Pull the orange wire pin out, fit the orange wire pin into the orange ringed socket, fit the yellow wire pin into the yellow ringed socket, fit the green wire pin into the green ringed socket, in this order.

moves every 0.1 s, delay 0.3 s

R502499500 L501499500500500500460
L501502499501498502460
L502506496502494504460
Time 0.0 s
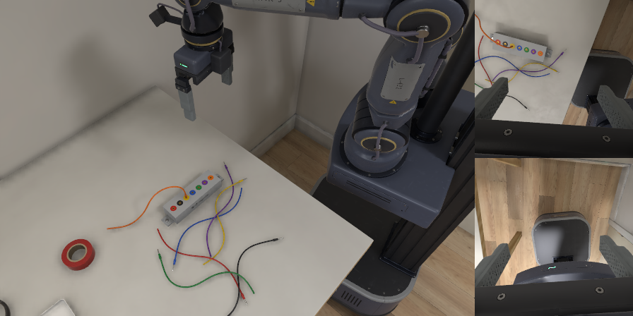C551 R513612473500600500555500584110e591562479 L481622383500600500555500584110e556559360

L502510492504490507500
L502515489505487509460
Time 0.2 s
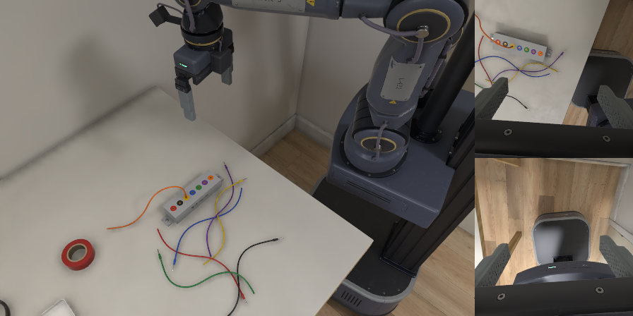C551 R514612473500600500555500584110e591562479 L481622383500600500555500584110e556559360

L501520487504486510460
R501500501 L501524485504486511460
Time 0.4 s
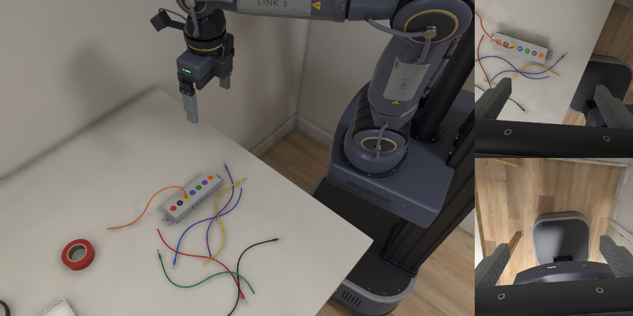C551 R514612473500600500555500584110e591562479 L481625382496600502550500587095e557559360

L501526484503486511464
L500526483503485511500
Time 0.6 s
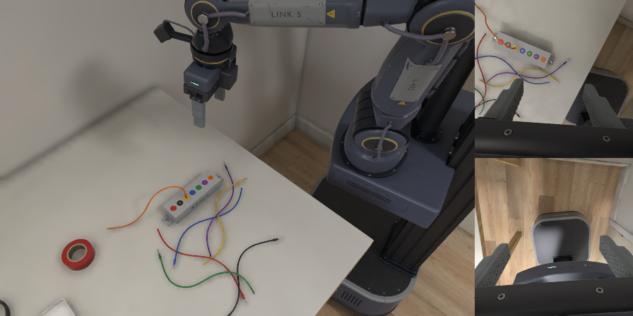C551 R514612473500600500555500584110e591562479 L481628379489599505541500591066e562559359

L499526484502485512500
L500526485501486512500
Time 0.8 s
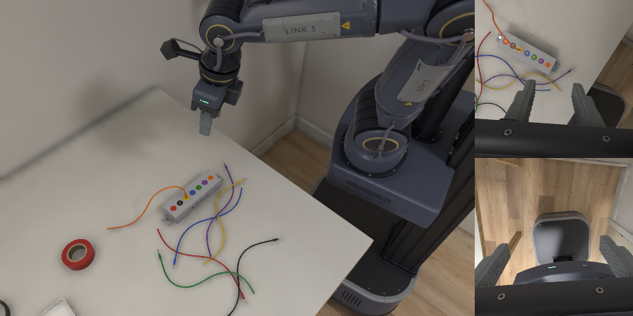C551 R514612473500600500555500584110e591562479 L481634376480598507531500595037e566559358

L499526484501486512500
L497526484500485512500
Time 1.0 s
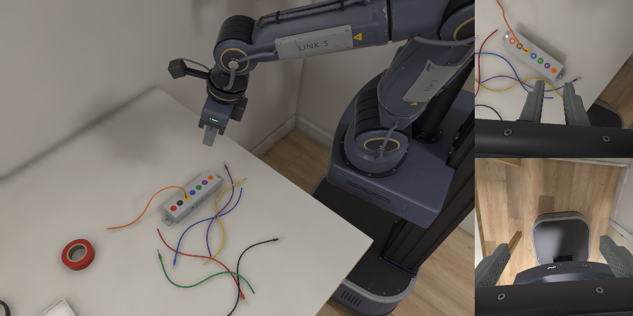C551 R514612473500600500555500584110e591562479 L480642371469595505517500599023e571558358

L497523487499485511500
L497520490499485511500
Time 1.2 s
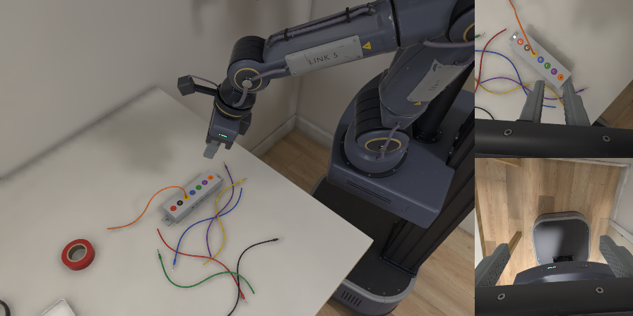C551 R513612473500600500555500584110e591562479 L480646369463593503509500600023e572558358

L497514494499488510500
L498508497499490509500
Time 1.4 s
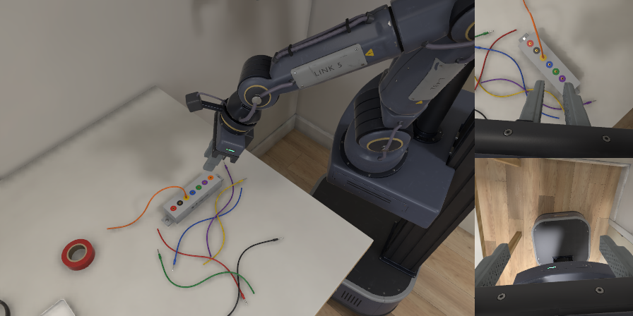C551 R513612473500600500555500584110e591562479 L478653365453588497495500600023e571558360

L499503499499494505500
L500501500
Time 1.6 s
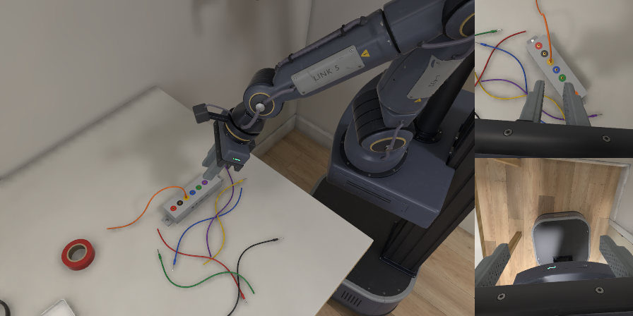C551 R513613473500600500555500584110e591562479 L478656363449585493487500599023e570558361

L501499500500499501500
hold
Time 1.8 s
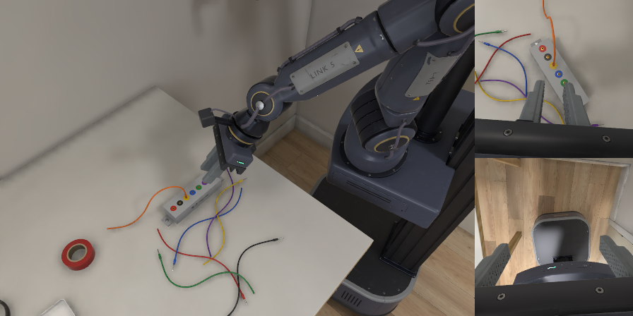C551 R513613473500600500555500584110e591562479 L477658363444582489480500598023e567557363

L501499500
hold
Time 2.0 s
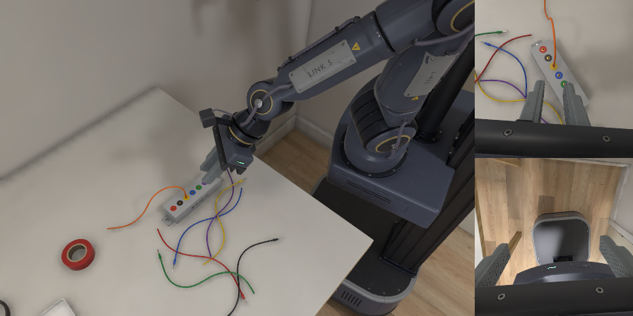C551 R513612473500600500555500584110e591562479 L477658363444582489480500598023e567557363

hold
L499502500
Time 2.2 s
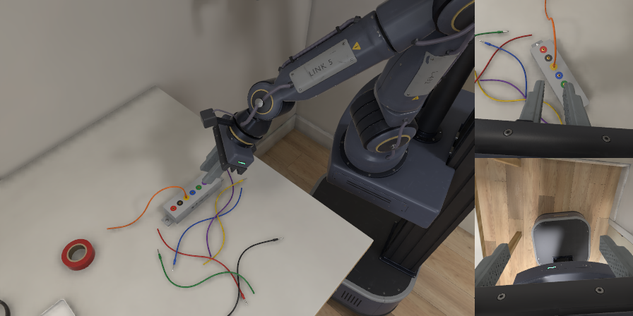C551 R514612473500600500555500584110e591562479 L477658363444582488479500598023e567557363

L494507499
R501499500 L488514497
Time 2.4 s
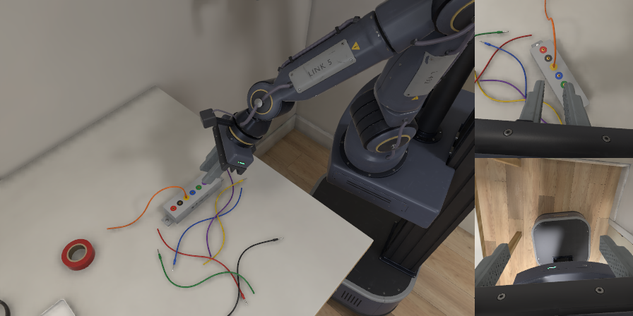C551 R513612473500600500555500584110e591562479 L477658363444582488480500598023e567557363

L482521495
L479524495
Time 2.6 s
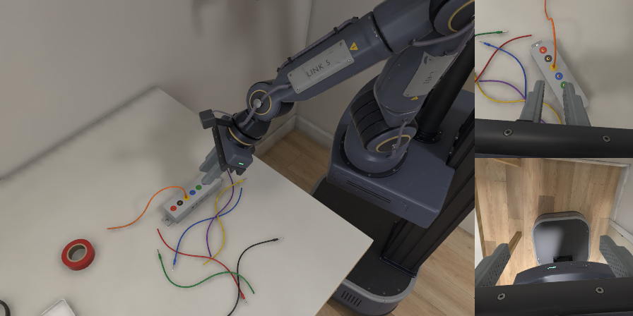C551 R514612473500600500555500584110e591562479 L476659363444582488479500598023e566557363

L481523496
L486516497
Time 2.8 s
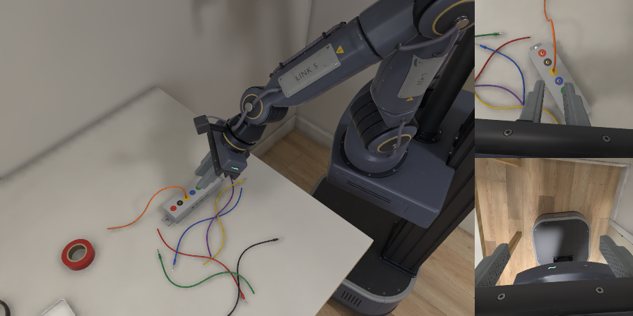C551 R513612473500600500555500584110e591562479 L473663362444582488479500598023e561558362

L491510498
L495505499
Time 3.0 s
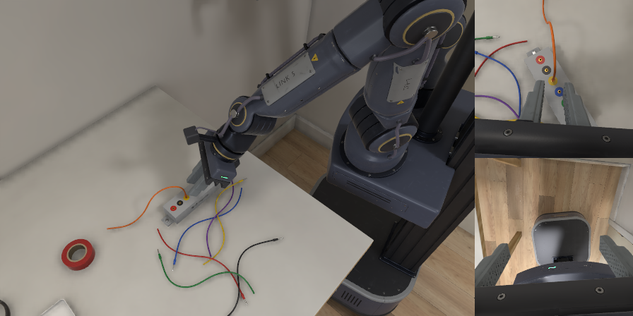C551 R513612473500600500555500584110e591562479 L467669361444582488480500598023e552560360

L498503499
hold
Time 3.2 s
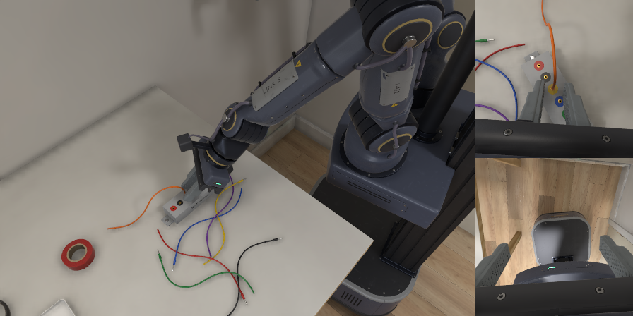C551 R513612473500600500555500584110e591562479 L464672361444582488479500598023e546562359

hold
L501499500500500500478
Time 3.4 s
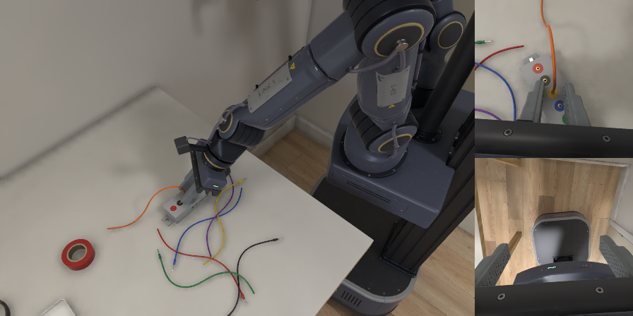C551 R513612473500600500555500584110e591562479 L463673360444582488480500598023e544563358

hold
hold
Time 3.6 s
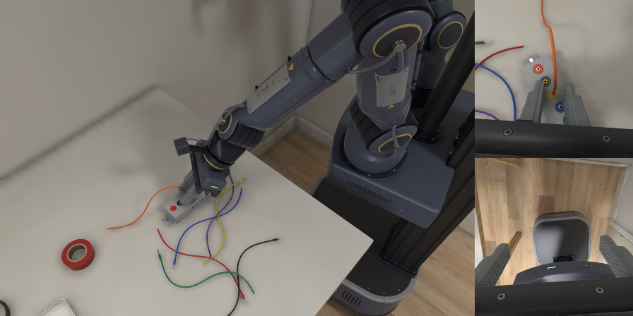C551 R513612473500600500555500584110e591562479 L463674360444582488479500598023e543563358

hold
hold
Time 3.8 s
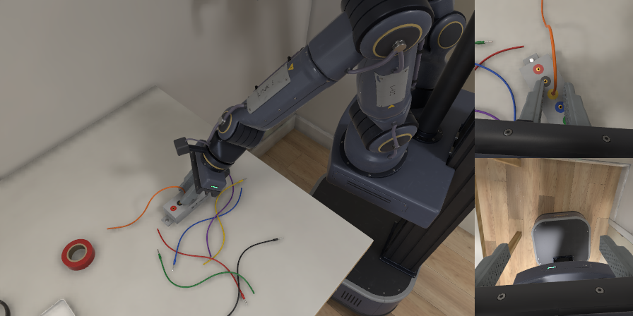C551 R513612473500600500555500584110e591562479 L463674360444582488479500598023e543563358

hold
hold
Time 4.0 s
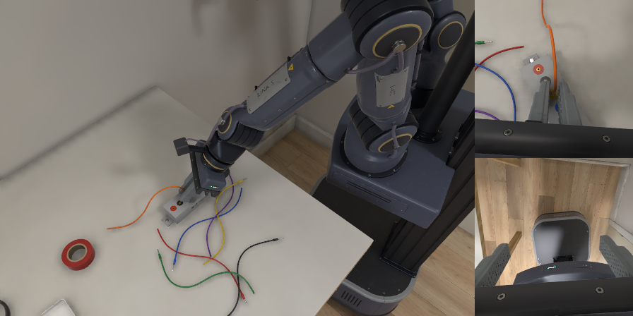C551 R513612473500600500555500584110e591562479 L463674360444582488479500598005e543563358

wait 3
L502498501
hold
hold
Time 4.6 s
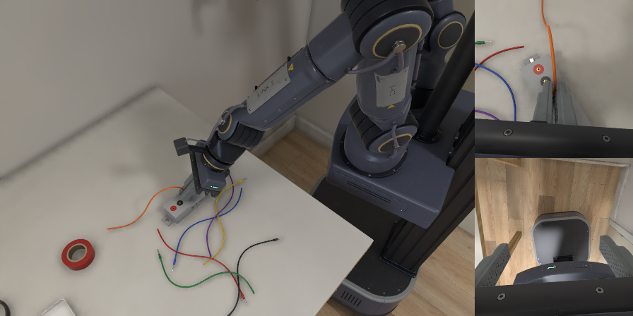C551 R513612473500600500555500584110e591562479 L463674360444582488479500598003e543563358

L502497501
L502496501
L502494501
L502492501
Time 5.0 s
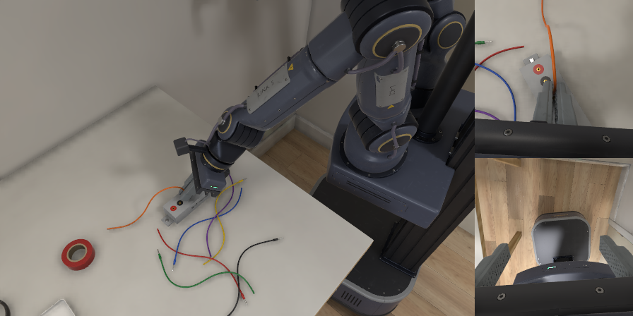C551 R513612473500600500555500584110e591562479 L463674360444582488479500598003e543563358

L502491501
L502492501
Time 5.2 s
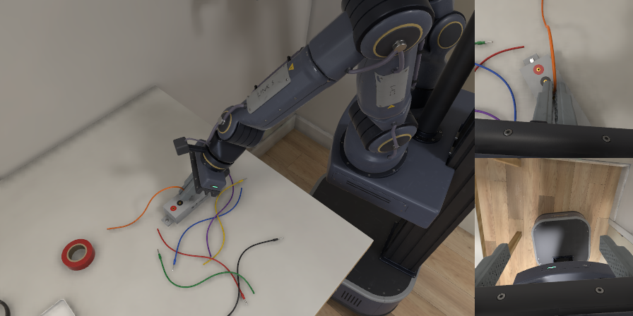C551 R513612473500600500555500584110e591562479 L463673360444582488479500598003e544563358

L503493502
L506491505
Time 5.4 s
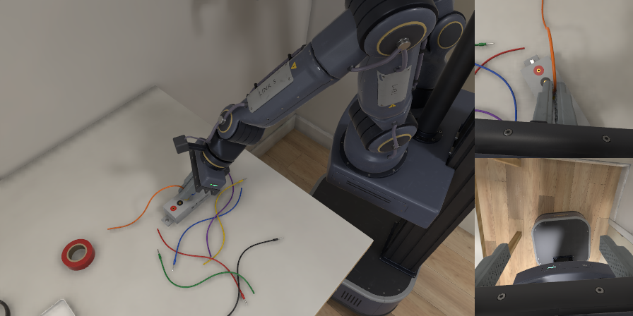C551 R513612473500600500555500584110e591562479 L463671360444582488479500598003e545562359

L511490511
L519491519
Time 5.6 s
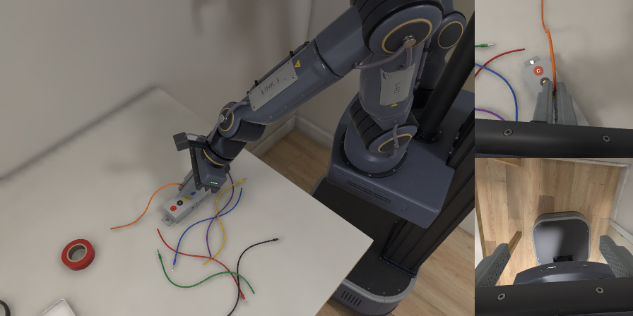C551 R514612473500600500555500584110e591562479 L464670361444582488479500598003e546562359

L524495525
L523499525
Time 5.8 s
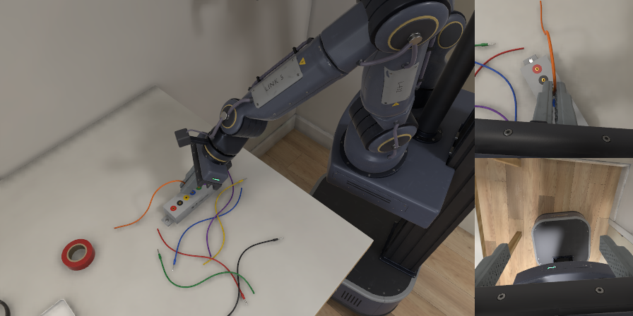C551 R513612473500600500555500584110e591562479 L465668362444582488479500598003e548561359

L519503520
L513504513
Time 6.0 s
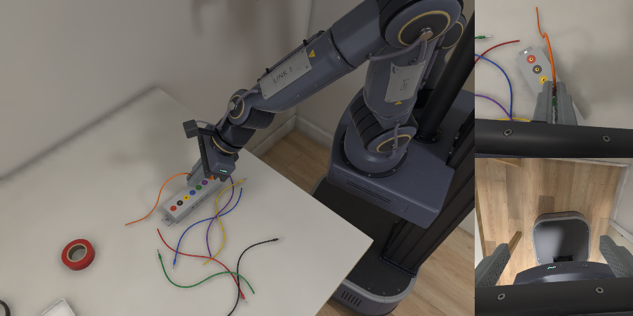C551 R513612473500600500555500584110e591562479 L469667366444582488479500598003e552560360

L507504507
L504503503
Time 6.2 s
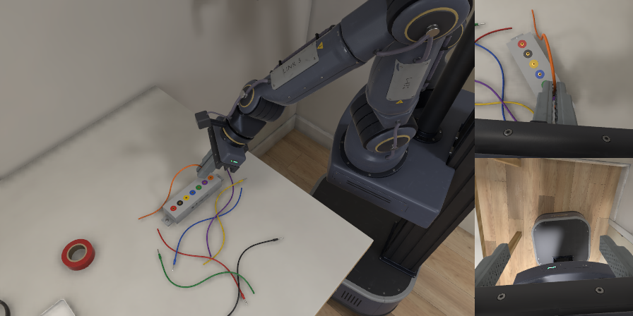C551 R513612473500600500555500584110e591562479 L474667372444582488479500598003e554559360

hold
hold
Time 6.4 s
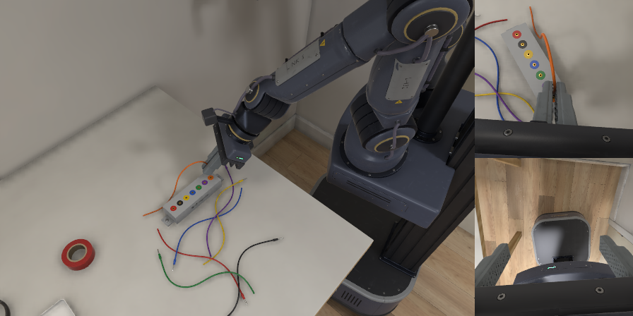C551 R513612473500600500555500584110e591562479 L476668374444582488479500598003e555559361

hold
L501501500
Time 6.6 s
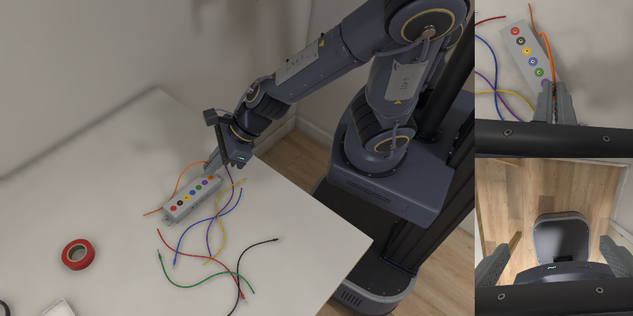C551 R513612473500600500555500584110e591562479 L477668374444582488479500598003e554559360

L500504500
L501504500
L501503500
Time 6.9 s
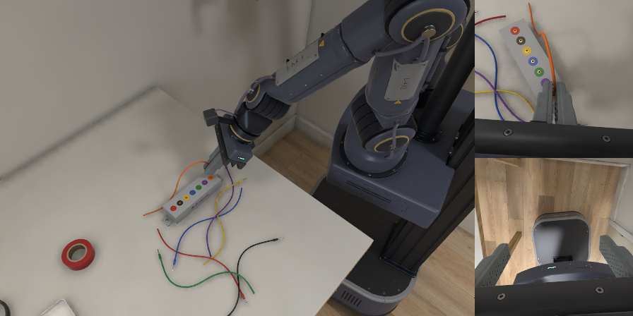C551 R513612473500600500555500584110e591562479 L477669374444582488479500598003e554559360

L501502500
L501502500
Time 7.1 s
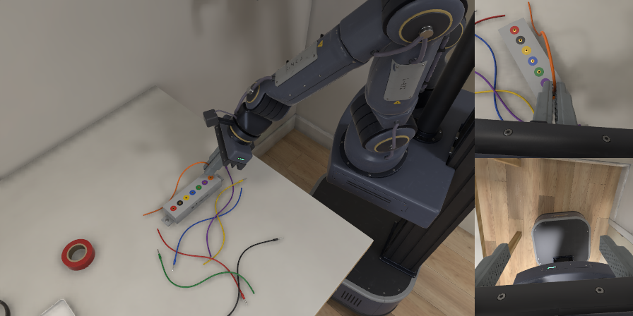C551 R513612473500600500555500584110e591562479 L476669374444582488479500598003e553560360

L501503500
L501503500
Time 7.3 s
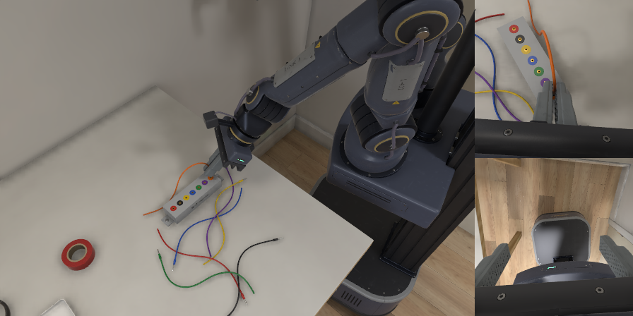C551 R513612473500600500555500584110e591562479 L476670374444582488480500598003e552560360

L501502500
hold
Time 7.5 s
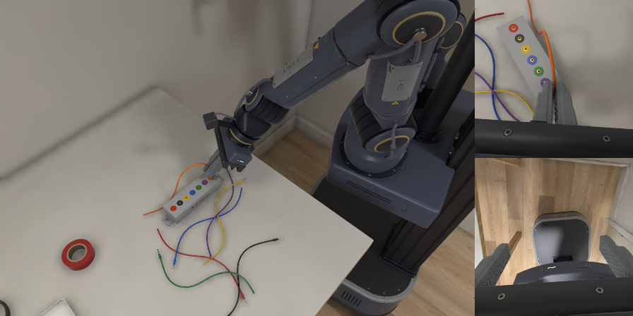C551 R513612473500600500555500584110e591562479 L476671374444582488479500598003e551560360

hold
L501504501
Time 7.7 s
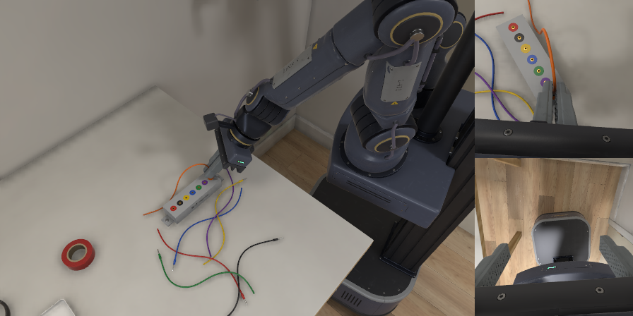C551 R514612473500600500555500584110e591562479 L476672374444582488479500598003e551560360

L501507501
L501508501501501500500
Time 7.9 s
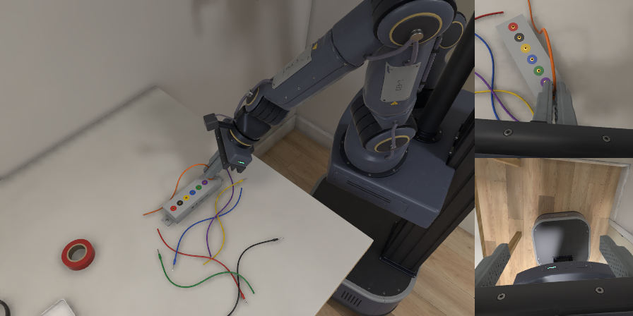C551 R513612473500600500555500584110e591562479 L476672374444582488479500598003e550560360

L501509500
L501506500500500500500
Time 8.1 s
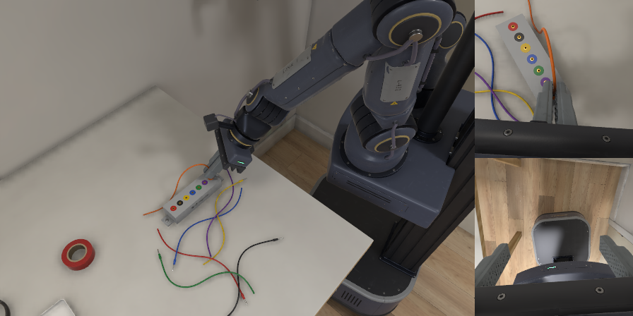C551 R514612473500600500555500584110e591562479 L476672374444582488479500598003e549561360

hold
hold
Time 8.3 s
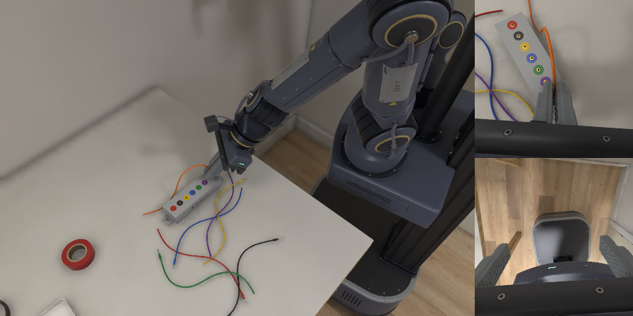C551 R514612473500600500555500584110e591562479 L476673374443582489480499598003e548561360

L501503501
L501501501
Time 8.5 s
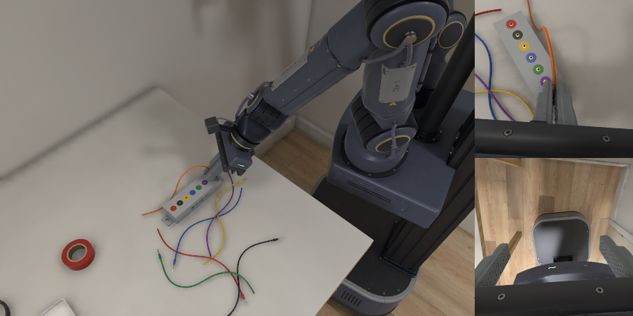C551 R514612473500600500555500584110e591562479 L476674374443581489480499598003e548561360

L501499501
L501498501
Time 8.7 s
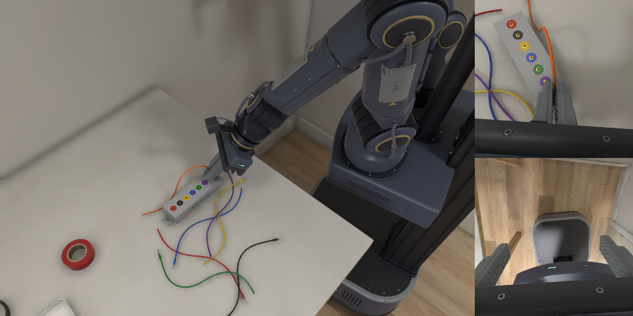C551 R514612473500600500555500584110e591562479 L476674374443581489480499598003e548561360

hold
hold
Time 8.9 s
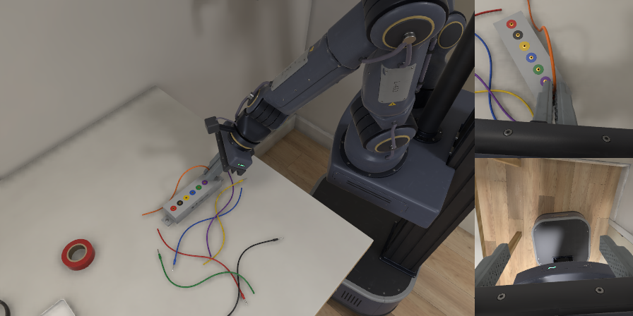C551 R513612473500600500555500584110e591562479 L476674374443581489480500598003e548561360

hold
L502499501500500500513
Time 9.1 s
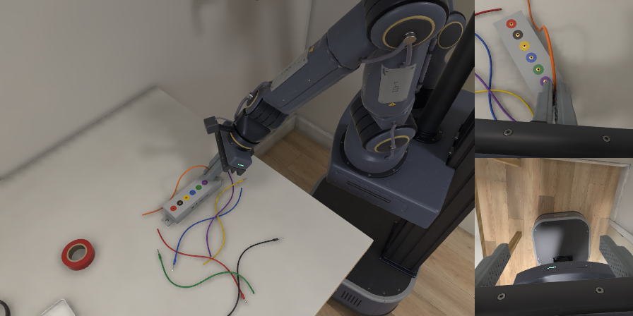C551 R513612473500600500555500584110e591562479 L476674374444582489480500598003e548561360

hold
hold
hold
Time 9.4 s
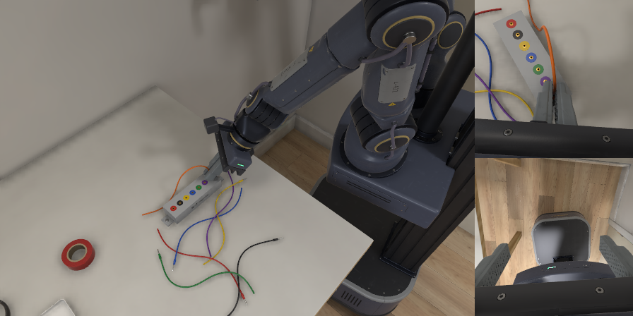C551 R513612473500600500555500584110e591562479 L476674374444582489480500598003e548561360

L501499500
hold
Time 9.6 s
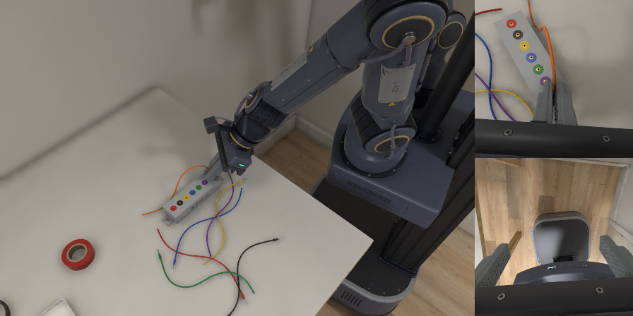C551 R513612473500600500555500584110e591562479 L476674374444582489480500598010e548561360

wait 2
L504496500
L507492501
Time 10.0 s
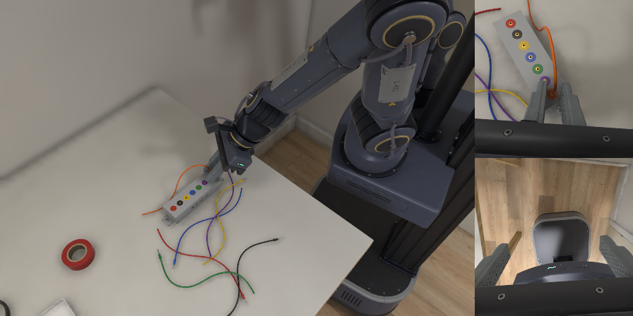C551 R513612473500600500555500584110e591562479 L476674374444582489480500598016e548561360

L512486503
L514483503500500500508
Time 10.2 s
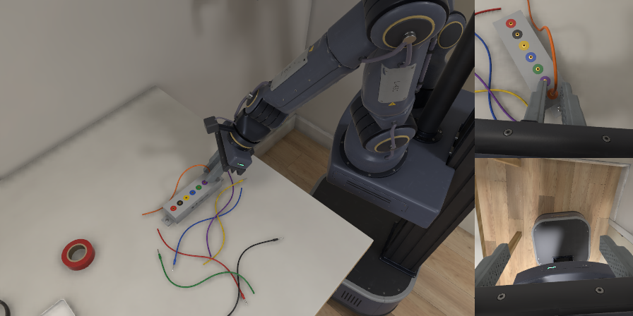C551 R513612473500600500555500584110e591562479 L476674374444582489480500598016e548561360

L512487501501497497500
L509493499502495492500
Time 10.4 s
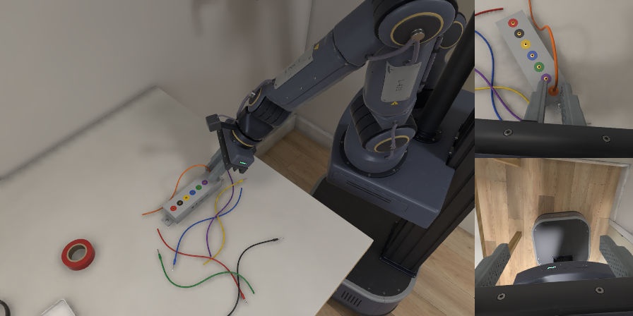C551 R513612473500600500555500584110e591562479 L478672374444582489480500598016e551560360

L509496498503493488500
L512495497505491485500
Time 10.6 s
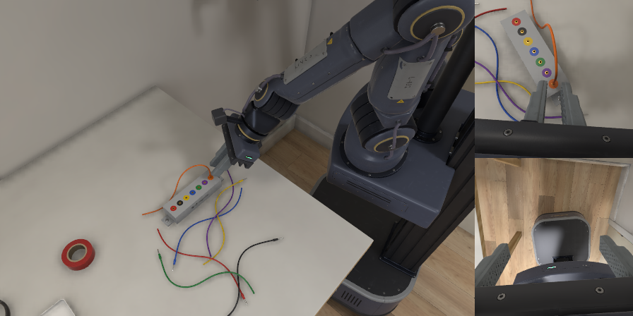C551 R514612473500600500555500584110e591562479 L482668375445583488478499598016e559558361

L514495498506491484500
L514496498506491485500
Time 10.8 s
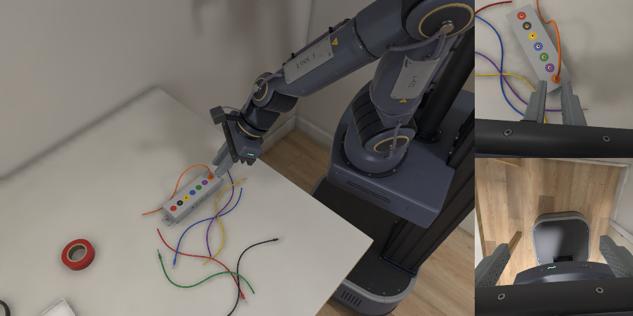C551 R513612473500600500555500584110e591562479 L483667374451586487475500597024e559558361

L514496498506491485500
L514496499507491485500
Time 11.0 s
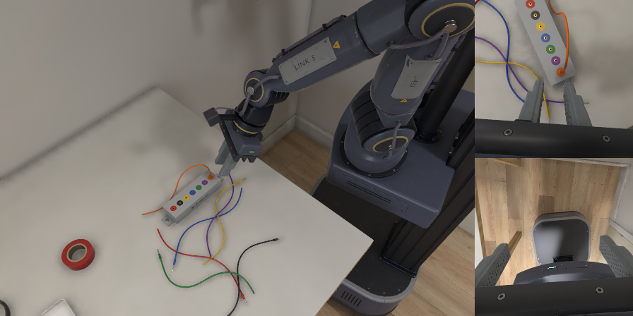C551 R513612473500600500555500584110e591562479 L485666374462592488468499595024e561558361

L514498499508491486500
L514499498508490486500
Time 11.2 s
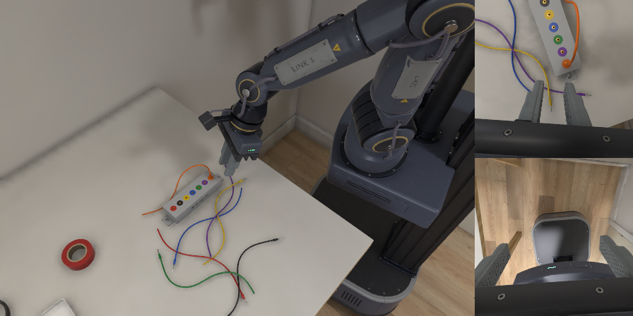C551 R513612473500600500555500584110e591562479 L488665373473596489461499592024e561558361

L515500498508490486500
L515501498509491486500
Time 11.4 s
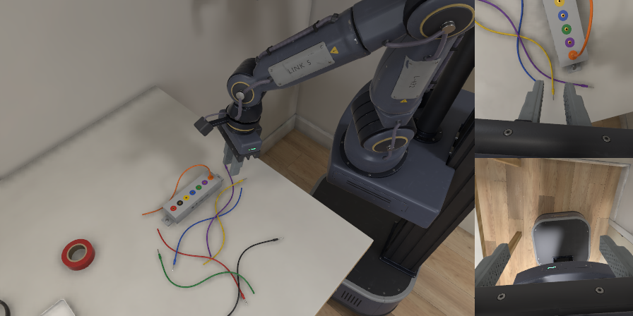C551 R513612473500600500555500584110e591562479 L491665373485599493455499589024e560558361

L514503499509491487500
L512505500509491487500
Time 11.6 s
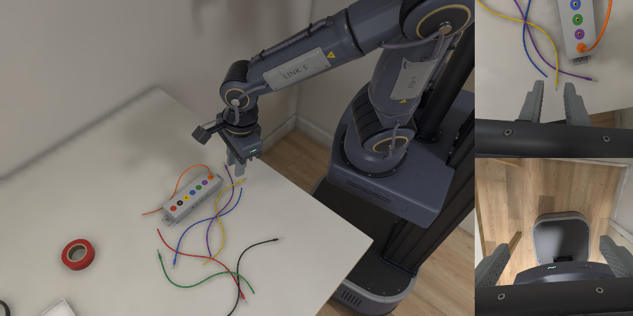C551 R513612473500600500555500584110e591562479 L494664372496600498448499586024e558559361

L511507501510491487500
L510509502511491488500
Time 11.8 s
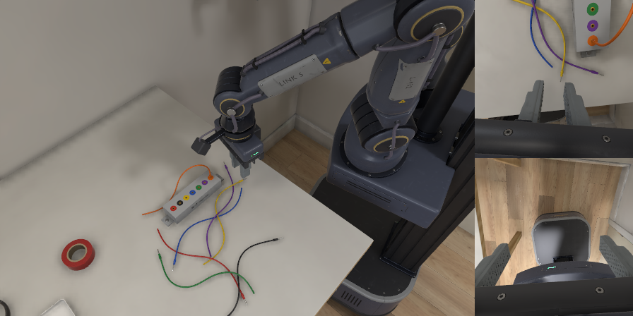C551 R513612473500600500555500584110e591562479 L496665372506600505443499582024e556559361

L507511503511490488500
L503511505511490489500
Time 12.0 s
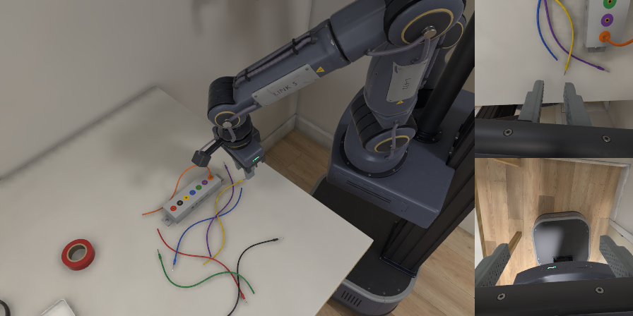C551 R513612473500600500555500584110e591562479 L499666372515598513437500578024e552560360

L500511506512491489500
L497510506513491490500
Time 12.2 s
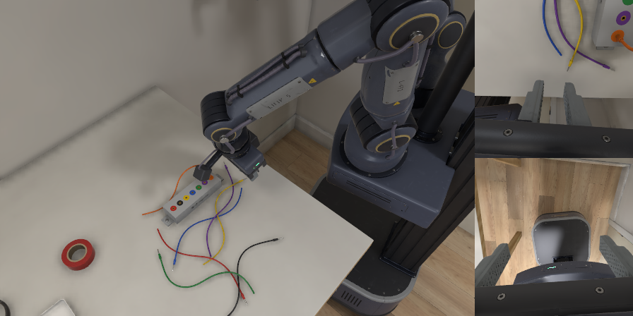C551 R513612473500600500555500584110e591562479 L501669372523595522432500573024e548561360

L494508506513491491500e474518487
L493507507513490491500
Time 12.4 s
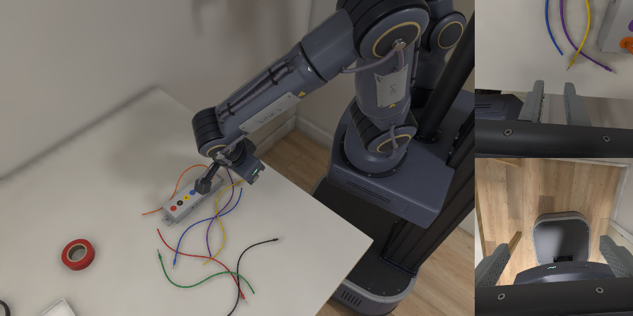C551 R513612473500600500555500584110e591562479 L501671373529590532427500568024e542563358

L494505506513490491500
L495503505513491492500
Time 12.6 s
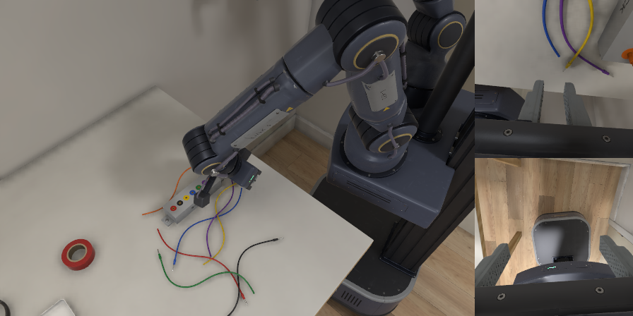C551 R513612473500600500555500584110e591562479 L500673375533584542422499563024e536567357

L497502503511493494500
L498501502508495495500
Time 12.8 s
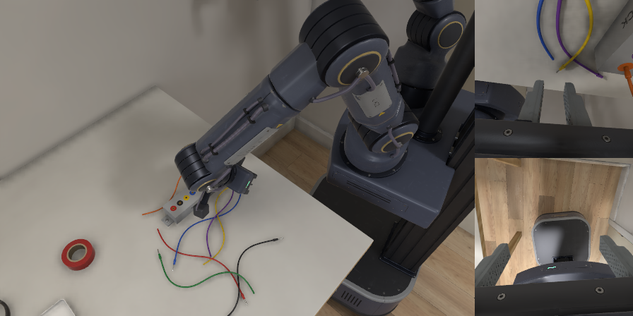C551 R513612473500600500555500584110e591562479 L498675376536577553418499557024e530571354

L499500501505497497500
hold
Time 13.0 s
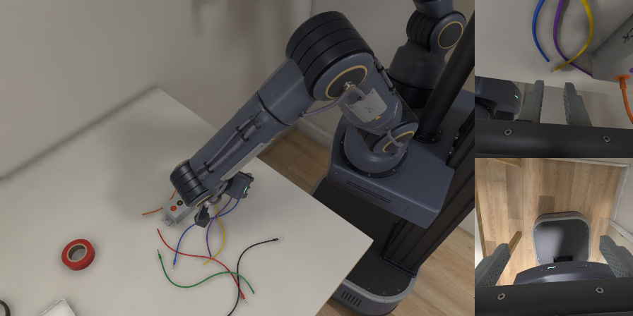C551 R513612473500600500555500584110e591562479 L497676377537569562414500551024e526575351

hold
L502499501
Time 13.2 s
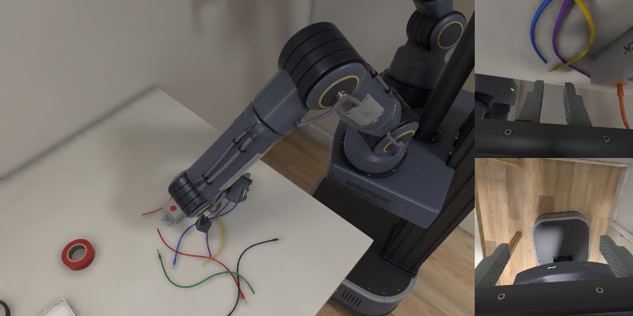C551 R513612473500600500555500584110e591562479 L496676377537565567413500549024e524577350

L502500501499500500490
L501504501499499501500
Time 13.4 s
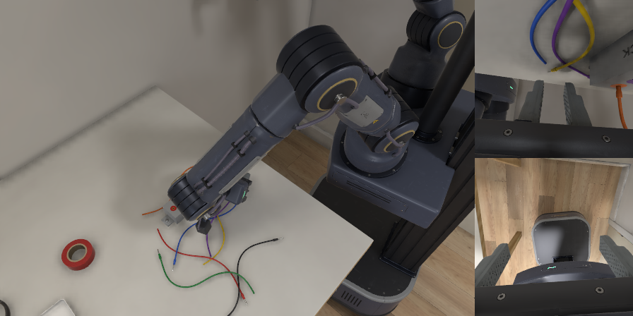C551 R513612473500600500555500584110e591562479 L496676377537564567412500548024e523578349

L501508500500498501500
L501508500500498500500
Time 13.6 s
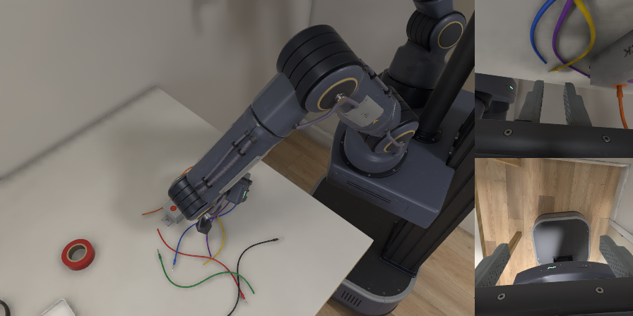C551 R513612473500600500555500584110e591562479 L496676377537564567412500548024e523578349

L501507500
L501505501500499500500
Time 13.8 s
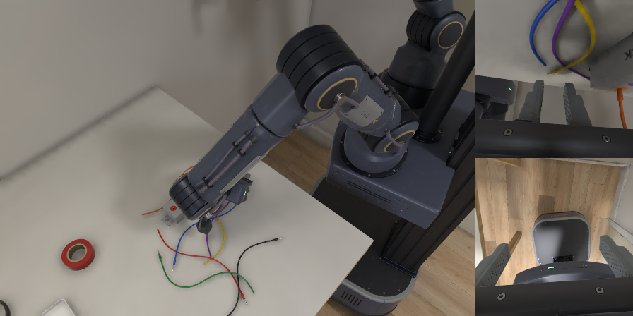C551 R513612473500600500555500584110e591562479 L496677378536565567412500547017e523578349

L501503500
L501501500
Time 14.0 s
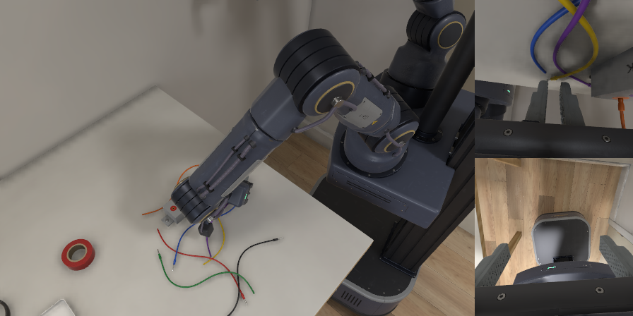C551 R513612473500600500555500584110e591562479 L496679377535564568411500546014e522579349

hold
L501500500499500501486
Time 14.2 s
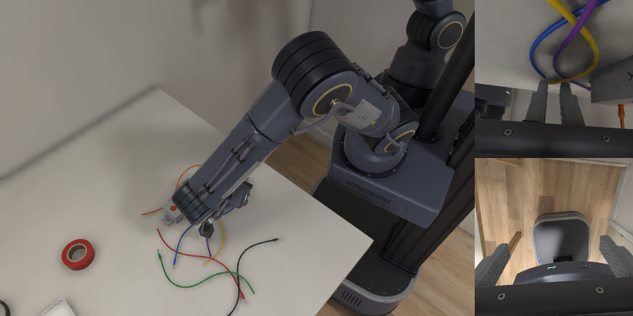C551 R513612473500600500555500584110e591562479 L496681378535564568411500546014e522580348

hold
hold
L500500501500500500500
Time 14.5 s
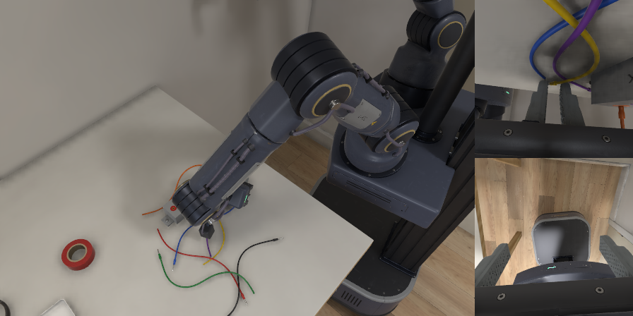C551 R513612473500600500555500584110e591562479 L496681378535564568411500546014e521580348

L501500501
hold
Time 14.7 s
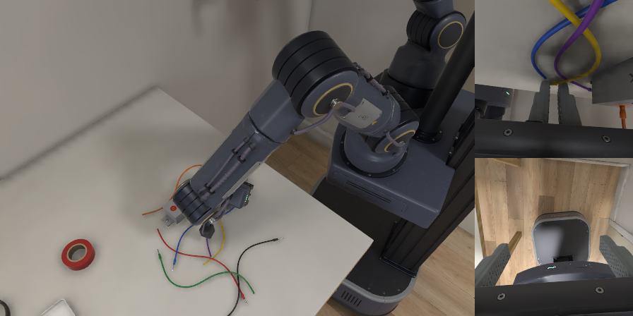C551 R514612473500600500555500584110e591562479 L496681377535565568411500545005e522580348

L501500501499500501500
L502501501495500503500
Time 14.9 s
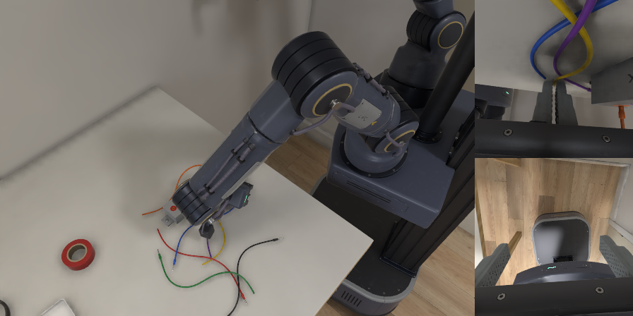C551 R513612473500600500555500584110e591562479 L496681377535565568411500546004e522580348

L502502501490500505500
L502502501487500507500
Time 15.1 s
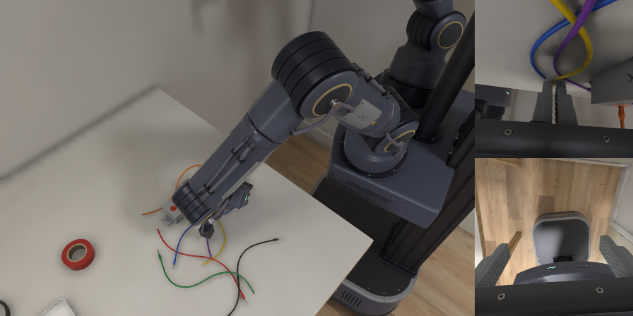C551 R513612473500600500555500584110e591562479 L496681377535565568411500546004e522580348

L502502501487500506500
L502501501491500504500
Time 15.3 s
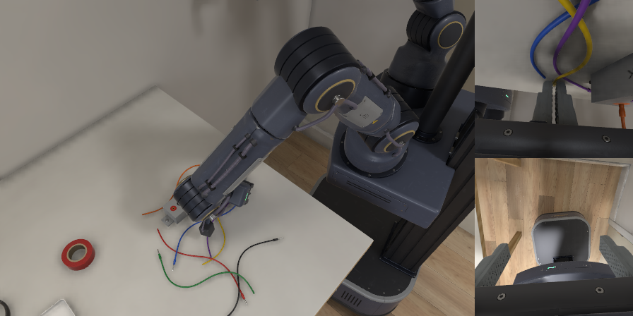C551 R513612473500600500555500584110e591562479 L496681378533569565411500545004e523579349

hold
hold
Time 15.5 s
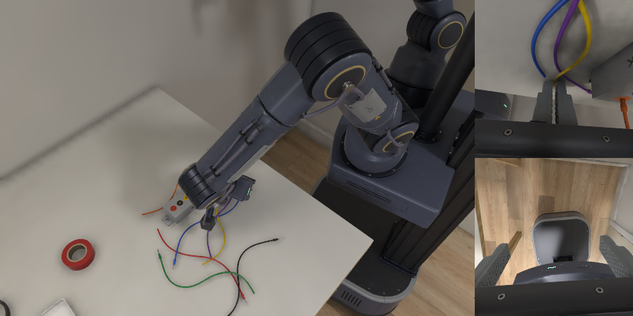C551 R514612473500600500555500584110e591562479 L496681378529576558411499545004e526575351

hold
L502495501
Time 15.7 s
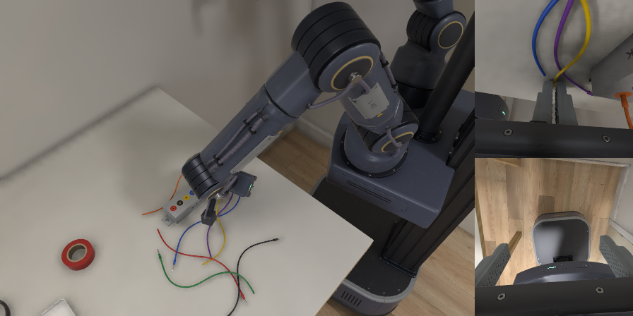C551 R513612473500600500555500584110e591562479 L496681378527580554411500545004e528572353

L502490501499500500500
L501486500496498502500
L500485500492496504500
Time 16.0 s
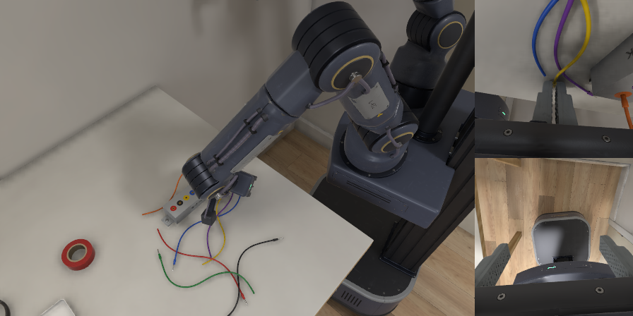C551 R513612473500600500555500584110e591562479 L496681378527580554411500545004e529572353

L498483499488495505500
L495480497485494506500
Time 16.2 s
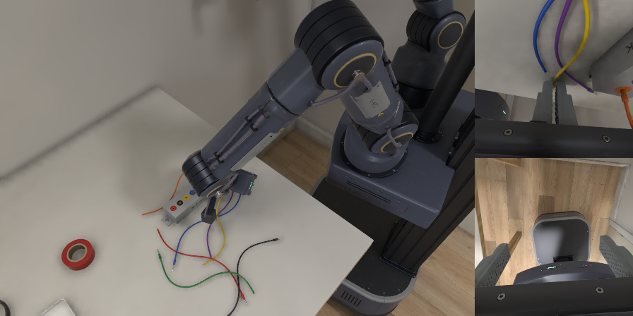C551 R513612473500600500555500584110e591562479 L496679378527580553411500545004e530571354

L493480495484493507500
L490481494483493507500
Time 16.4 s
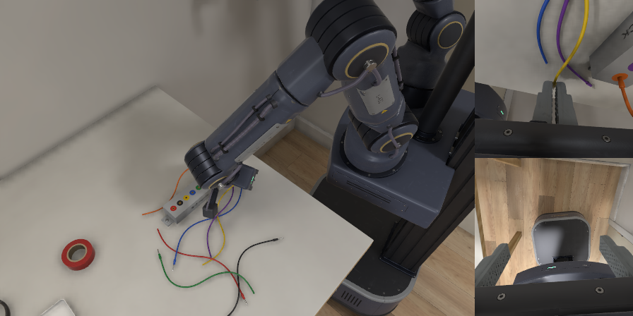C551 R513612473500600500555500584110e591562479 L496676378523584550410500543004e534568355

L488482494483493506500
L486484493484493505500
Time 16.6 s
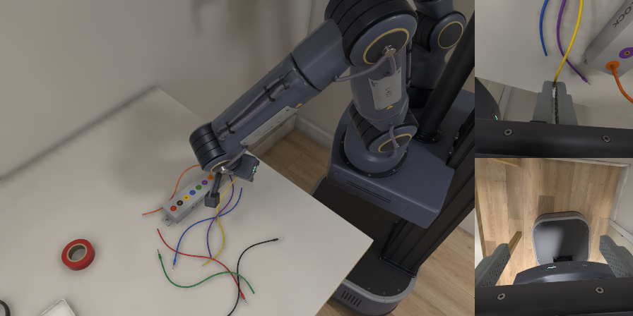C551 R513612473500600500555500584110e591562479 L494671377516591539407500538004e544563359

L485486492483493505500
L484488491483493504500
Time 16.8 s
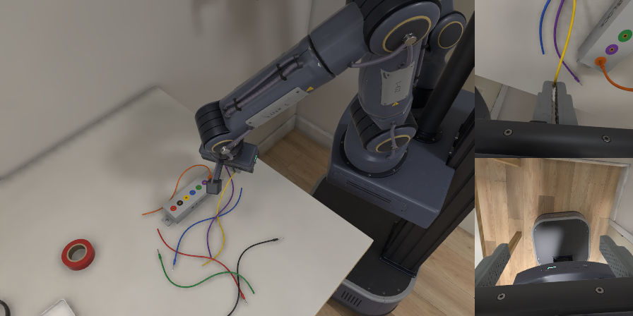C551 R513612473500600500555500584110e591562479 L493668376510595530406500534004e546562360

L483490491482493504500
L483492490482493504500
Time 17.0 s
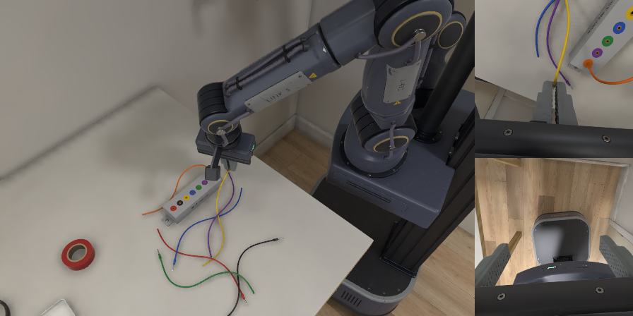C551 R513612473500600500555500584110e591562479 L488664374504599516404500527004e550560360

L483493490483493503500
L482495490483493502500
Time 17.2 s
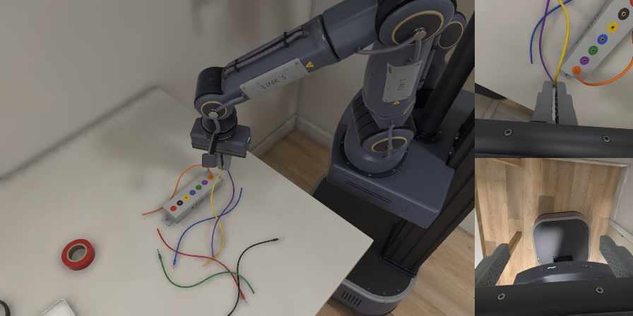C551 R513612473500600500555500584110e591562479 L486662372501600506403500524004e550560360

L482498490482493502500
L482500490482493502500
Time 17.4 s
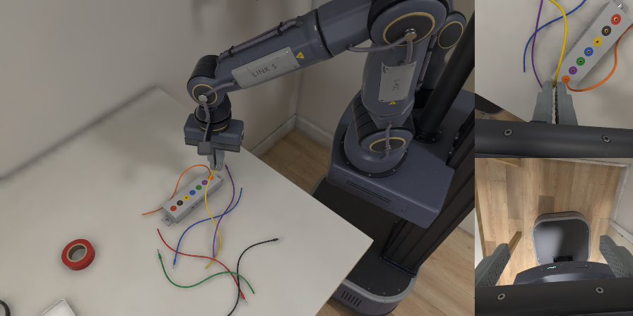C551 R513612473500600500555500584110e591562479 L482661370498600493402500519004e548561361

L483503490483493502500
L483507490482493501500
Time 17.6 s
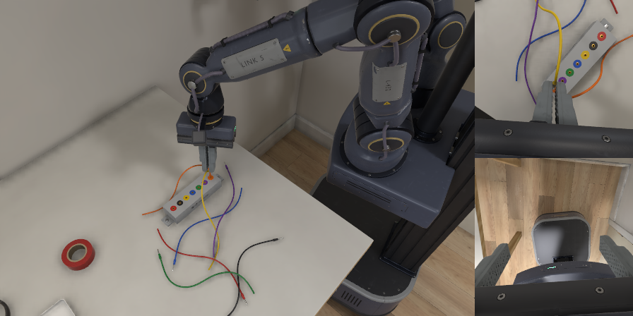C551 R513612473500600500555500584110e591562479 L477660368497598481401500514004e544562362

L485511491482493500500
L489514494482493500500e464519514
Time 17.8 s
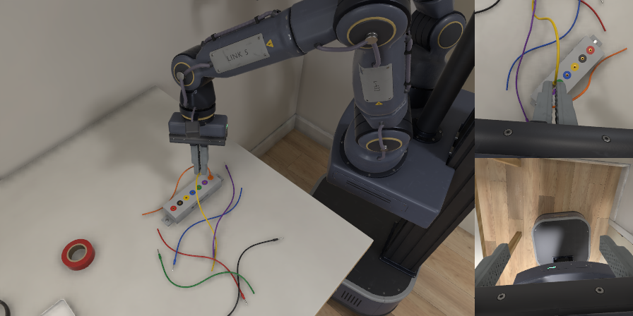C551 R513612473500600500555500584110e591562479 L473660366497595467400500508004e538563364

L493514496482493500500
L497513498483493499500
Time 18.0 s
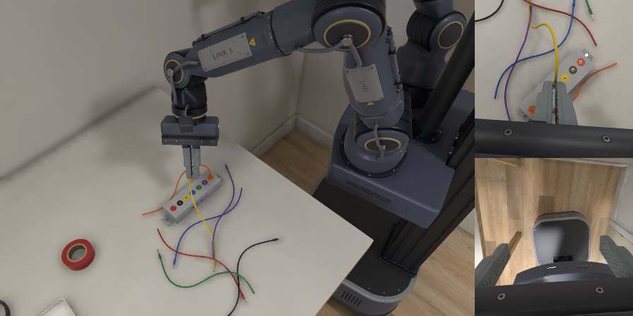C551 R513612473500600500555500584110e591562479 L468662364499588452400500502004e528568368

L500508499486494499500
L501506500489496499500
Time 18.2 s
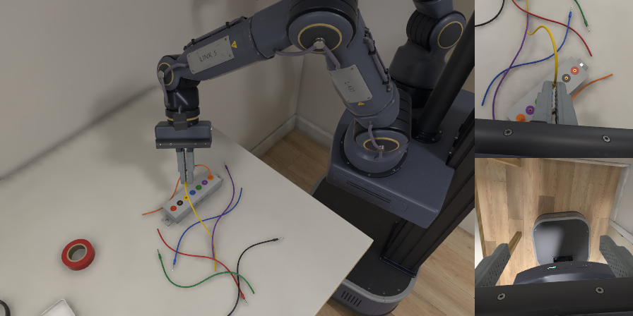C551 R513612473500600500555500584110e591562479 L466664362501583444400500498004e524570370

L501502500494498499500
hold
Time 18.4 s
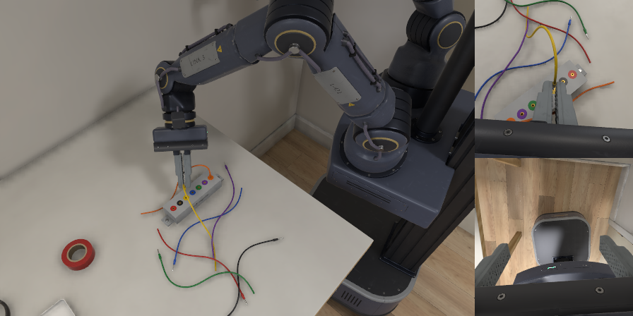C551 R513612473500600500555500584110e591562479 L465667362505575434400500492004e517574374

hold
hold
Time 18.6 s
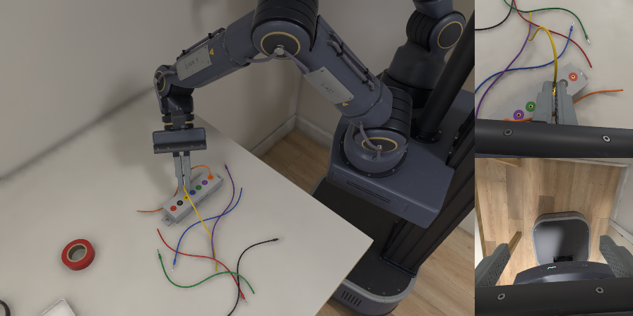C551 R513612473500600500555500584110e591562479 L465669362508569428401499489004e513577377

hold
hold
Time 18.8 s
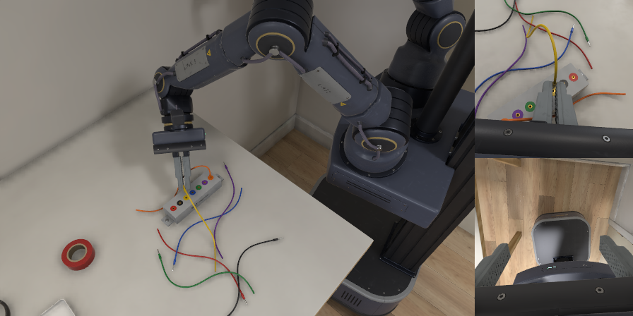C551 R513612473500600500555500584110e591562479 L465669362509567426401500488004e512578378

hold
L501502500
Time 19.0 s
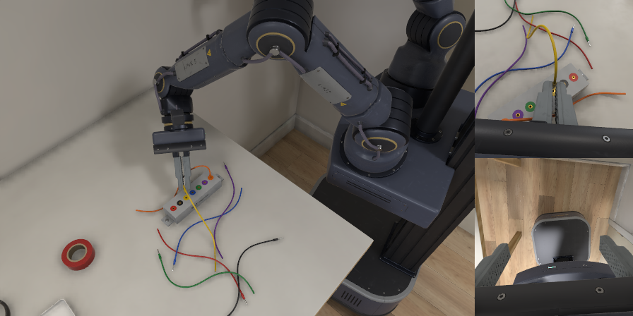C551 R513612473500600500555500584110e591562479 L465669362509567427401500488004e512578378

L501506499500500499500
L501506499
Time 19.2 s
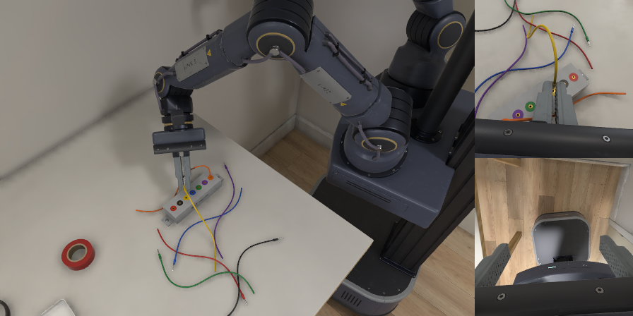C551 R513612473500600500555500584110e591562479 L465669362509567427401500488004e512578378

L501503500
L501502501
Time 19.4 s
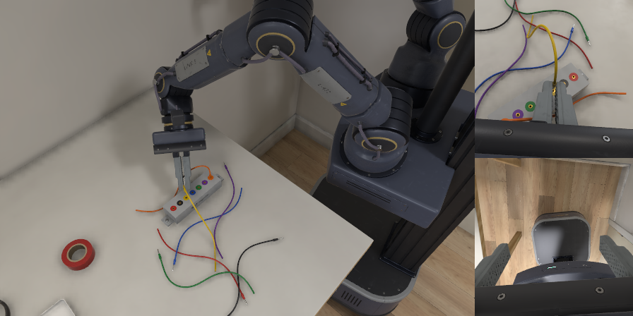C551 R513612473500600500555500584110e591562479 L465670362509567427401500488004e512578378

L501502501
L501503500
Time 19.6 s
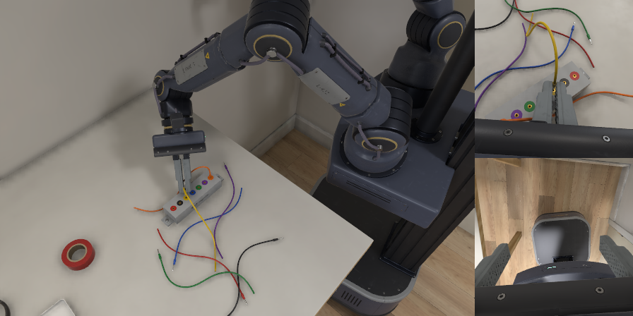C551 R513612473500600500555500584110e591562479 L465671361509567427401501488004e511579378

L502503500
L502502500
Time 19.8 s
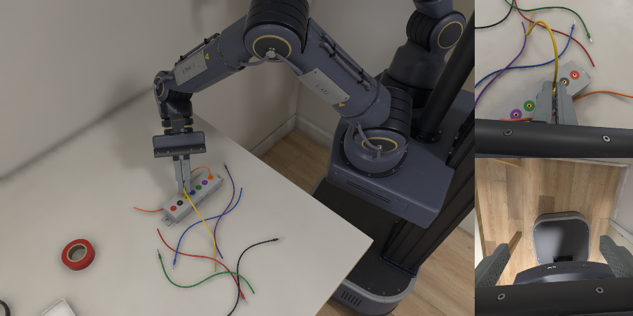C551 R513612473500600500555500584110e591562479 L465672362509567427401501488004e511579378

hold
hold
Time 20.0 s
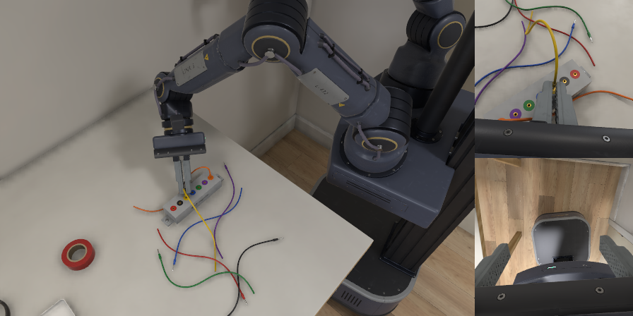C551 R513612473500600500555500584110e591562479 L465673362509567426401501488004e510580378

L501500500
L501500500501500500507
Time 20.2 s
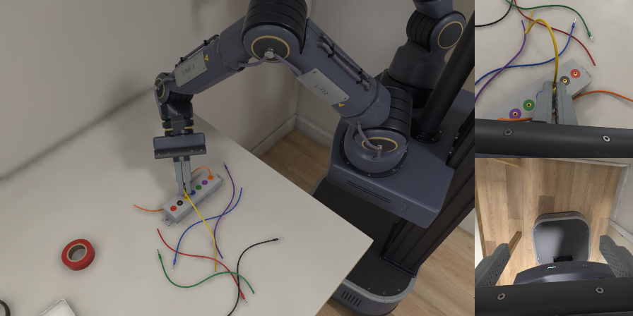C551 R513612473500600500555500584110e591562479 L465673362509567426401501488004e510580379

L501499501507500501500
L501499501513500502500
L502499501516500503500
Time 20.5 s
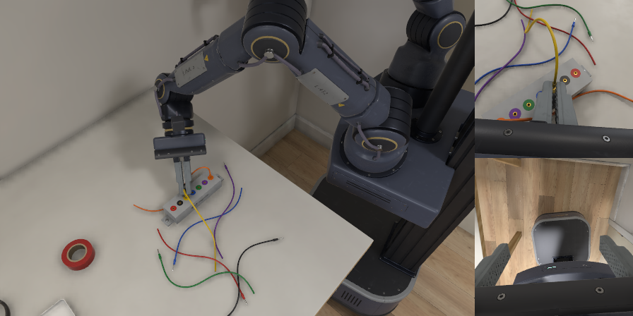C551 R513612473500600500555500584110e591562479 L465673362509567426401501488004e510580379

L501498501516500503500
L501498502517500502500
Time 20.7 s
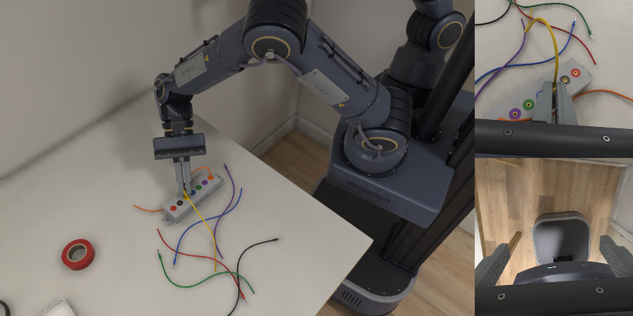C551 R513612473500600500555500584110e591562479 L465673362509570429401501488004e511579377

L501498502516500502500
L501498501516500502500
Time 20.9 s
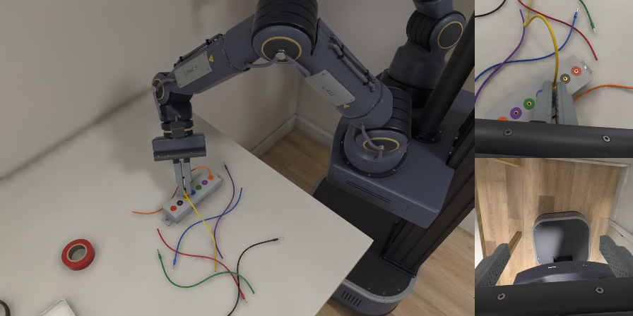C551 R513612473500600500555500584110e591562479 L465673362508578438401500488004e515576373

L501498501515500502500
L501498500509500502500
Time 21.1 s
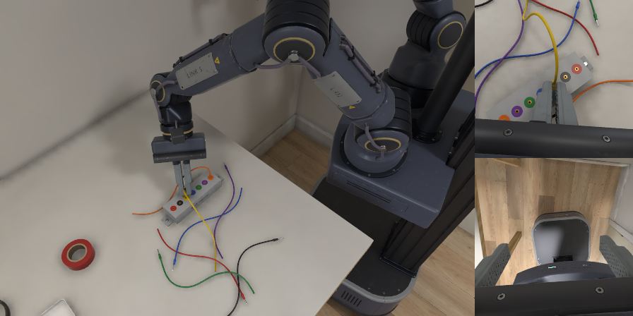C551 R513612473500600500555500584110e591562479 L465673362507585448401501488004e518574369

L501498500503500501500
hold
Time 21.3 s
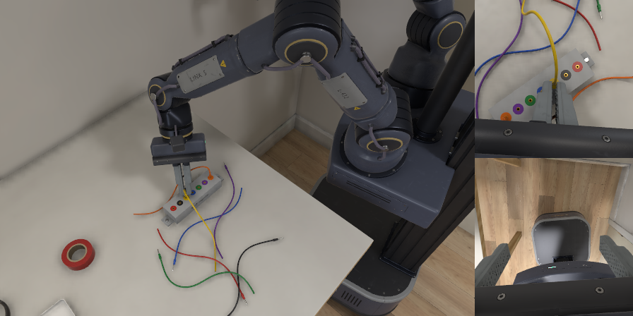C551 R513612473500600500555500584110e591562479 L465673362505592462401501489004e523572365

hold
L501499501500500500490
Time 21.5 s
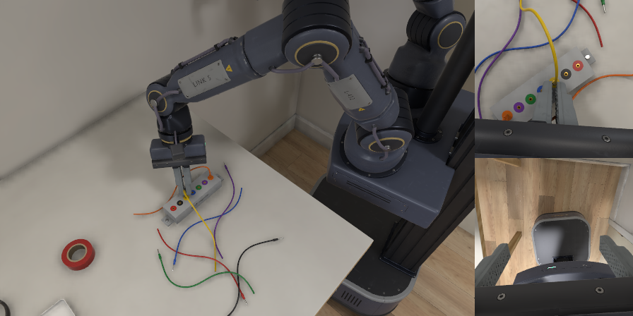C551 R513612473500600500555500584110e591562479 L465673362504594466401500489004e523571364

L501500501
L501503501
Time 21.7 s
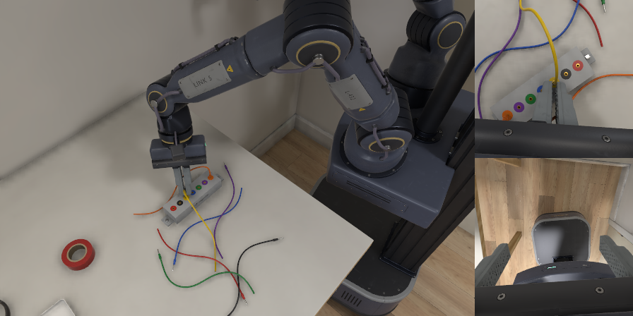C551 R513612473500600500555500584110e591562479 L465673362504594467401501489004e524571364

L501506500
L501508500
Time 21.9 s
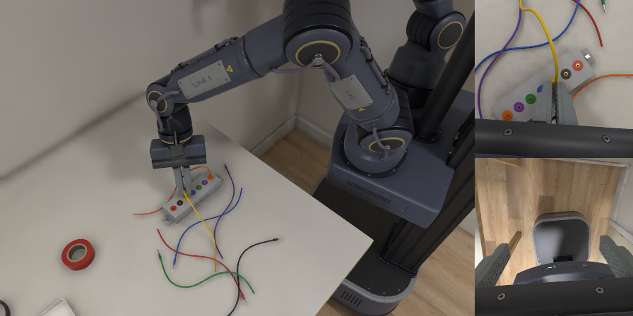C551 R513612473500600500555500584110e591562479 L465673362505594467401501489004e523571364

L501509500
hold
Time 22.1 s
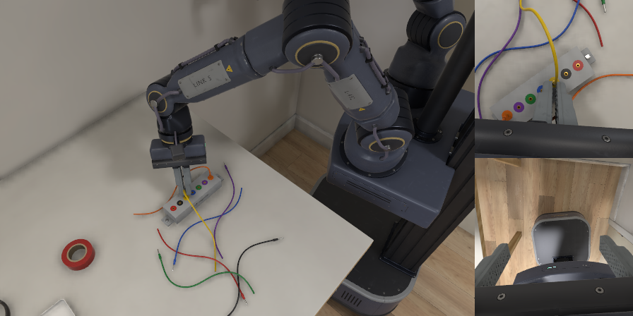C551 R514612473500600500555500584110e591562479 L465673362504594466401501489004e523572364

hold
L501503500
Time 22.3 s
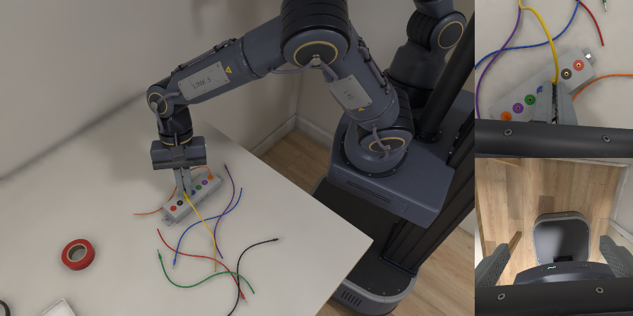C551 R514612473500600500555500584110e591562479 L465674362505594466401501489004e522572364

L501501500
L501499500
L501498500
hold
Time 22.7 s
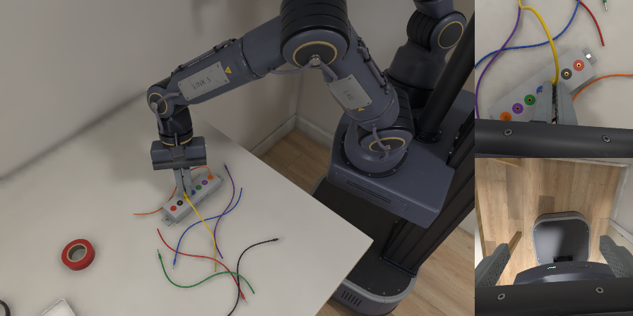C551 R514612473500600500555500584110e591562479 L465674362505594466401501489004e522572365

hold
hold
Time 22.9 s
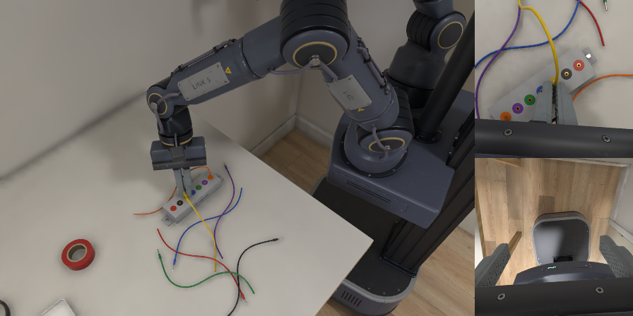C551 R513612473500600500555500584110e591562479 L465674362505594466401501489004e522572364

L501499500500500500512
hold
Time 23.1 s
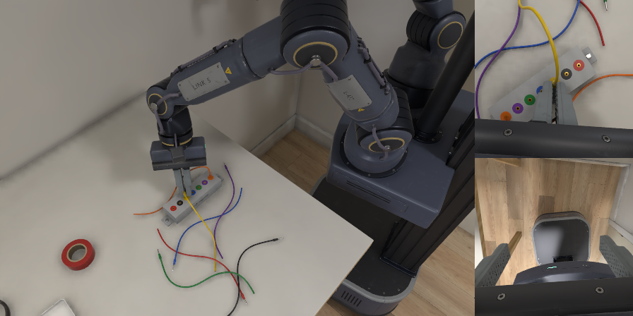C551 R513612473500600500555500584110e591562479 L465674362505594467401501489004e523572364

hold
hold
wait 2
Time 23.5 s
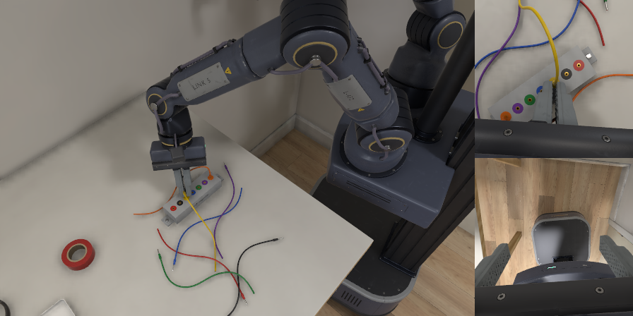C551 R513612473500600500555500584110e591562479 L465674362505594467401501489004e523572364

hold
hold
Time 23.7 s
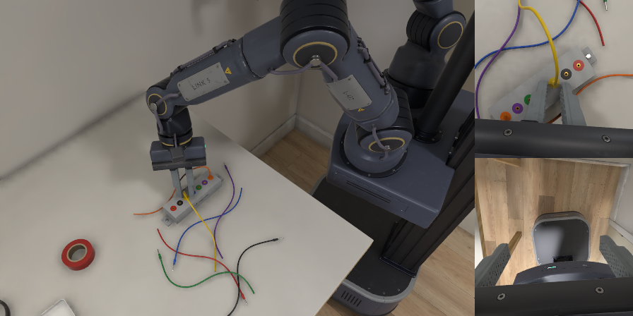C551 R513612473500600500555500584110e591562479 L465674362505594467401501489016e523572364

L501495503
L501491507
L500486511
L499483514
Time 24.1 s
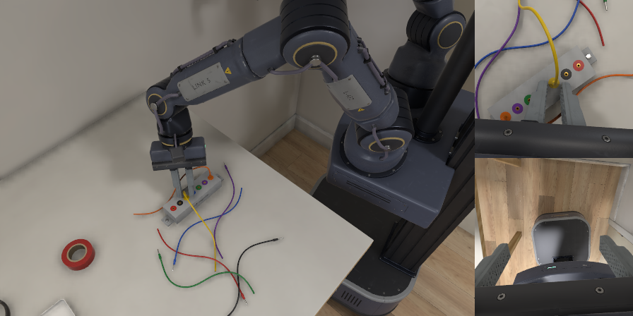C551 R513612473500600500555500584110e591562479 L465674362505594467401501489016e523572364

L499484511504499501500
L498486505510498502500
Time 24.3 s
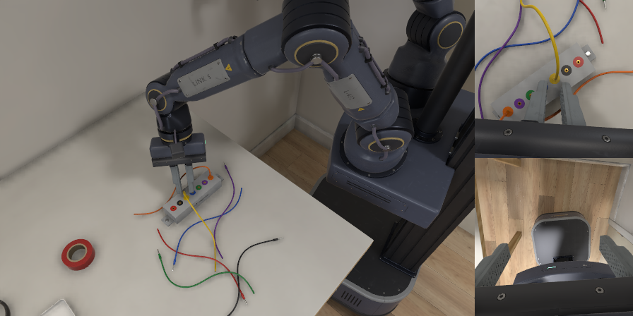C551 R513612473500600500555500584110e591562479 L465672364505594467401501489016e523572365

L496488492515497503500
L494490482517496503500
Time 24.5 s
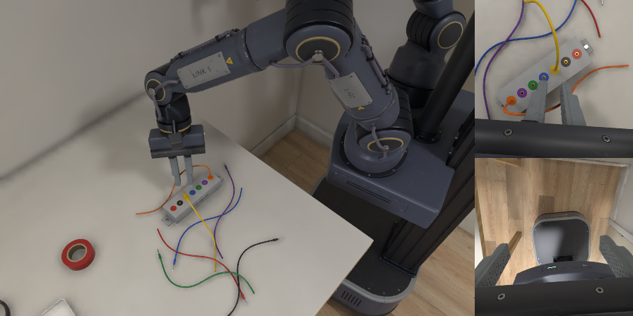C551 R513612473500600500555500584110e591562479 L464668367505594468401501489016e524571365

L493493477518496504500
L494497476518497504500
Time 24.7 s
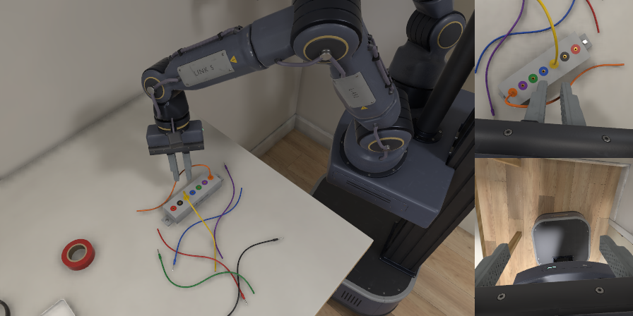C551 R513612473500600500555500584110e591562479 L463666367504597477401500487016e526570364

L494499474519497504500
L495501474519496504500
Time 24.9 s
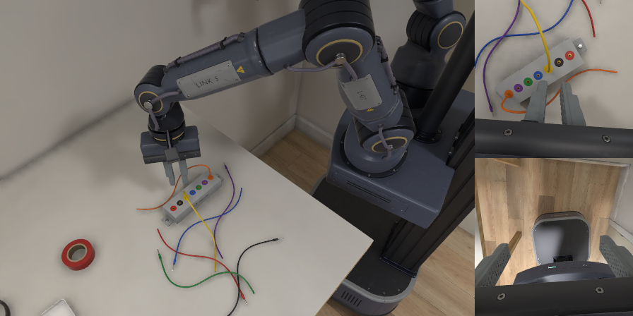C551 R513612473500600500555500584110e591562479 L462664363502599489401500484016e529569361

L495502474518496505500
L495503475518497505500e497514476
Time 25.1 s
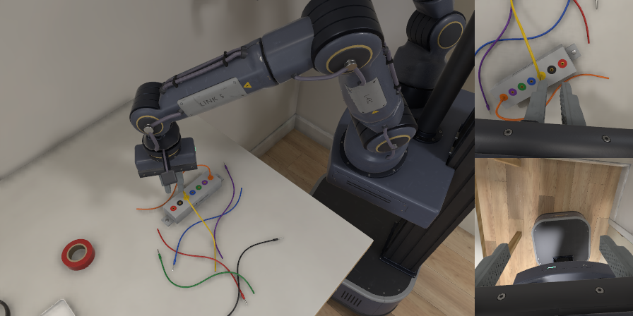C551 R513612473500600500555500584110e591562479 L460664357500600503402500482016e530569358

L496505475518497505500
L496506475518496506500
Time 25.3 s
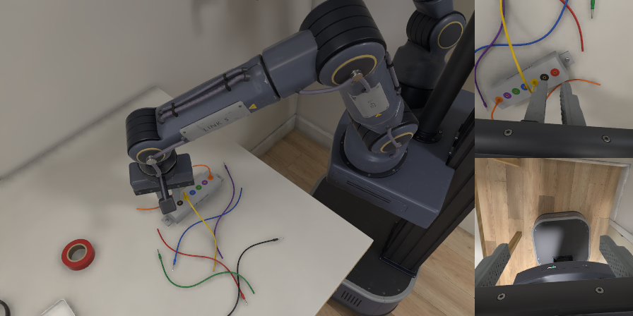C551 R513612473500600500555500584110e591562479 L458664352497598517402501478016e530571354

L496507476518496506500
L496508477518497506500
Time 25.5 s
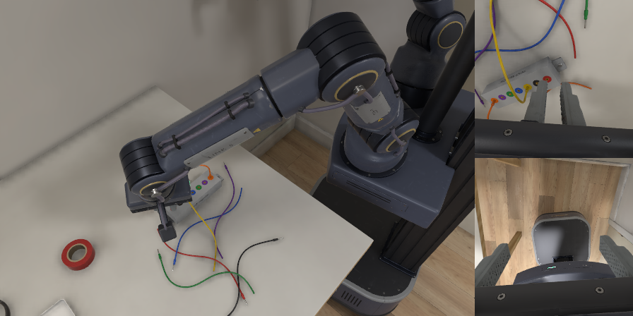C551 R513612473500600500555500584110e591562479 L457665346493595530403500476016e529574349

L496511477519497506500
L497512479518496506500
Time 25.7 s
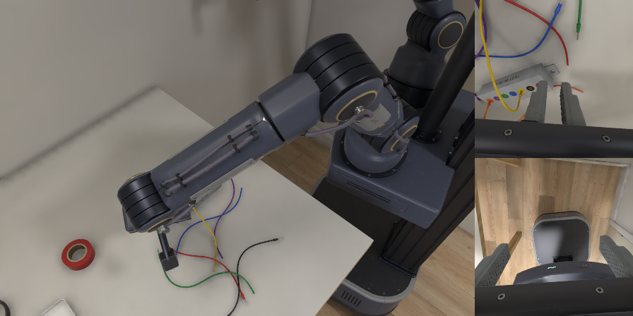C551 R513612473500600500555500584110e591562479 L456667341488590543404500473016e528578344

L498513483518496507500
L499512489517496507500
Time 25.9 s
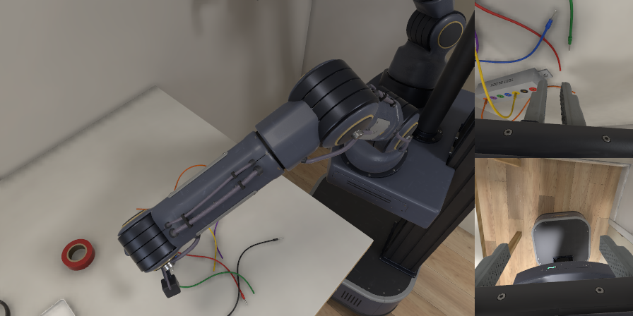C551 R513612473500600500555500584110e591562479 L455669336484582554404500471016e527583338

L500509495514497506500
L501506498511498504500
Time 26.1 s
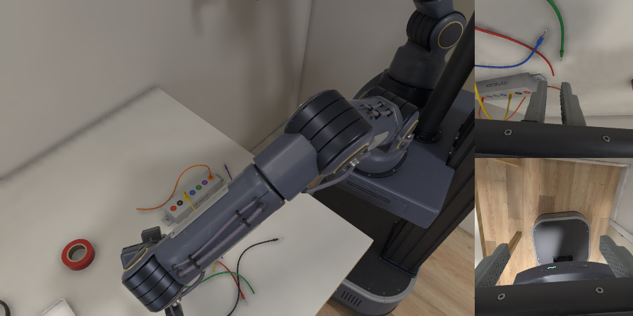C551 R513612473500600500555500584110e591562479 L453672330477571567405500468016e525594329

L501502500506499502500
hold
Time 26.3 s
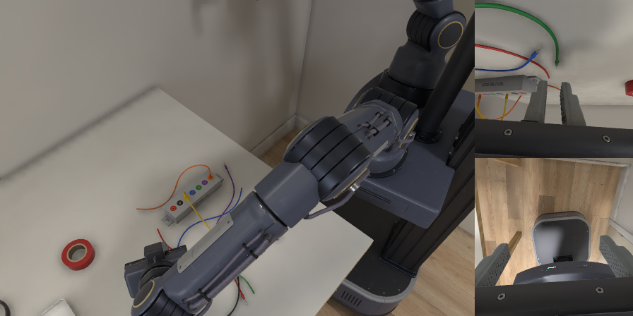C551 R513612473500600500555500584110e591562479 L453674329473564572406499466016e526597326

hold
hold
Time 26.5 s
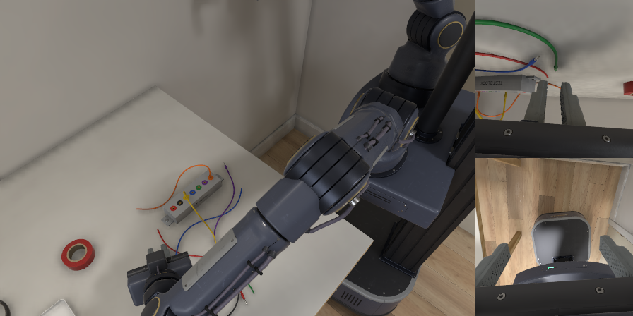C551 R513612473500600500555500584110e591562479 L453676329471558576406500465016e526601323

L501504501500499500495
L501509501500497500500
L501510501500497500500
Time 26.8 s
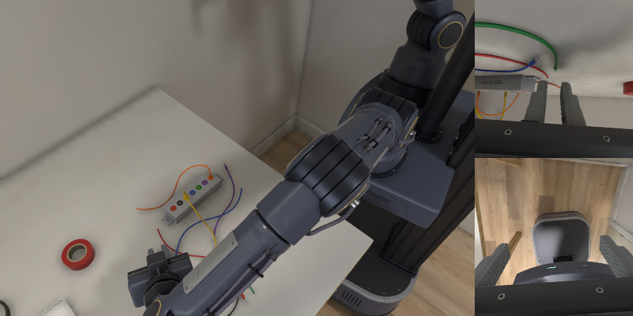C551 R513612473500600500555500584110e591562479 L453676329471558576406500465016e526602323

L501507500500498500500
L501505500
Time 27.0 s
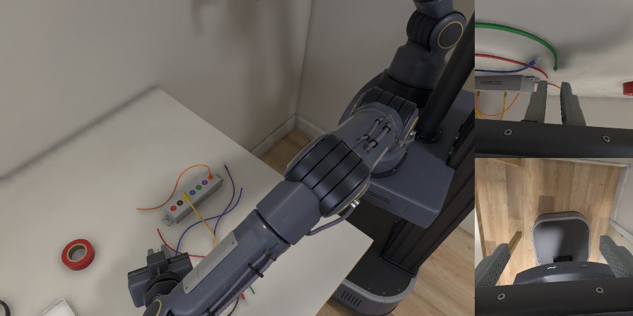C551 R513612473500600500555500584110e591562479 L453676329471558576407500464016e526602323

L501503500
hold
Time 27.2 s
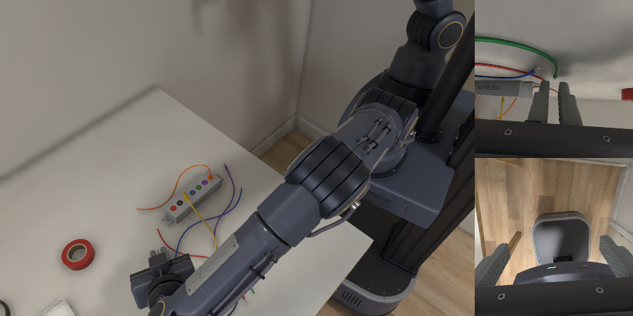C551 R513612473500600500555500584110e591562479 L453679329469558576408500462011e526603322

hold
L501500500500500501489
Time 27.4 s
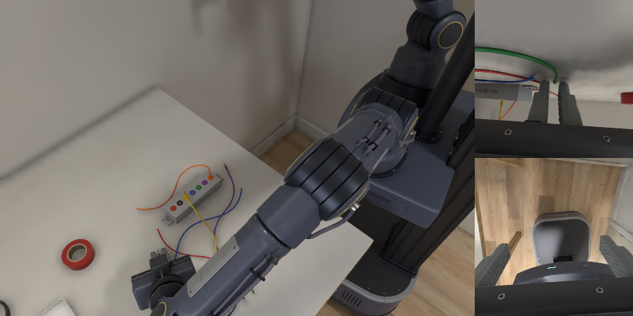C551 R513612473500600500555500584110e591562479 L453680329468557576408500461011e526604322

hold
hold
hold
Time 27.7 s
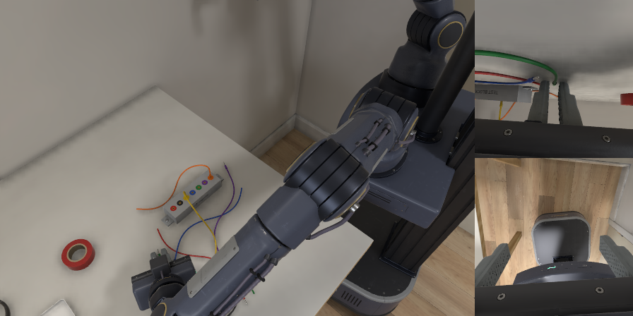C551 R513612473500600500555500584110e591562479 L453680329468557575408500461011e526604322

L501500501
hold
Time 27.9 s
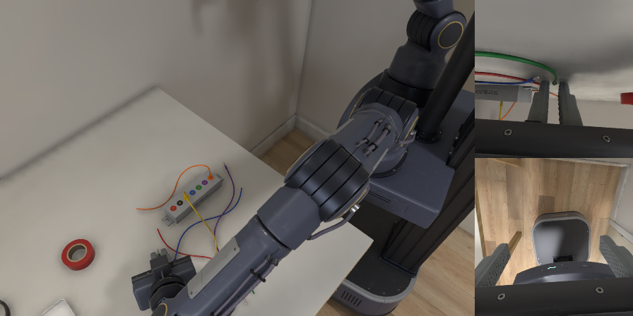C551 R513612473500600500555500584110e591562479 L453680329468557576408500461005e526604322

L501500501497500498500
L501501501491500496500
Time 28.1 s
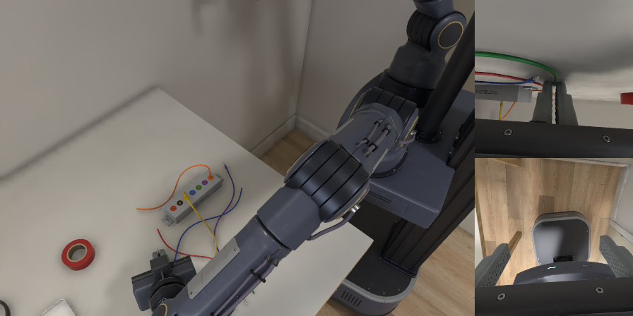C551 R513612473500600500555500584110e591562479 L453680329468557576408500461004e526604322

L501501501487500495500
L501502501487499494500
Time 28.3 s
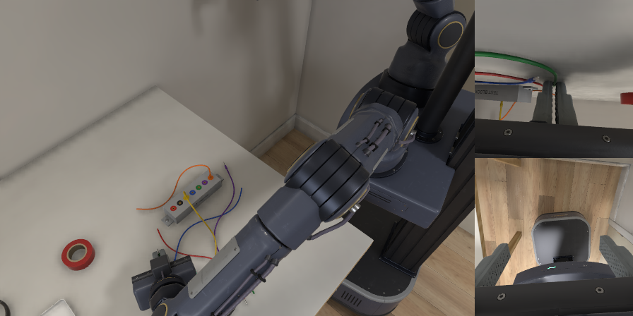C551 R513612473500600500555500584110e591562479 L453680329468557576408499461004e526604322

L501501501490500495500
L501501501495500498500
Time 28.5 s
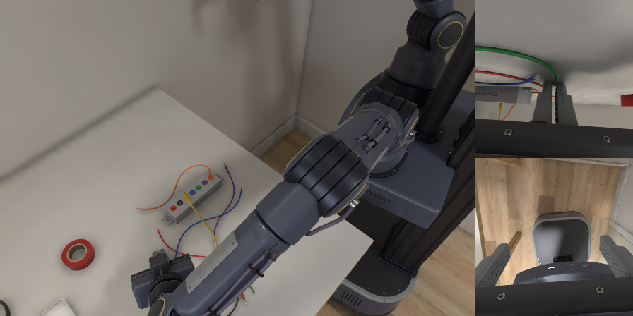C551 R513612473500600500555500584110e591562479 L453681329470562572408500461004e525601324

hold
hold
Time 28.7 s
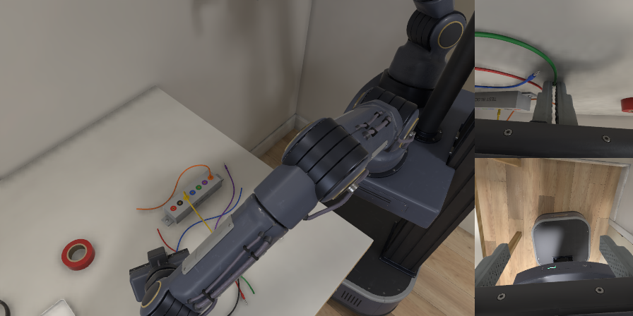C551 R513612473500600500555500584110e591562479 L453681329472572564408500461004e524596328

L501495501
L501489501499500499500
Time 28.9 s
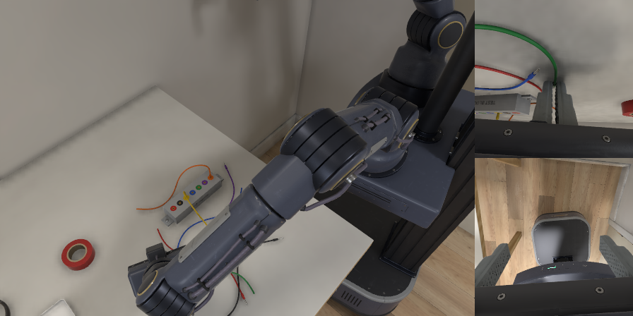C551 R513612473500600500555500584110e591562479 L453681329473574562408499461004e524596328

L501483502495500498500
L502481502491500496500
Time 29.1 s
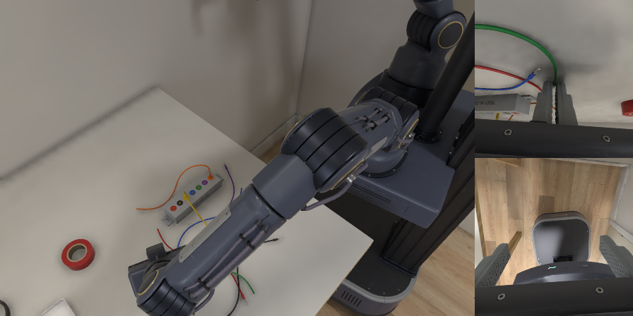C551 R513612473500600500555500584110e591562479 L453681329473573562408499461004e524595328

L504477505487499494500
L505473509484499493500
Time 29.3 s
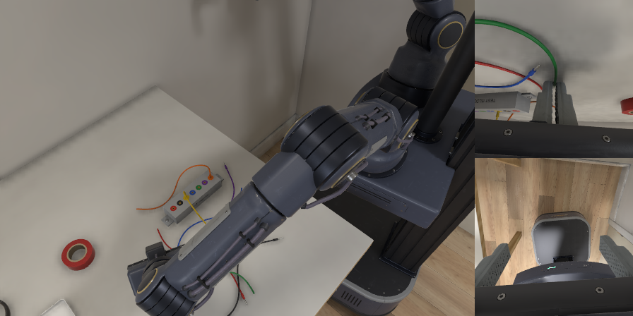C551 R513612473500600500555500584110e591562479 L453679329474574562408500461004e525594329

L507472514482499492500
L509475517482499492500
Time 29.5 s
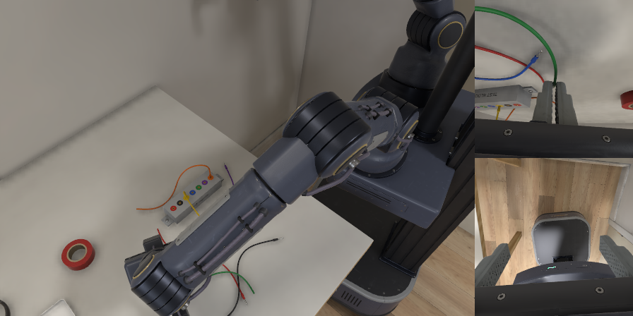C551 R513612473500600500555500584110e591562479 L453675330475579557408500461004e525590332

L510478520483499492500
L511480523483499491500
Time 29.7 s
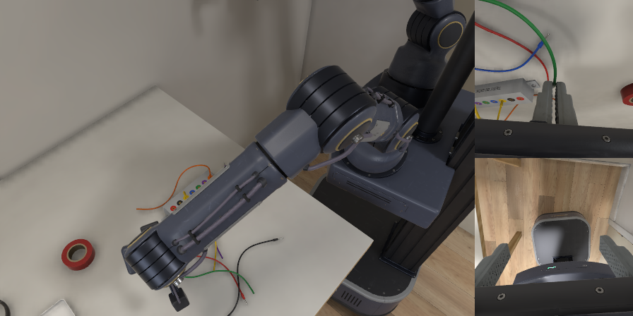C551 R513612473500600500555500584110e591562479 L454670332479586547408500460004e527583338

L512484525483499491500
L512487526483500491500
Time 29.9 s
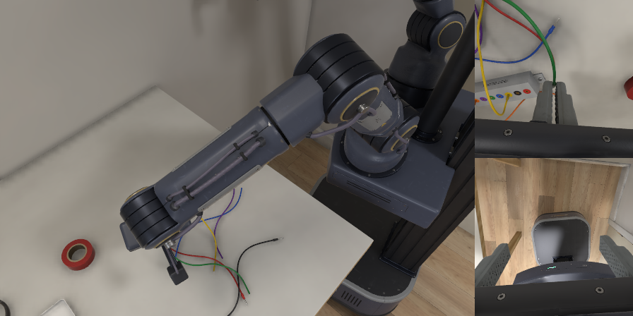C551 R513612473500600500555500584110e591562479 L455665335484592534409499459004e529576345

L512490527483500491500
L513493528482499491500
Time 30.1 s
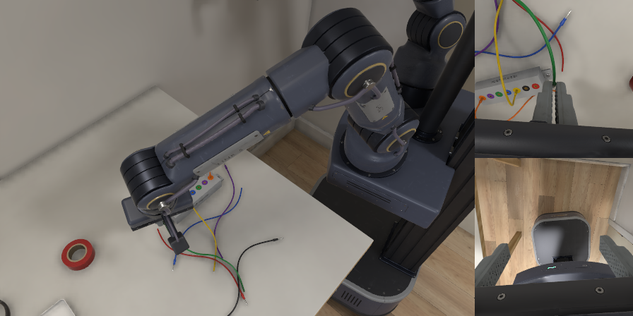C551 R513612473500600500555500584110e591562479 L458660340490597522409500458004e532572351

L514497528482499492500e497498510
L513500528483499492500
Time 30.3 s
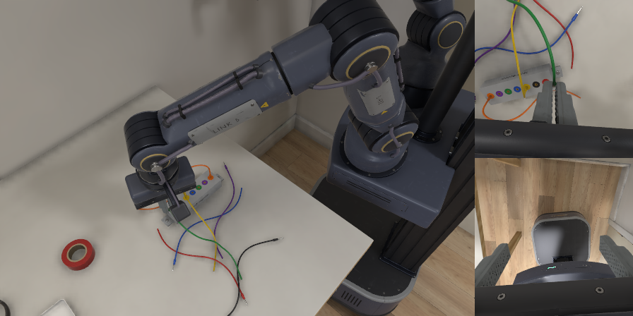C551 R513612473500600500555500584110e591562479 L460658345496599509409500458004e533569355

L513504527483499492500
L512509526483499491500
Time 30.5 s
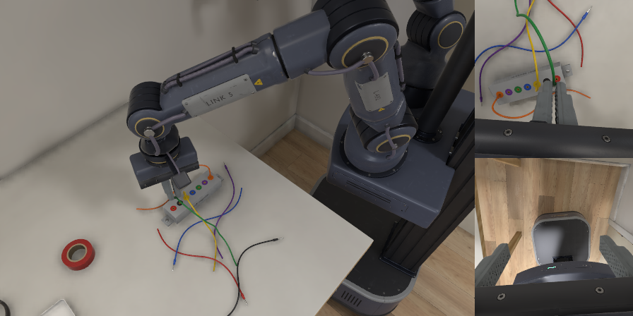C551 R513612473500600500555500584110e591562479 L463656353503600492409500458004e534567359

L511515522483499491500
L509520519483499491500
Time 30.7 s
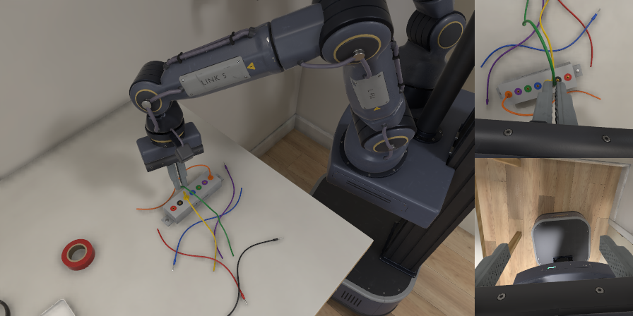C551 R513612473500600500555500584110e591562479 L466657359509597480410500457004e531567362

L507521513483499491500
L504518507483498492500
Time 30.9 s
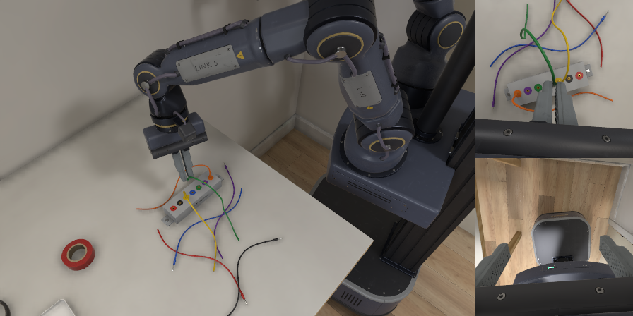C551 R513612473500600500555500584110e591562479 L468658363514594470410500457004e529568364

L502512503486499493500
L502508501490500495500
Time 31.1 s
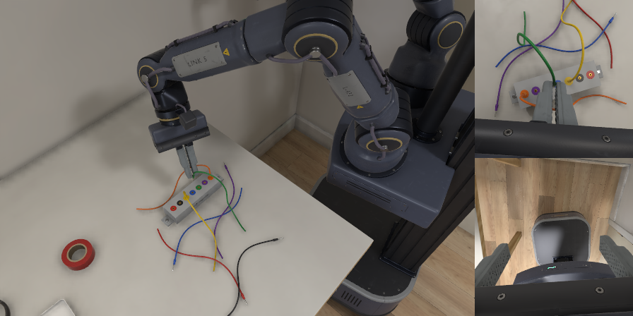C551 R513612473500600500555500584110e591562479 L470663367520589458410500456004e522571368

L502504500495500497500
hold
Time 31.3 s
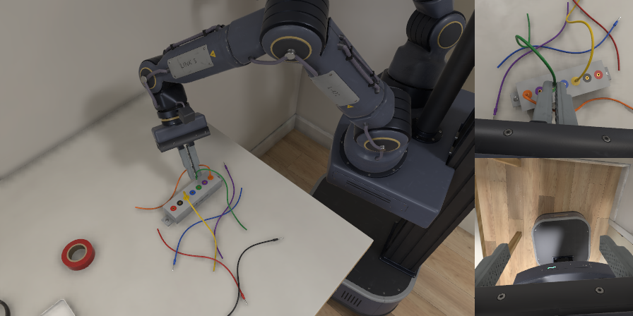C551 R513612473500600500555500584110e591562479 L471667368526581448411500455004e515576373

hold
hold
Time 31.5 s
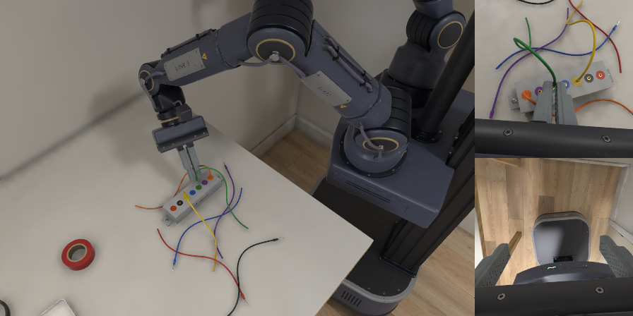C551 R513612473500600500555500584110e591562479 L471669369529576441411500455004e511579376

L501499501
L501500501
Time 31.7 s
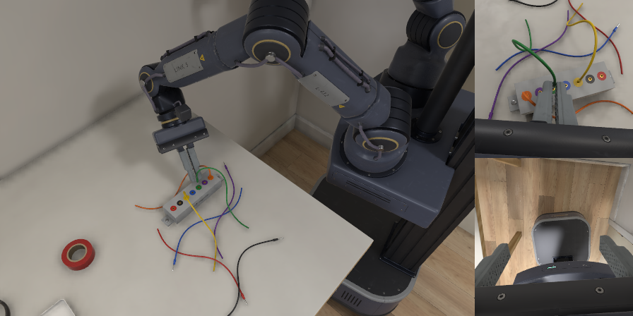C551 R513612473500600500555500584110e591562479 L471669369530574440411500455004e511579377

L501503500
L501505500500500499500
L501504500
L501503500
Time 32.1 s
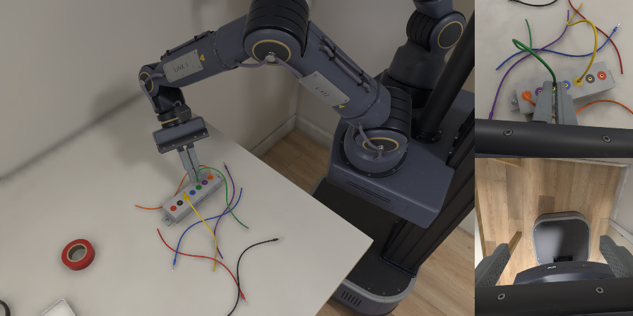C551 R513612473500600500555500584110e591562479 L471669369530575440411500455004e511579377

L502502500
L502502500
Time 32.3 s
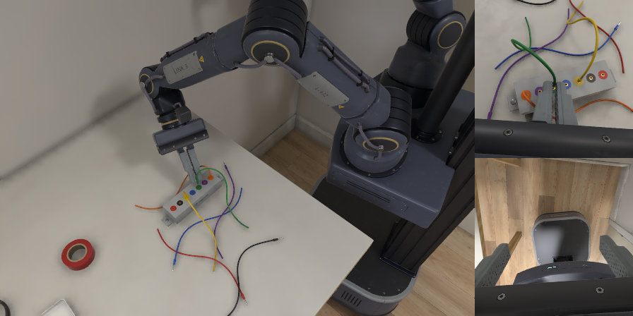C551 R513612473500600500555500584110e591562479 L471671369531574440411501455004e509581377

L501504501
L501503501
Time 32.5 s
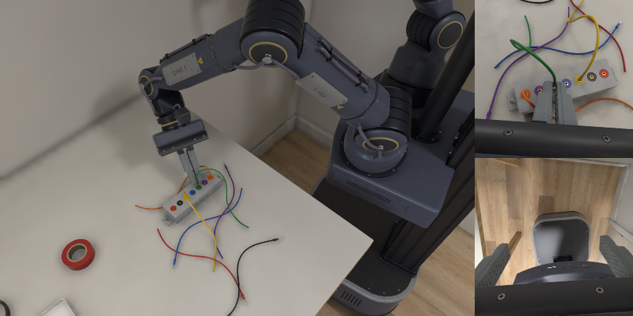C551 R513612473500600500555500584110e591562479 L471672369531574440411501455004e509581377

hold
hold
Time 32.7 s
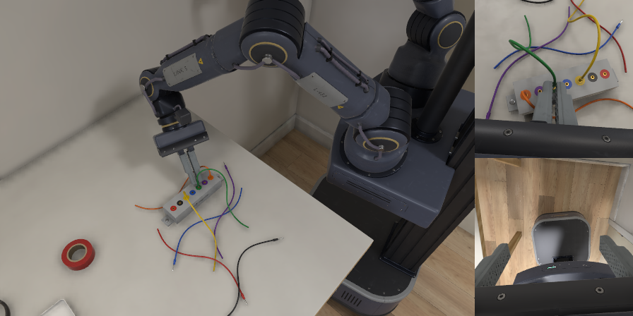C551 R513612473500600500555500584110e591562479 L471672368531574440411501455004e509581377

L501500501
hold
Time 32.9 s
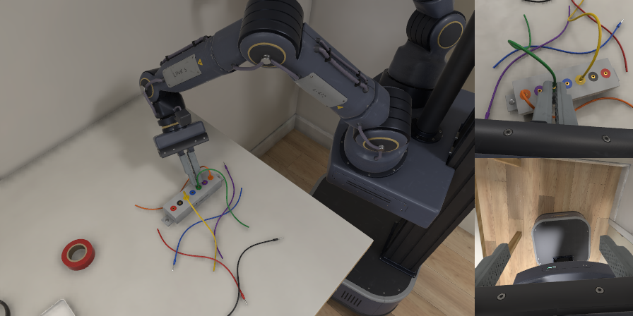C551 R513612473500600500555500584110e591562479 L471673368531574440411501455004e509581377

L501500501503500502507
L501499501509500505500
L500499502513500508500
L500498502514500508500
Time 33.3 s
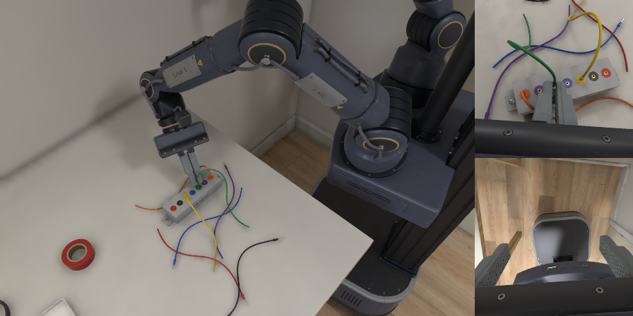C551 R513612473500600500555500584110e591562479 L471673368531574440411501455004e509581377

L500498502514500507500
L500498502514500507500
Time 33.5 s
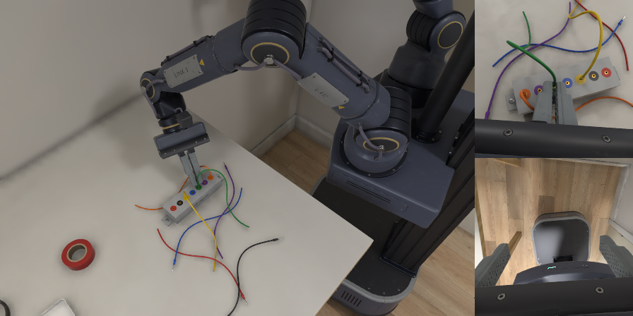C551 R513612473500600500555500584110e591562479 L471673368529578444411501455004e511579375

L501498501511500506500
L501498501506500504500
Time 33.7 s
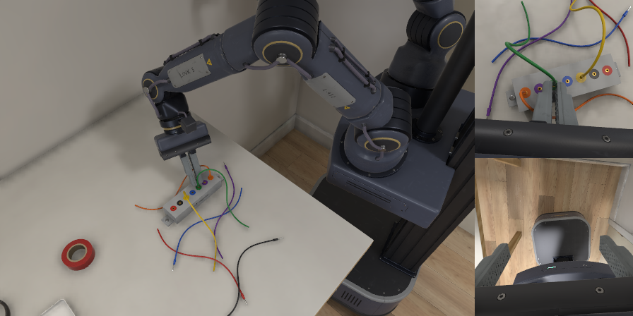C551 R513612473500600500555500584110e591562479 L471673369524585453411500455004e515576372

hold
hold
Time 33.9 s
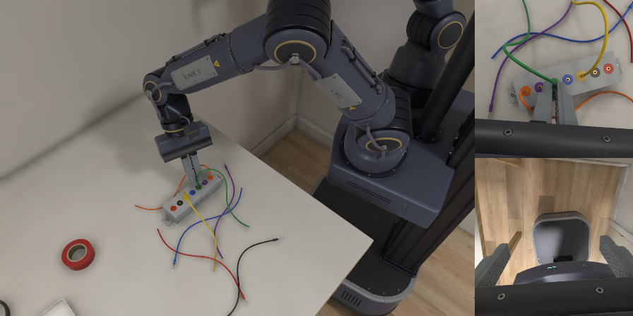C551 R513612473500600500555500584110e591562479 L471673369520590462411501455004e518574368

hold
L501502501500500500490
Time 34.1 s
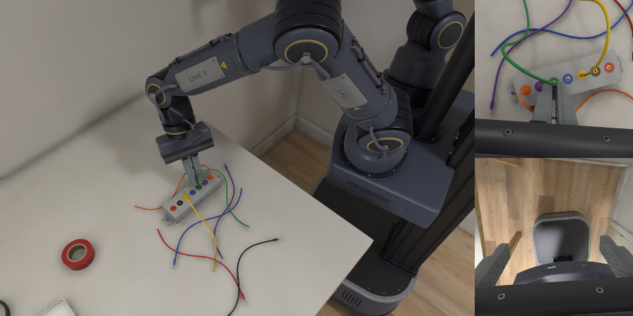C551 R513612473500600500555500584110e591562479 L471673369517593467411500455004e521573367

L501505501e495505497
L501508500
L501510500
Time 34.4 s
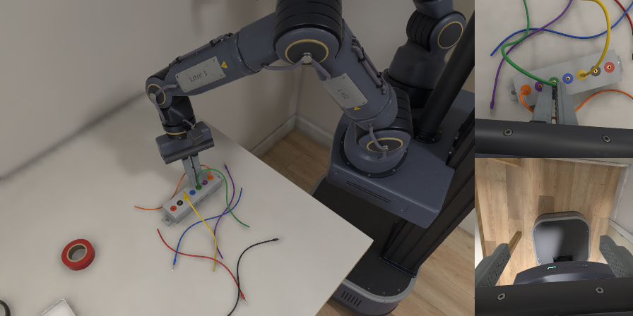C551 R513612473500600500555500584110e591562479 L471673369517593467411500455004e521573367

L501510500
hold
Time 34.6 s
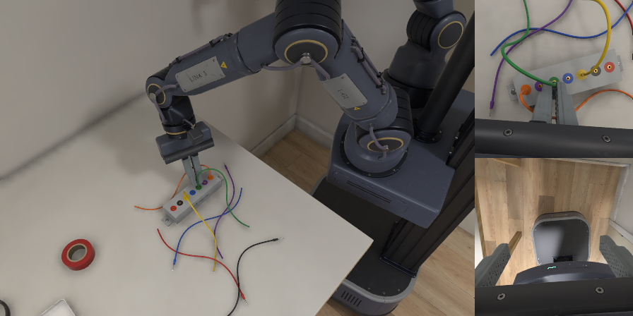C551 R514612473500600500555500584110e591562479 L471673369517592466411500455004e520573366

hold
hold
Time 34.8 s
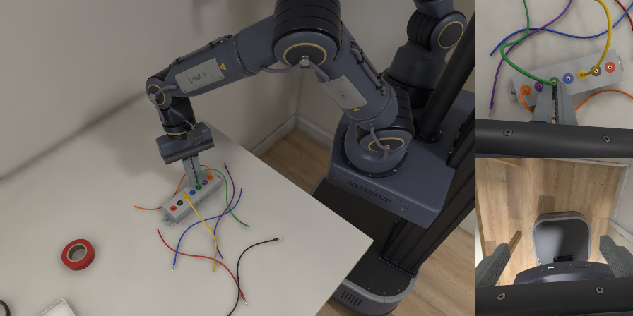C551 R514612473500600500555500584110e591562479 L471674369517592466411500455004e519574366

hold
L501503501
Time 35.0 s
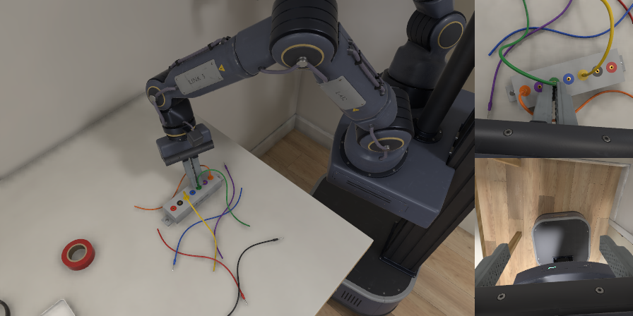C551 R513612473500600500555500584110e591562479 L471674369518592466411500455004e519574366

L501501501
L501500501
L501499501
L501498501
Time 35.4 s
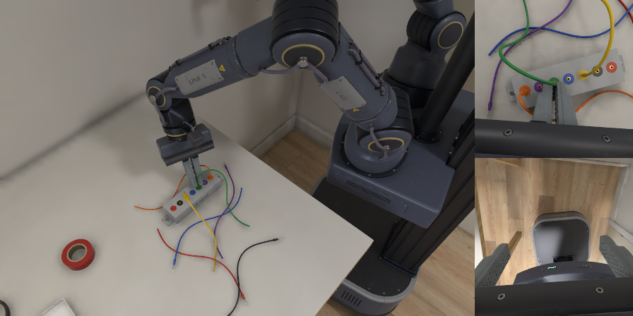C551 R513612473500600500555500584110e591562479 L471674369517592466411500455004e519574366

hold
hold
hold
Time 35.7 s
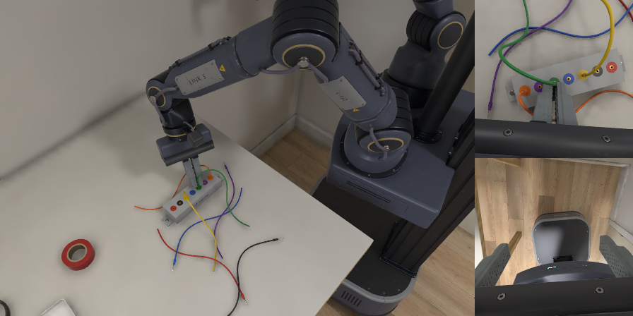C551 R513612473500600500555500584110e591562479 L471674369517593467411500455004e520574366

L501499501500500500512
hold
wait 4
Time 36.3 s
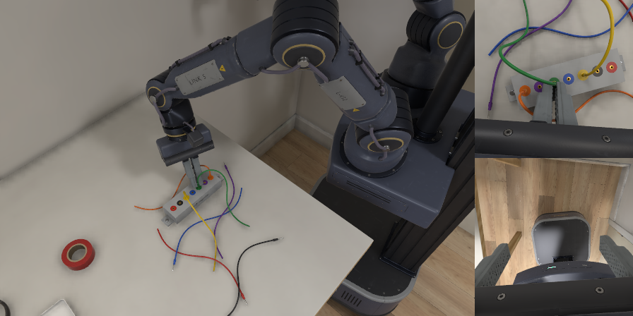C551 R513612473500600500555500584110e591562479 L471674369517593467411500455004e520574366

L501499500
L500496502
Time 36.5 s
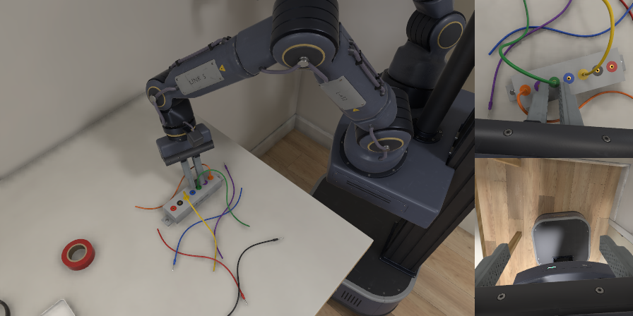C551 R513612473500600500555500584110e591562479 L471674369517593467411501455016e520574366

L498492505
L496486510
L494480514
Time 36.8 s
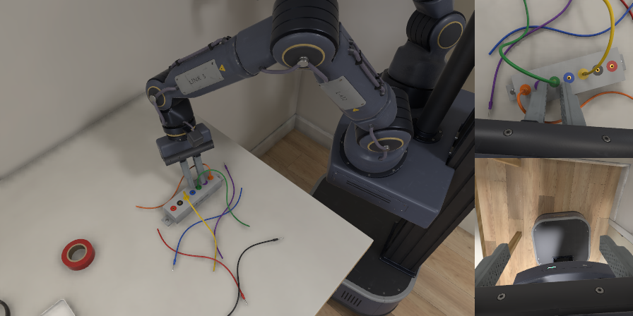C551 R513612473500600500555500584110e591562479 L471674369517593467411501455016e520574366

L493471517
L492464519500500500524
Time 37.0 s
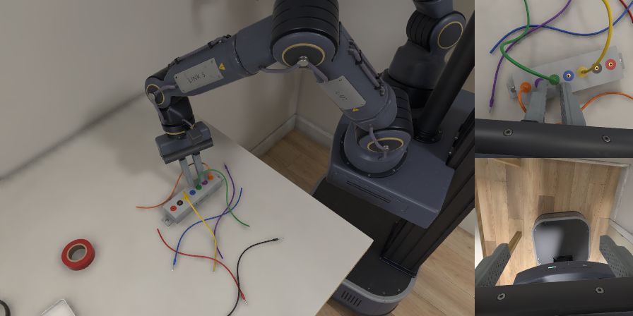C551 R513612473500600500555500584110e591562479 L470672371517593467411501455016e520573367

L492463517
L494466514
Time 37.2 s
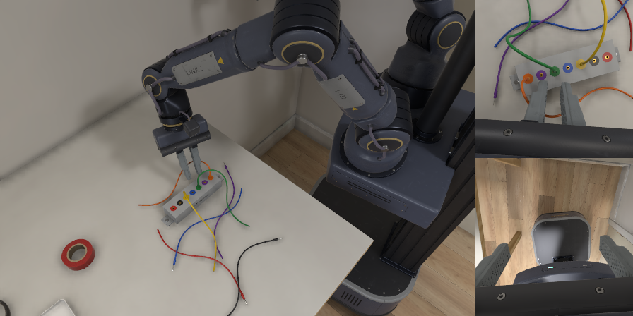C551 R513612473500600500555500584110e591562479 L469669373517593467411501455016e520573367

L496475510
L498483506
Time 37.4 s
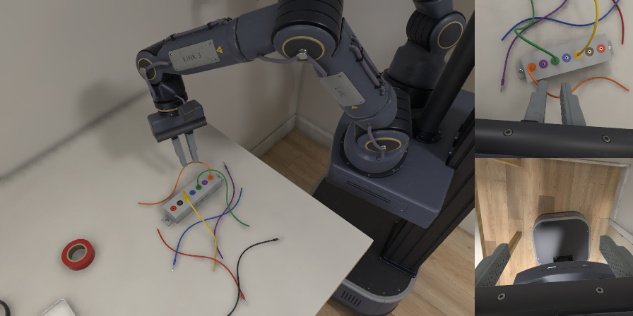C551 R513612473500600500555500584110e591562479 L467661377517593467411500455016e521572369

L500492503
L501497501
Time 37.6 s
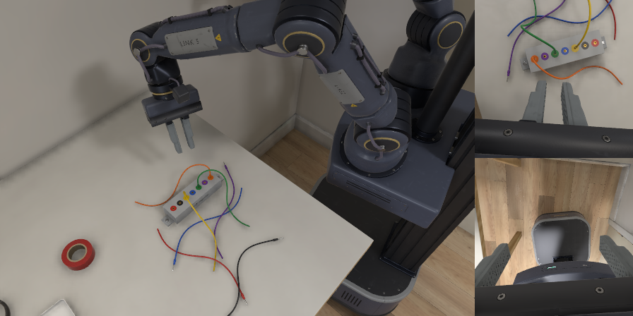C551 R513612473500600500555500584110e591562479 L465654380517593467411501455026e522571370

hold
hold
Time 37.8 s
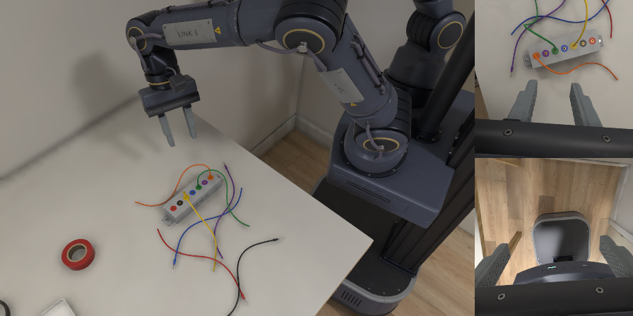C551 R513612473500600500555500584110e591562479 L464650382517593467411501455040e522571371

hold
hold
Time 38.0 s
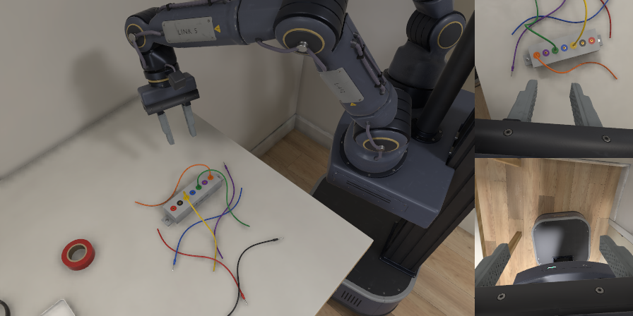C551 R513612473500600500555500584110e591562479 L464650382517593467411501455040e522571371

hold
hold
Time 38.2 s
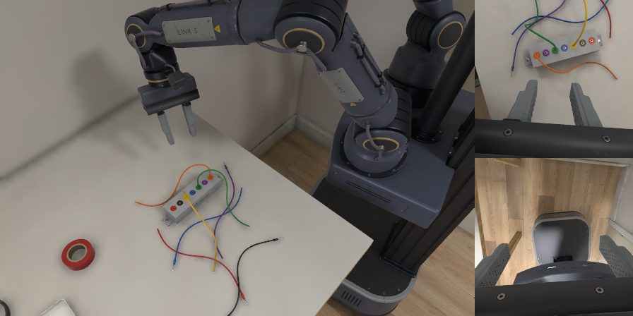C551 R513612473500600500555500584110e591562479 L464650382517593467411501455040e522571371

hold
hold
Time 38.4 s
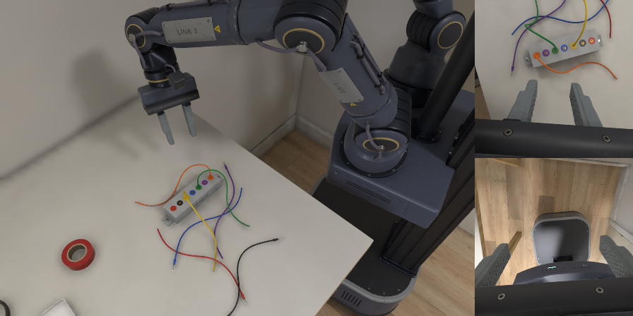C551 R513612473500600500555500584110e591562479 L464650382517593467411501455040e522571371

hold
hold
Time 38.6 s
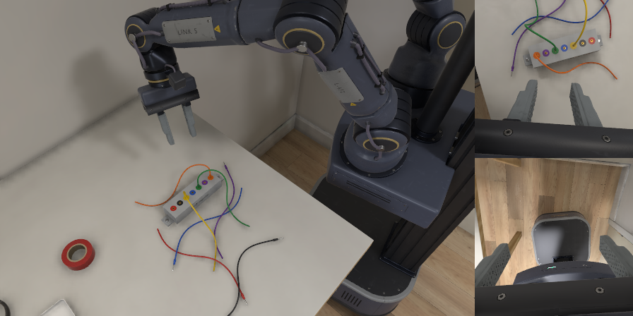C551 R513612473500600500555500584110e591562479 L464650382517593467411501455040e522571371

done
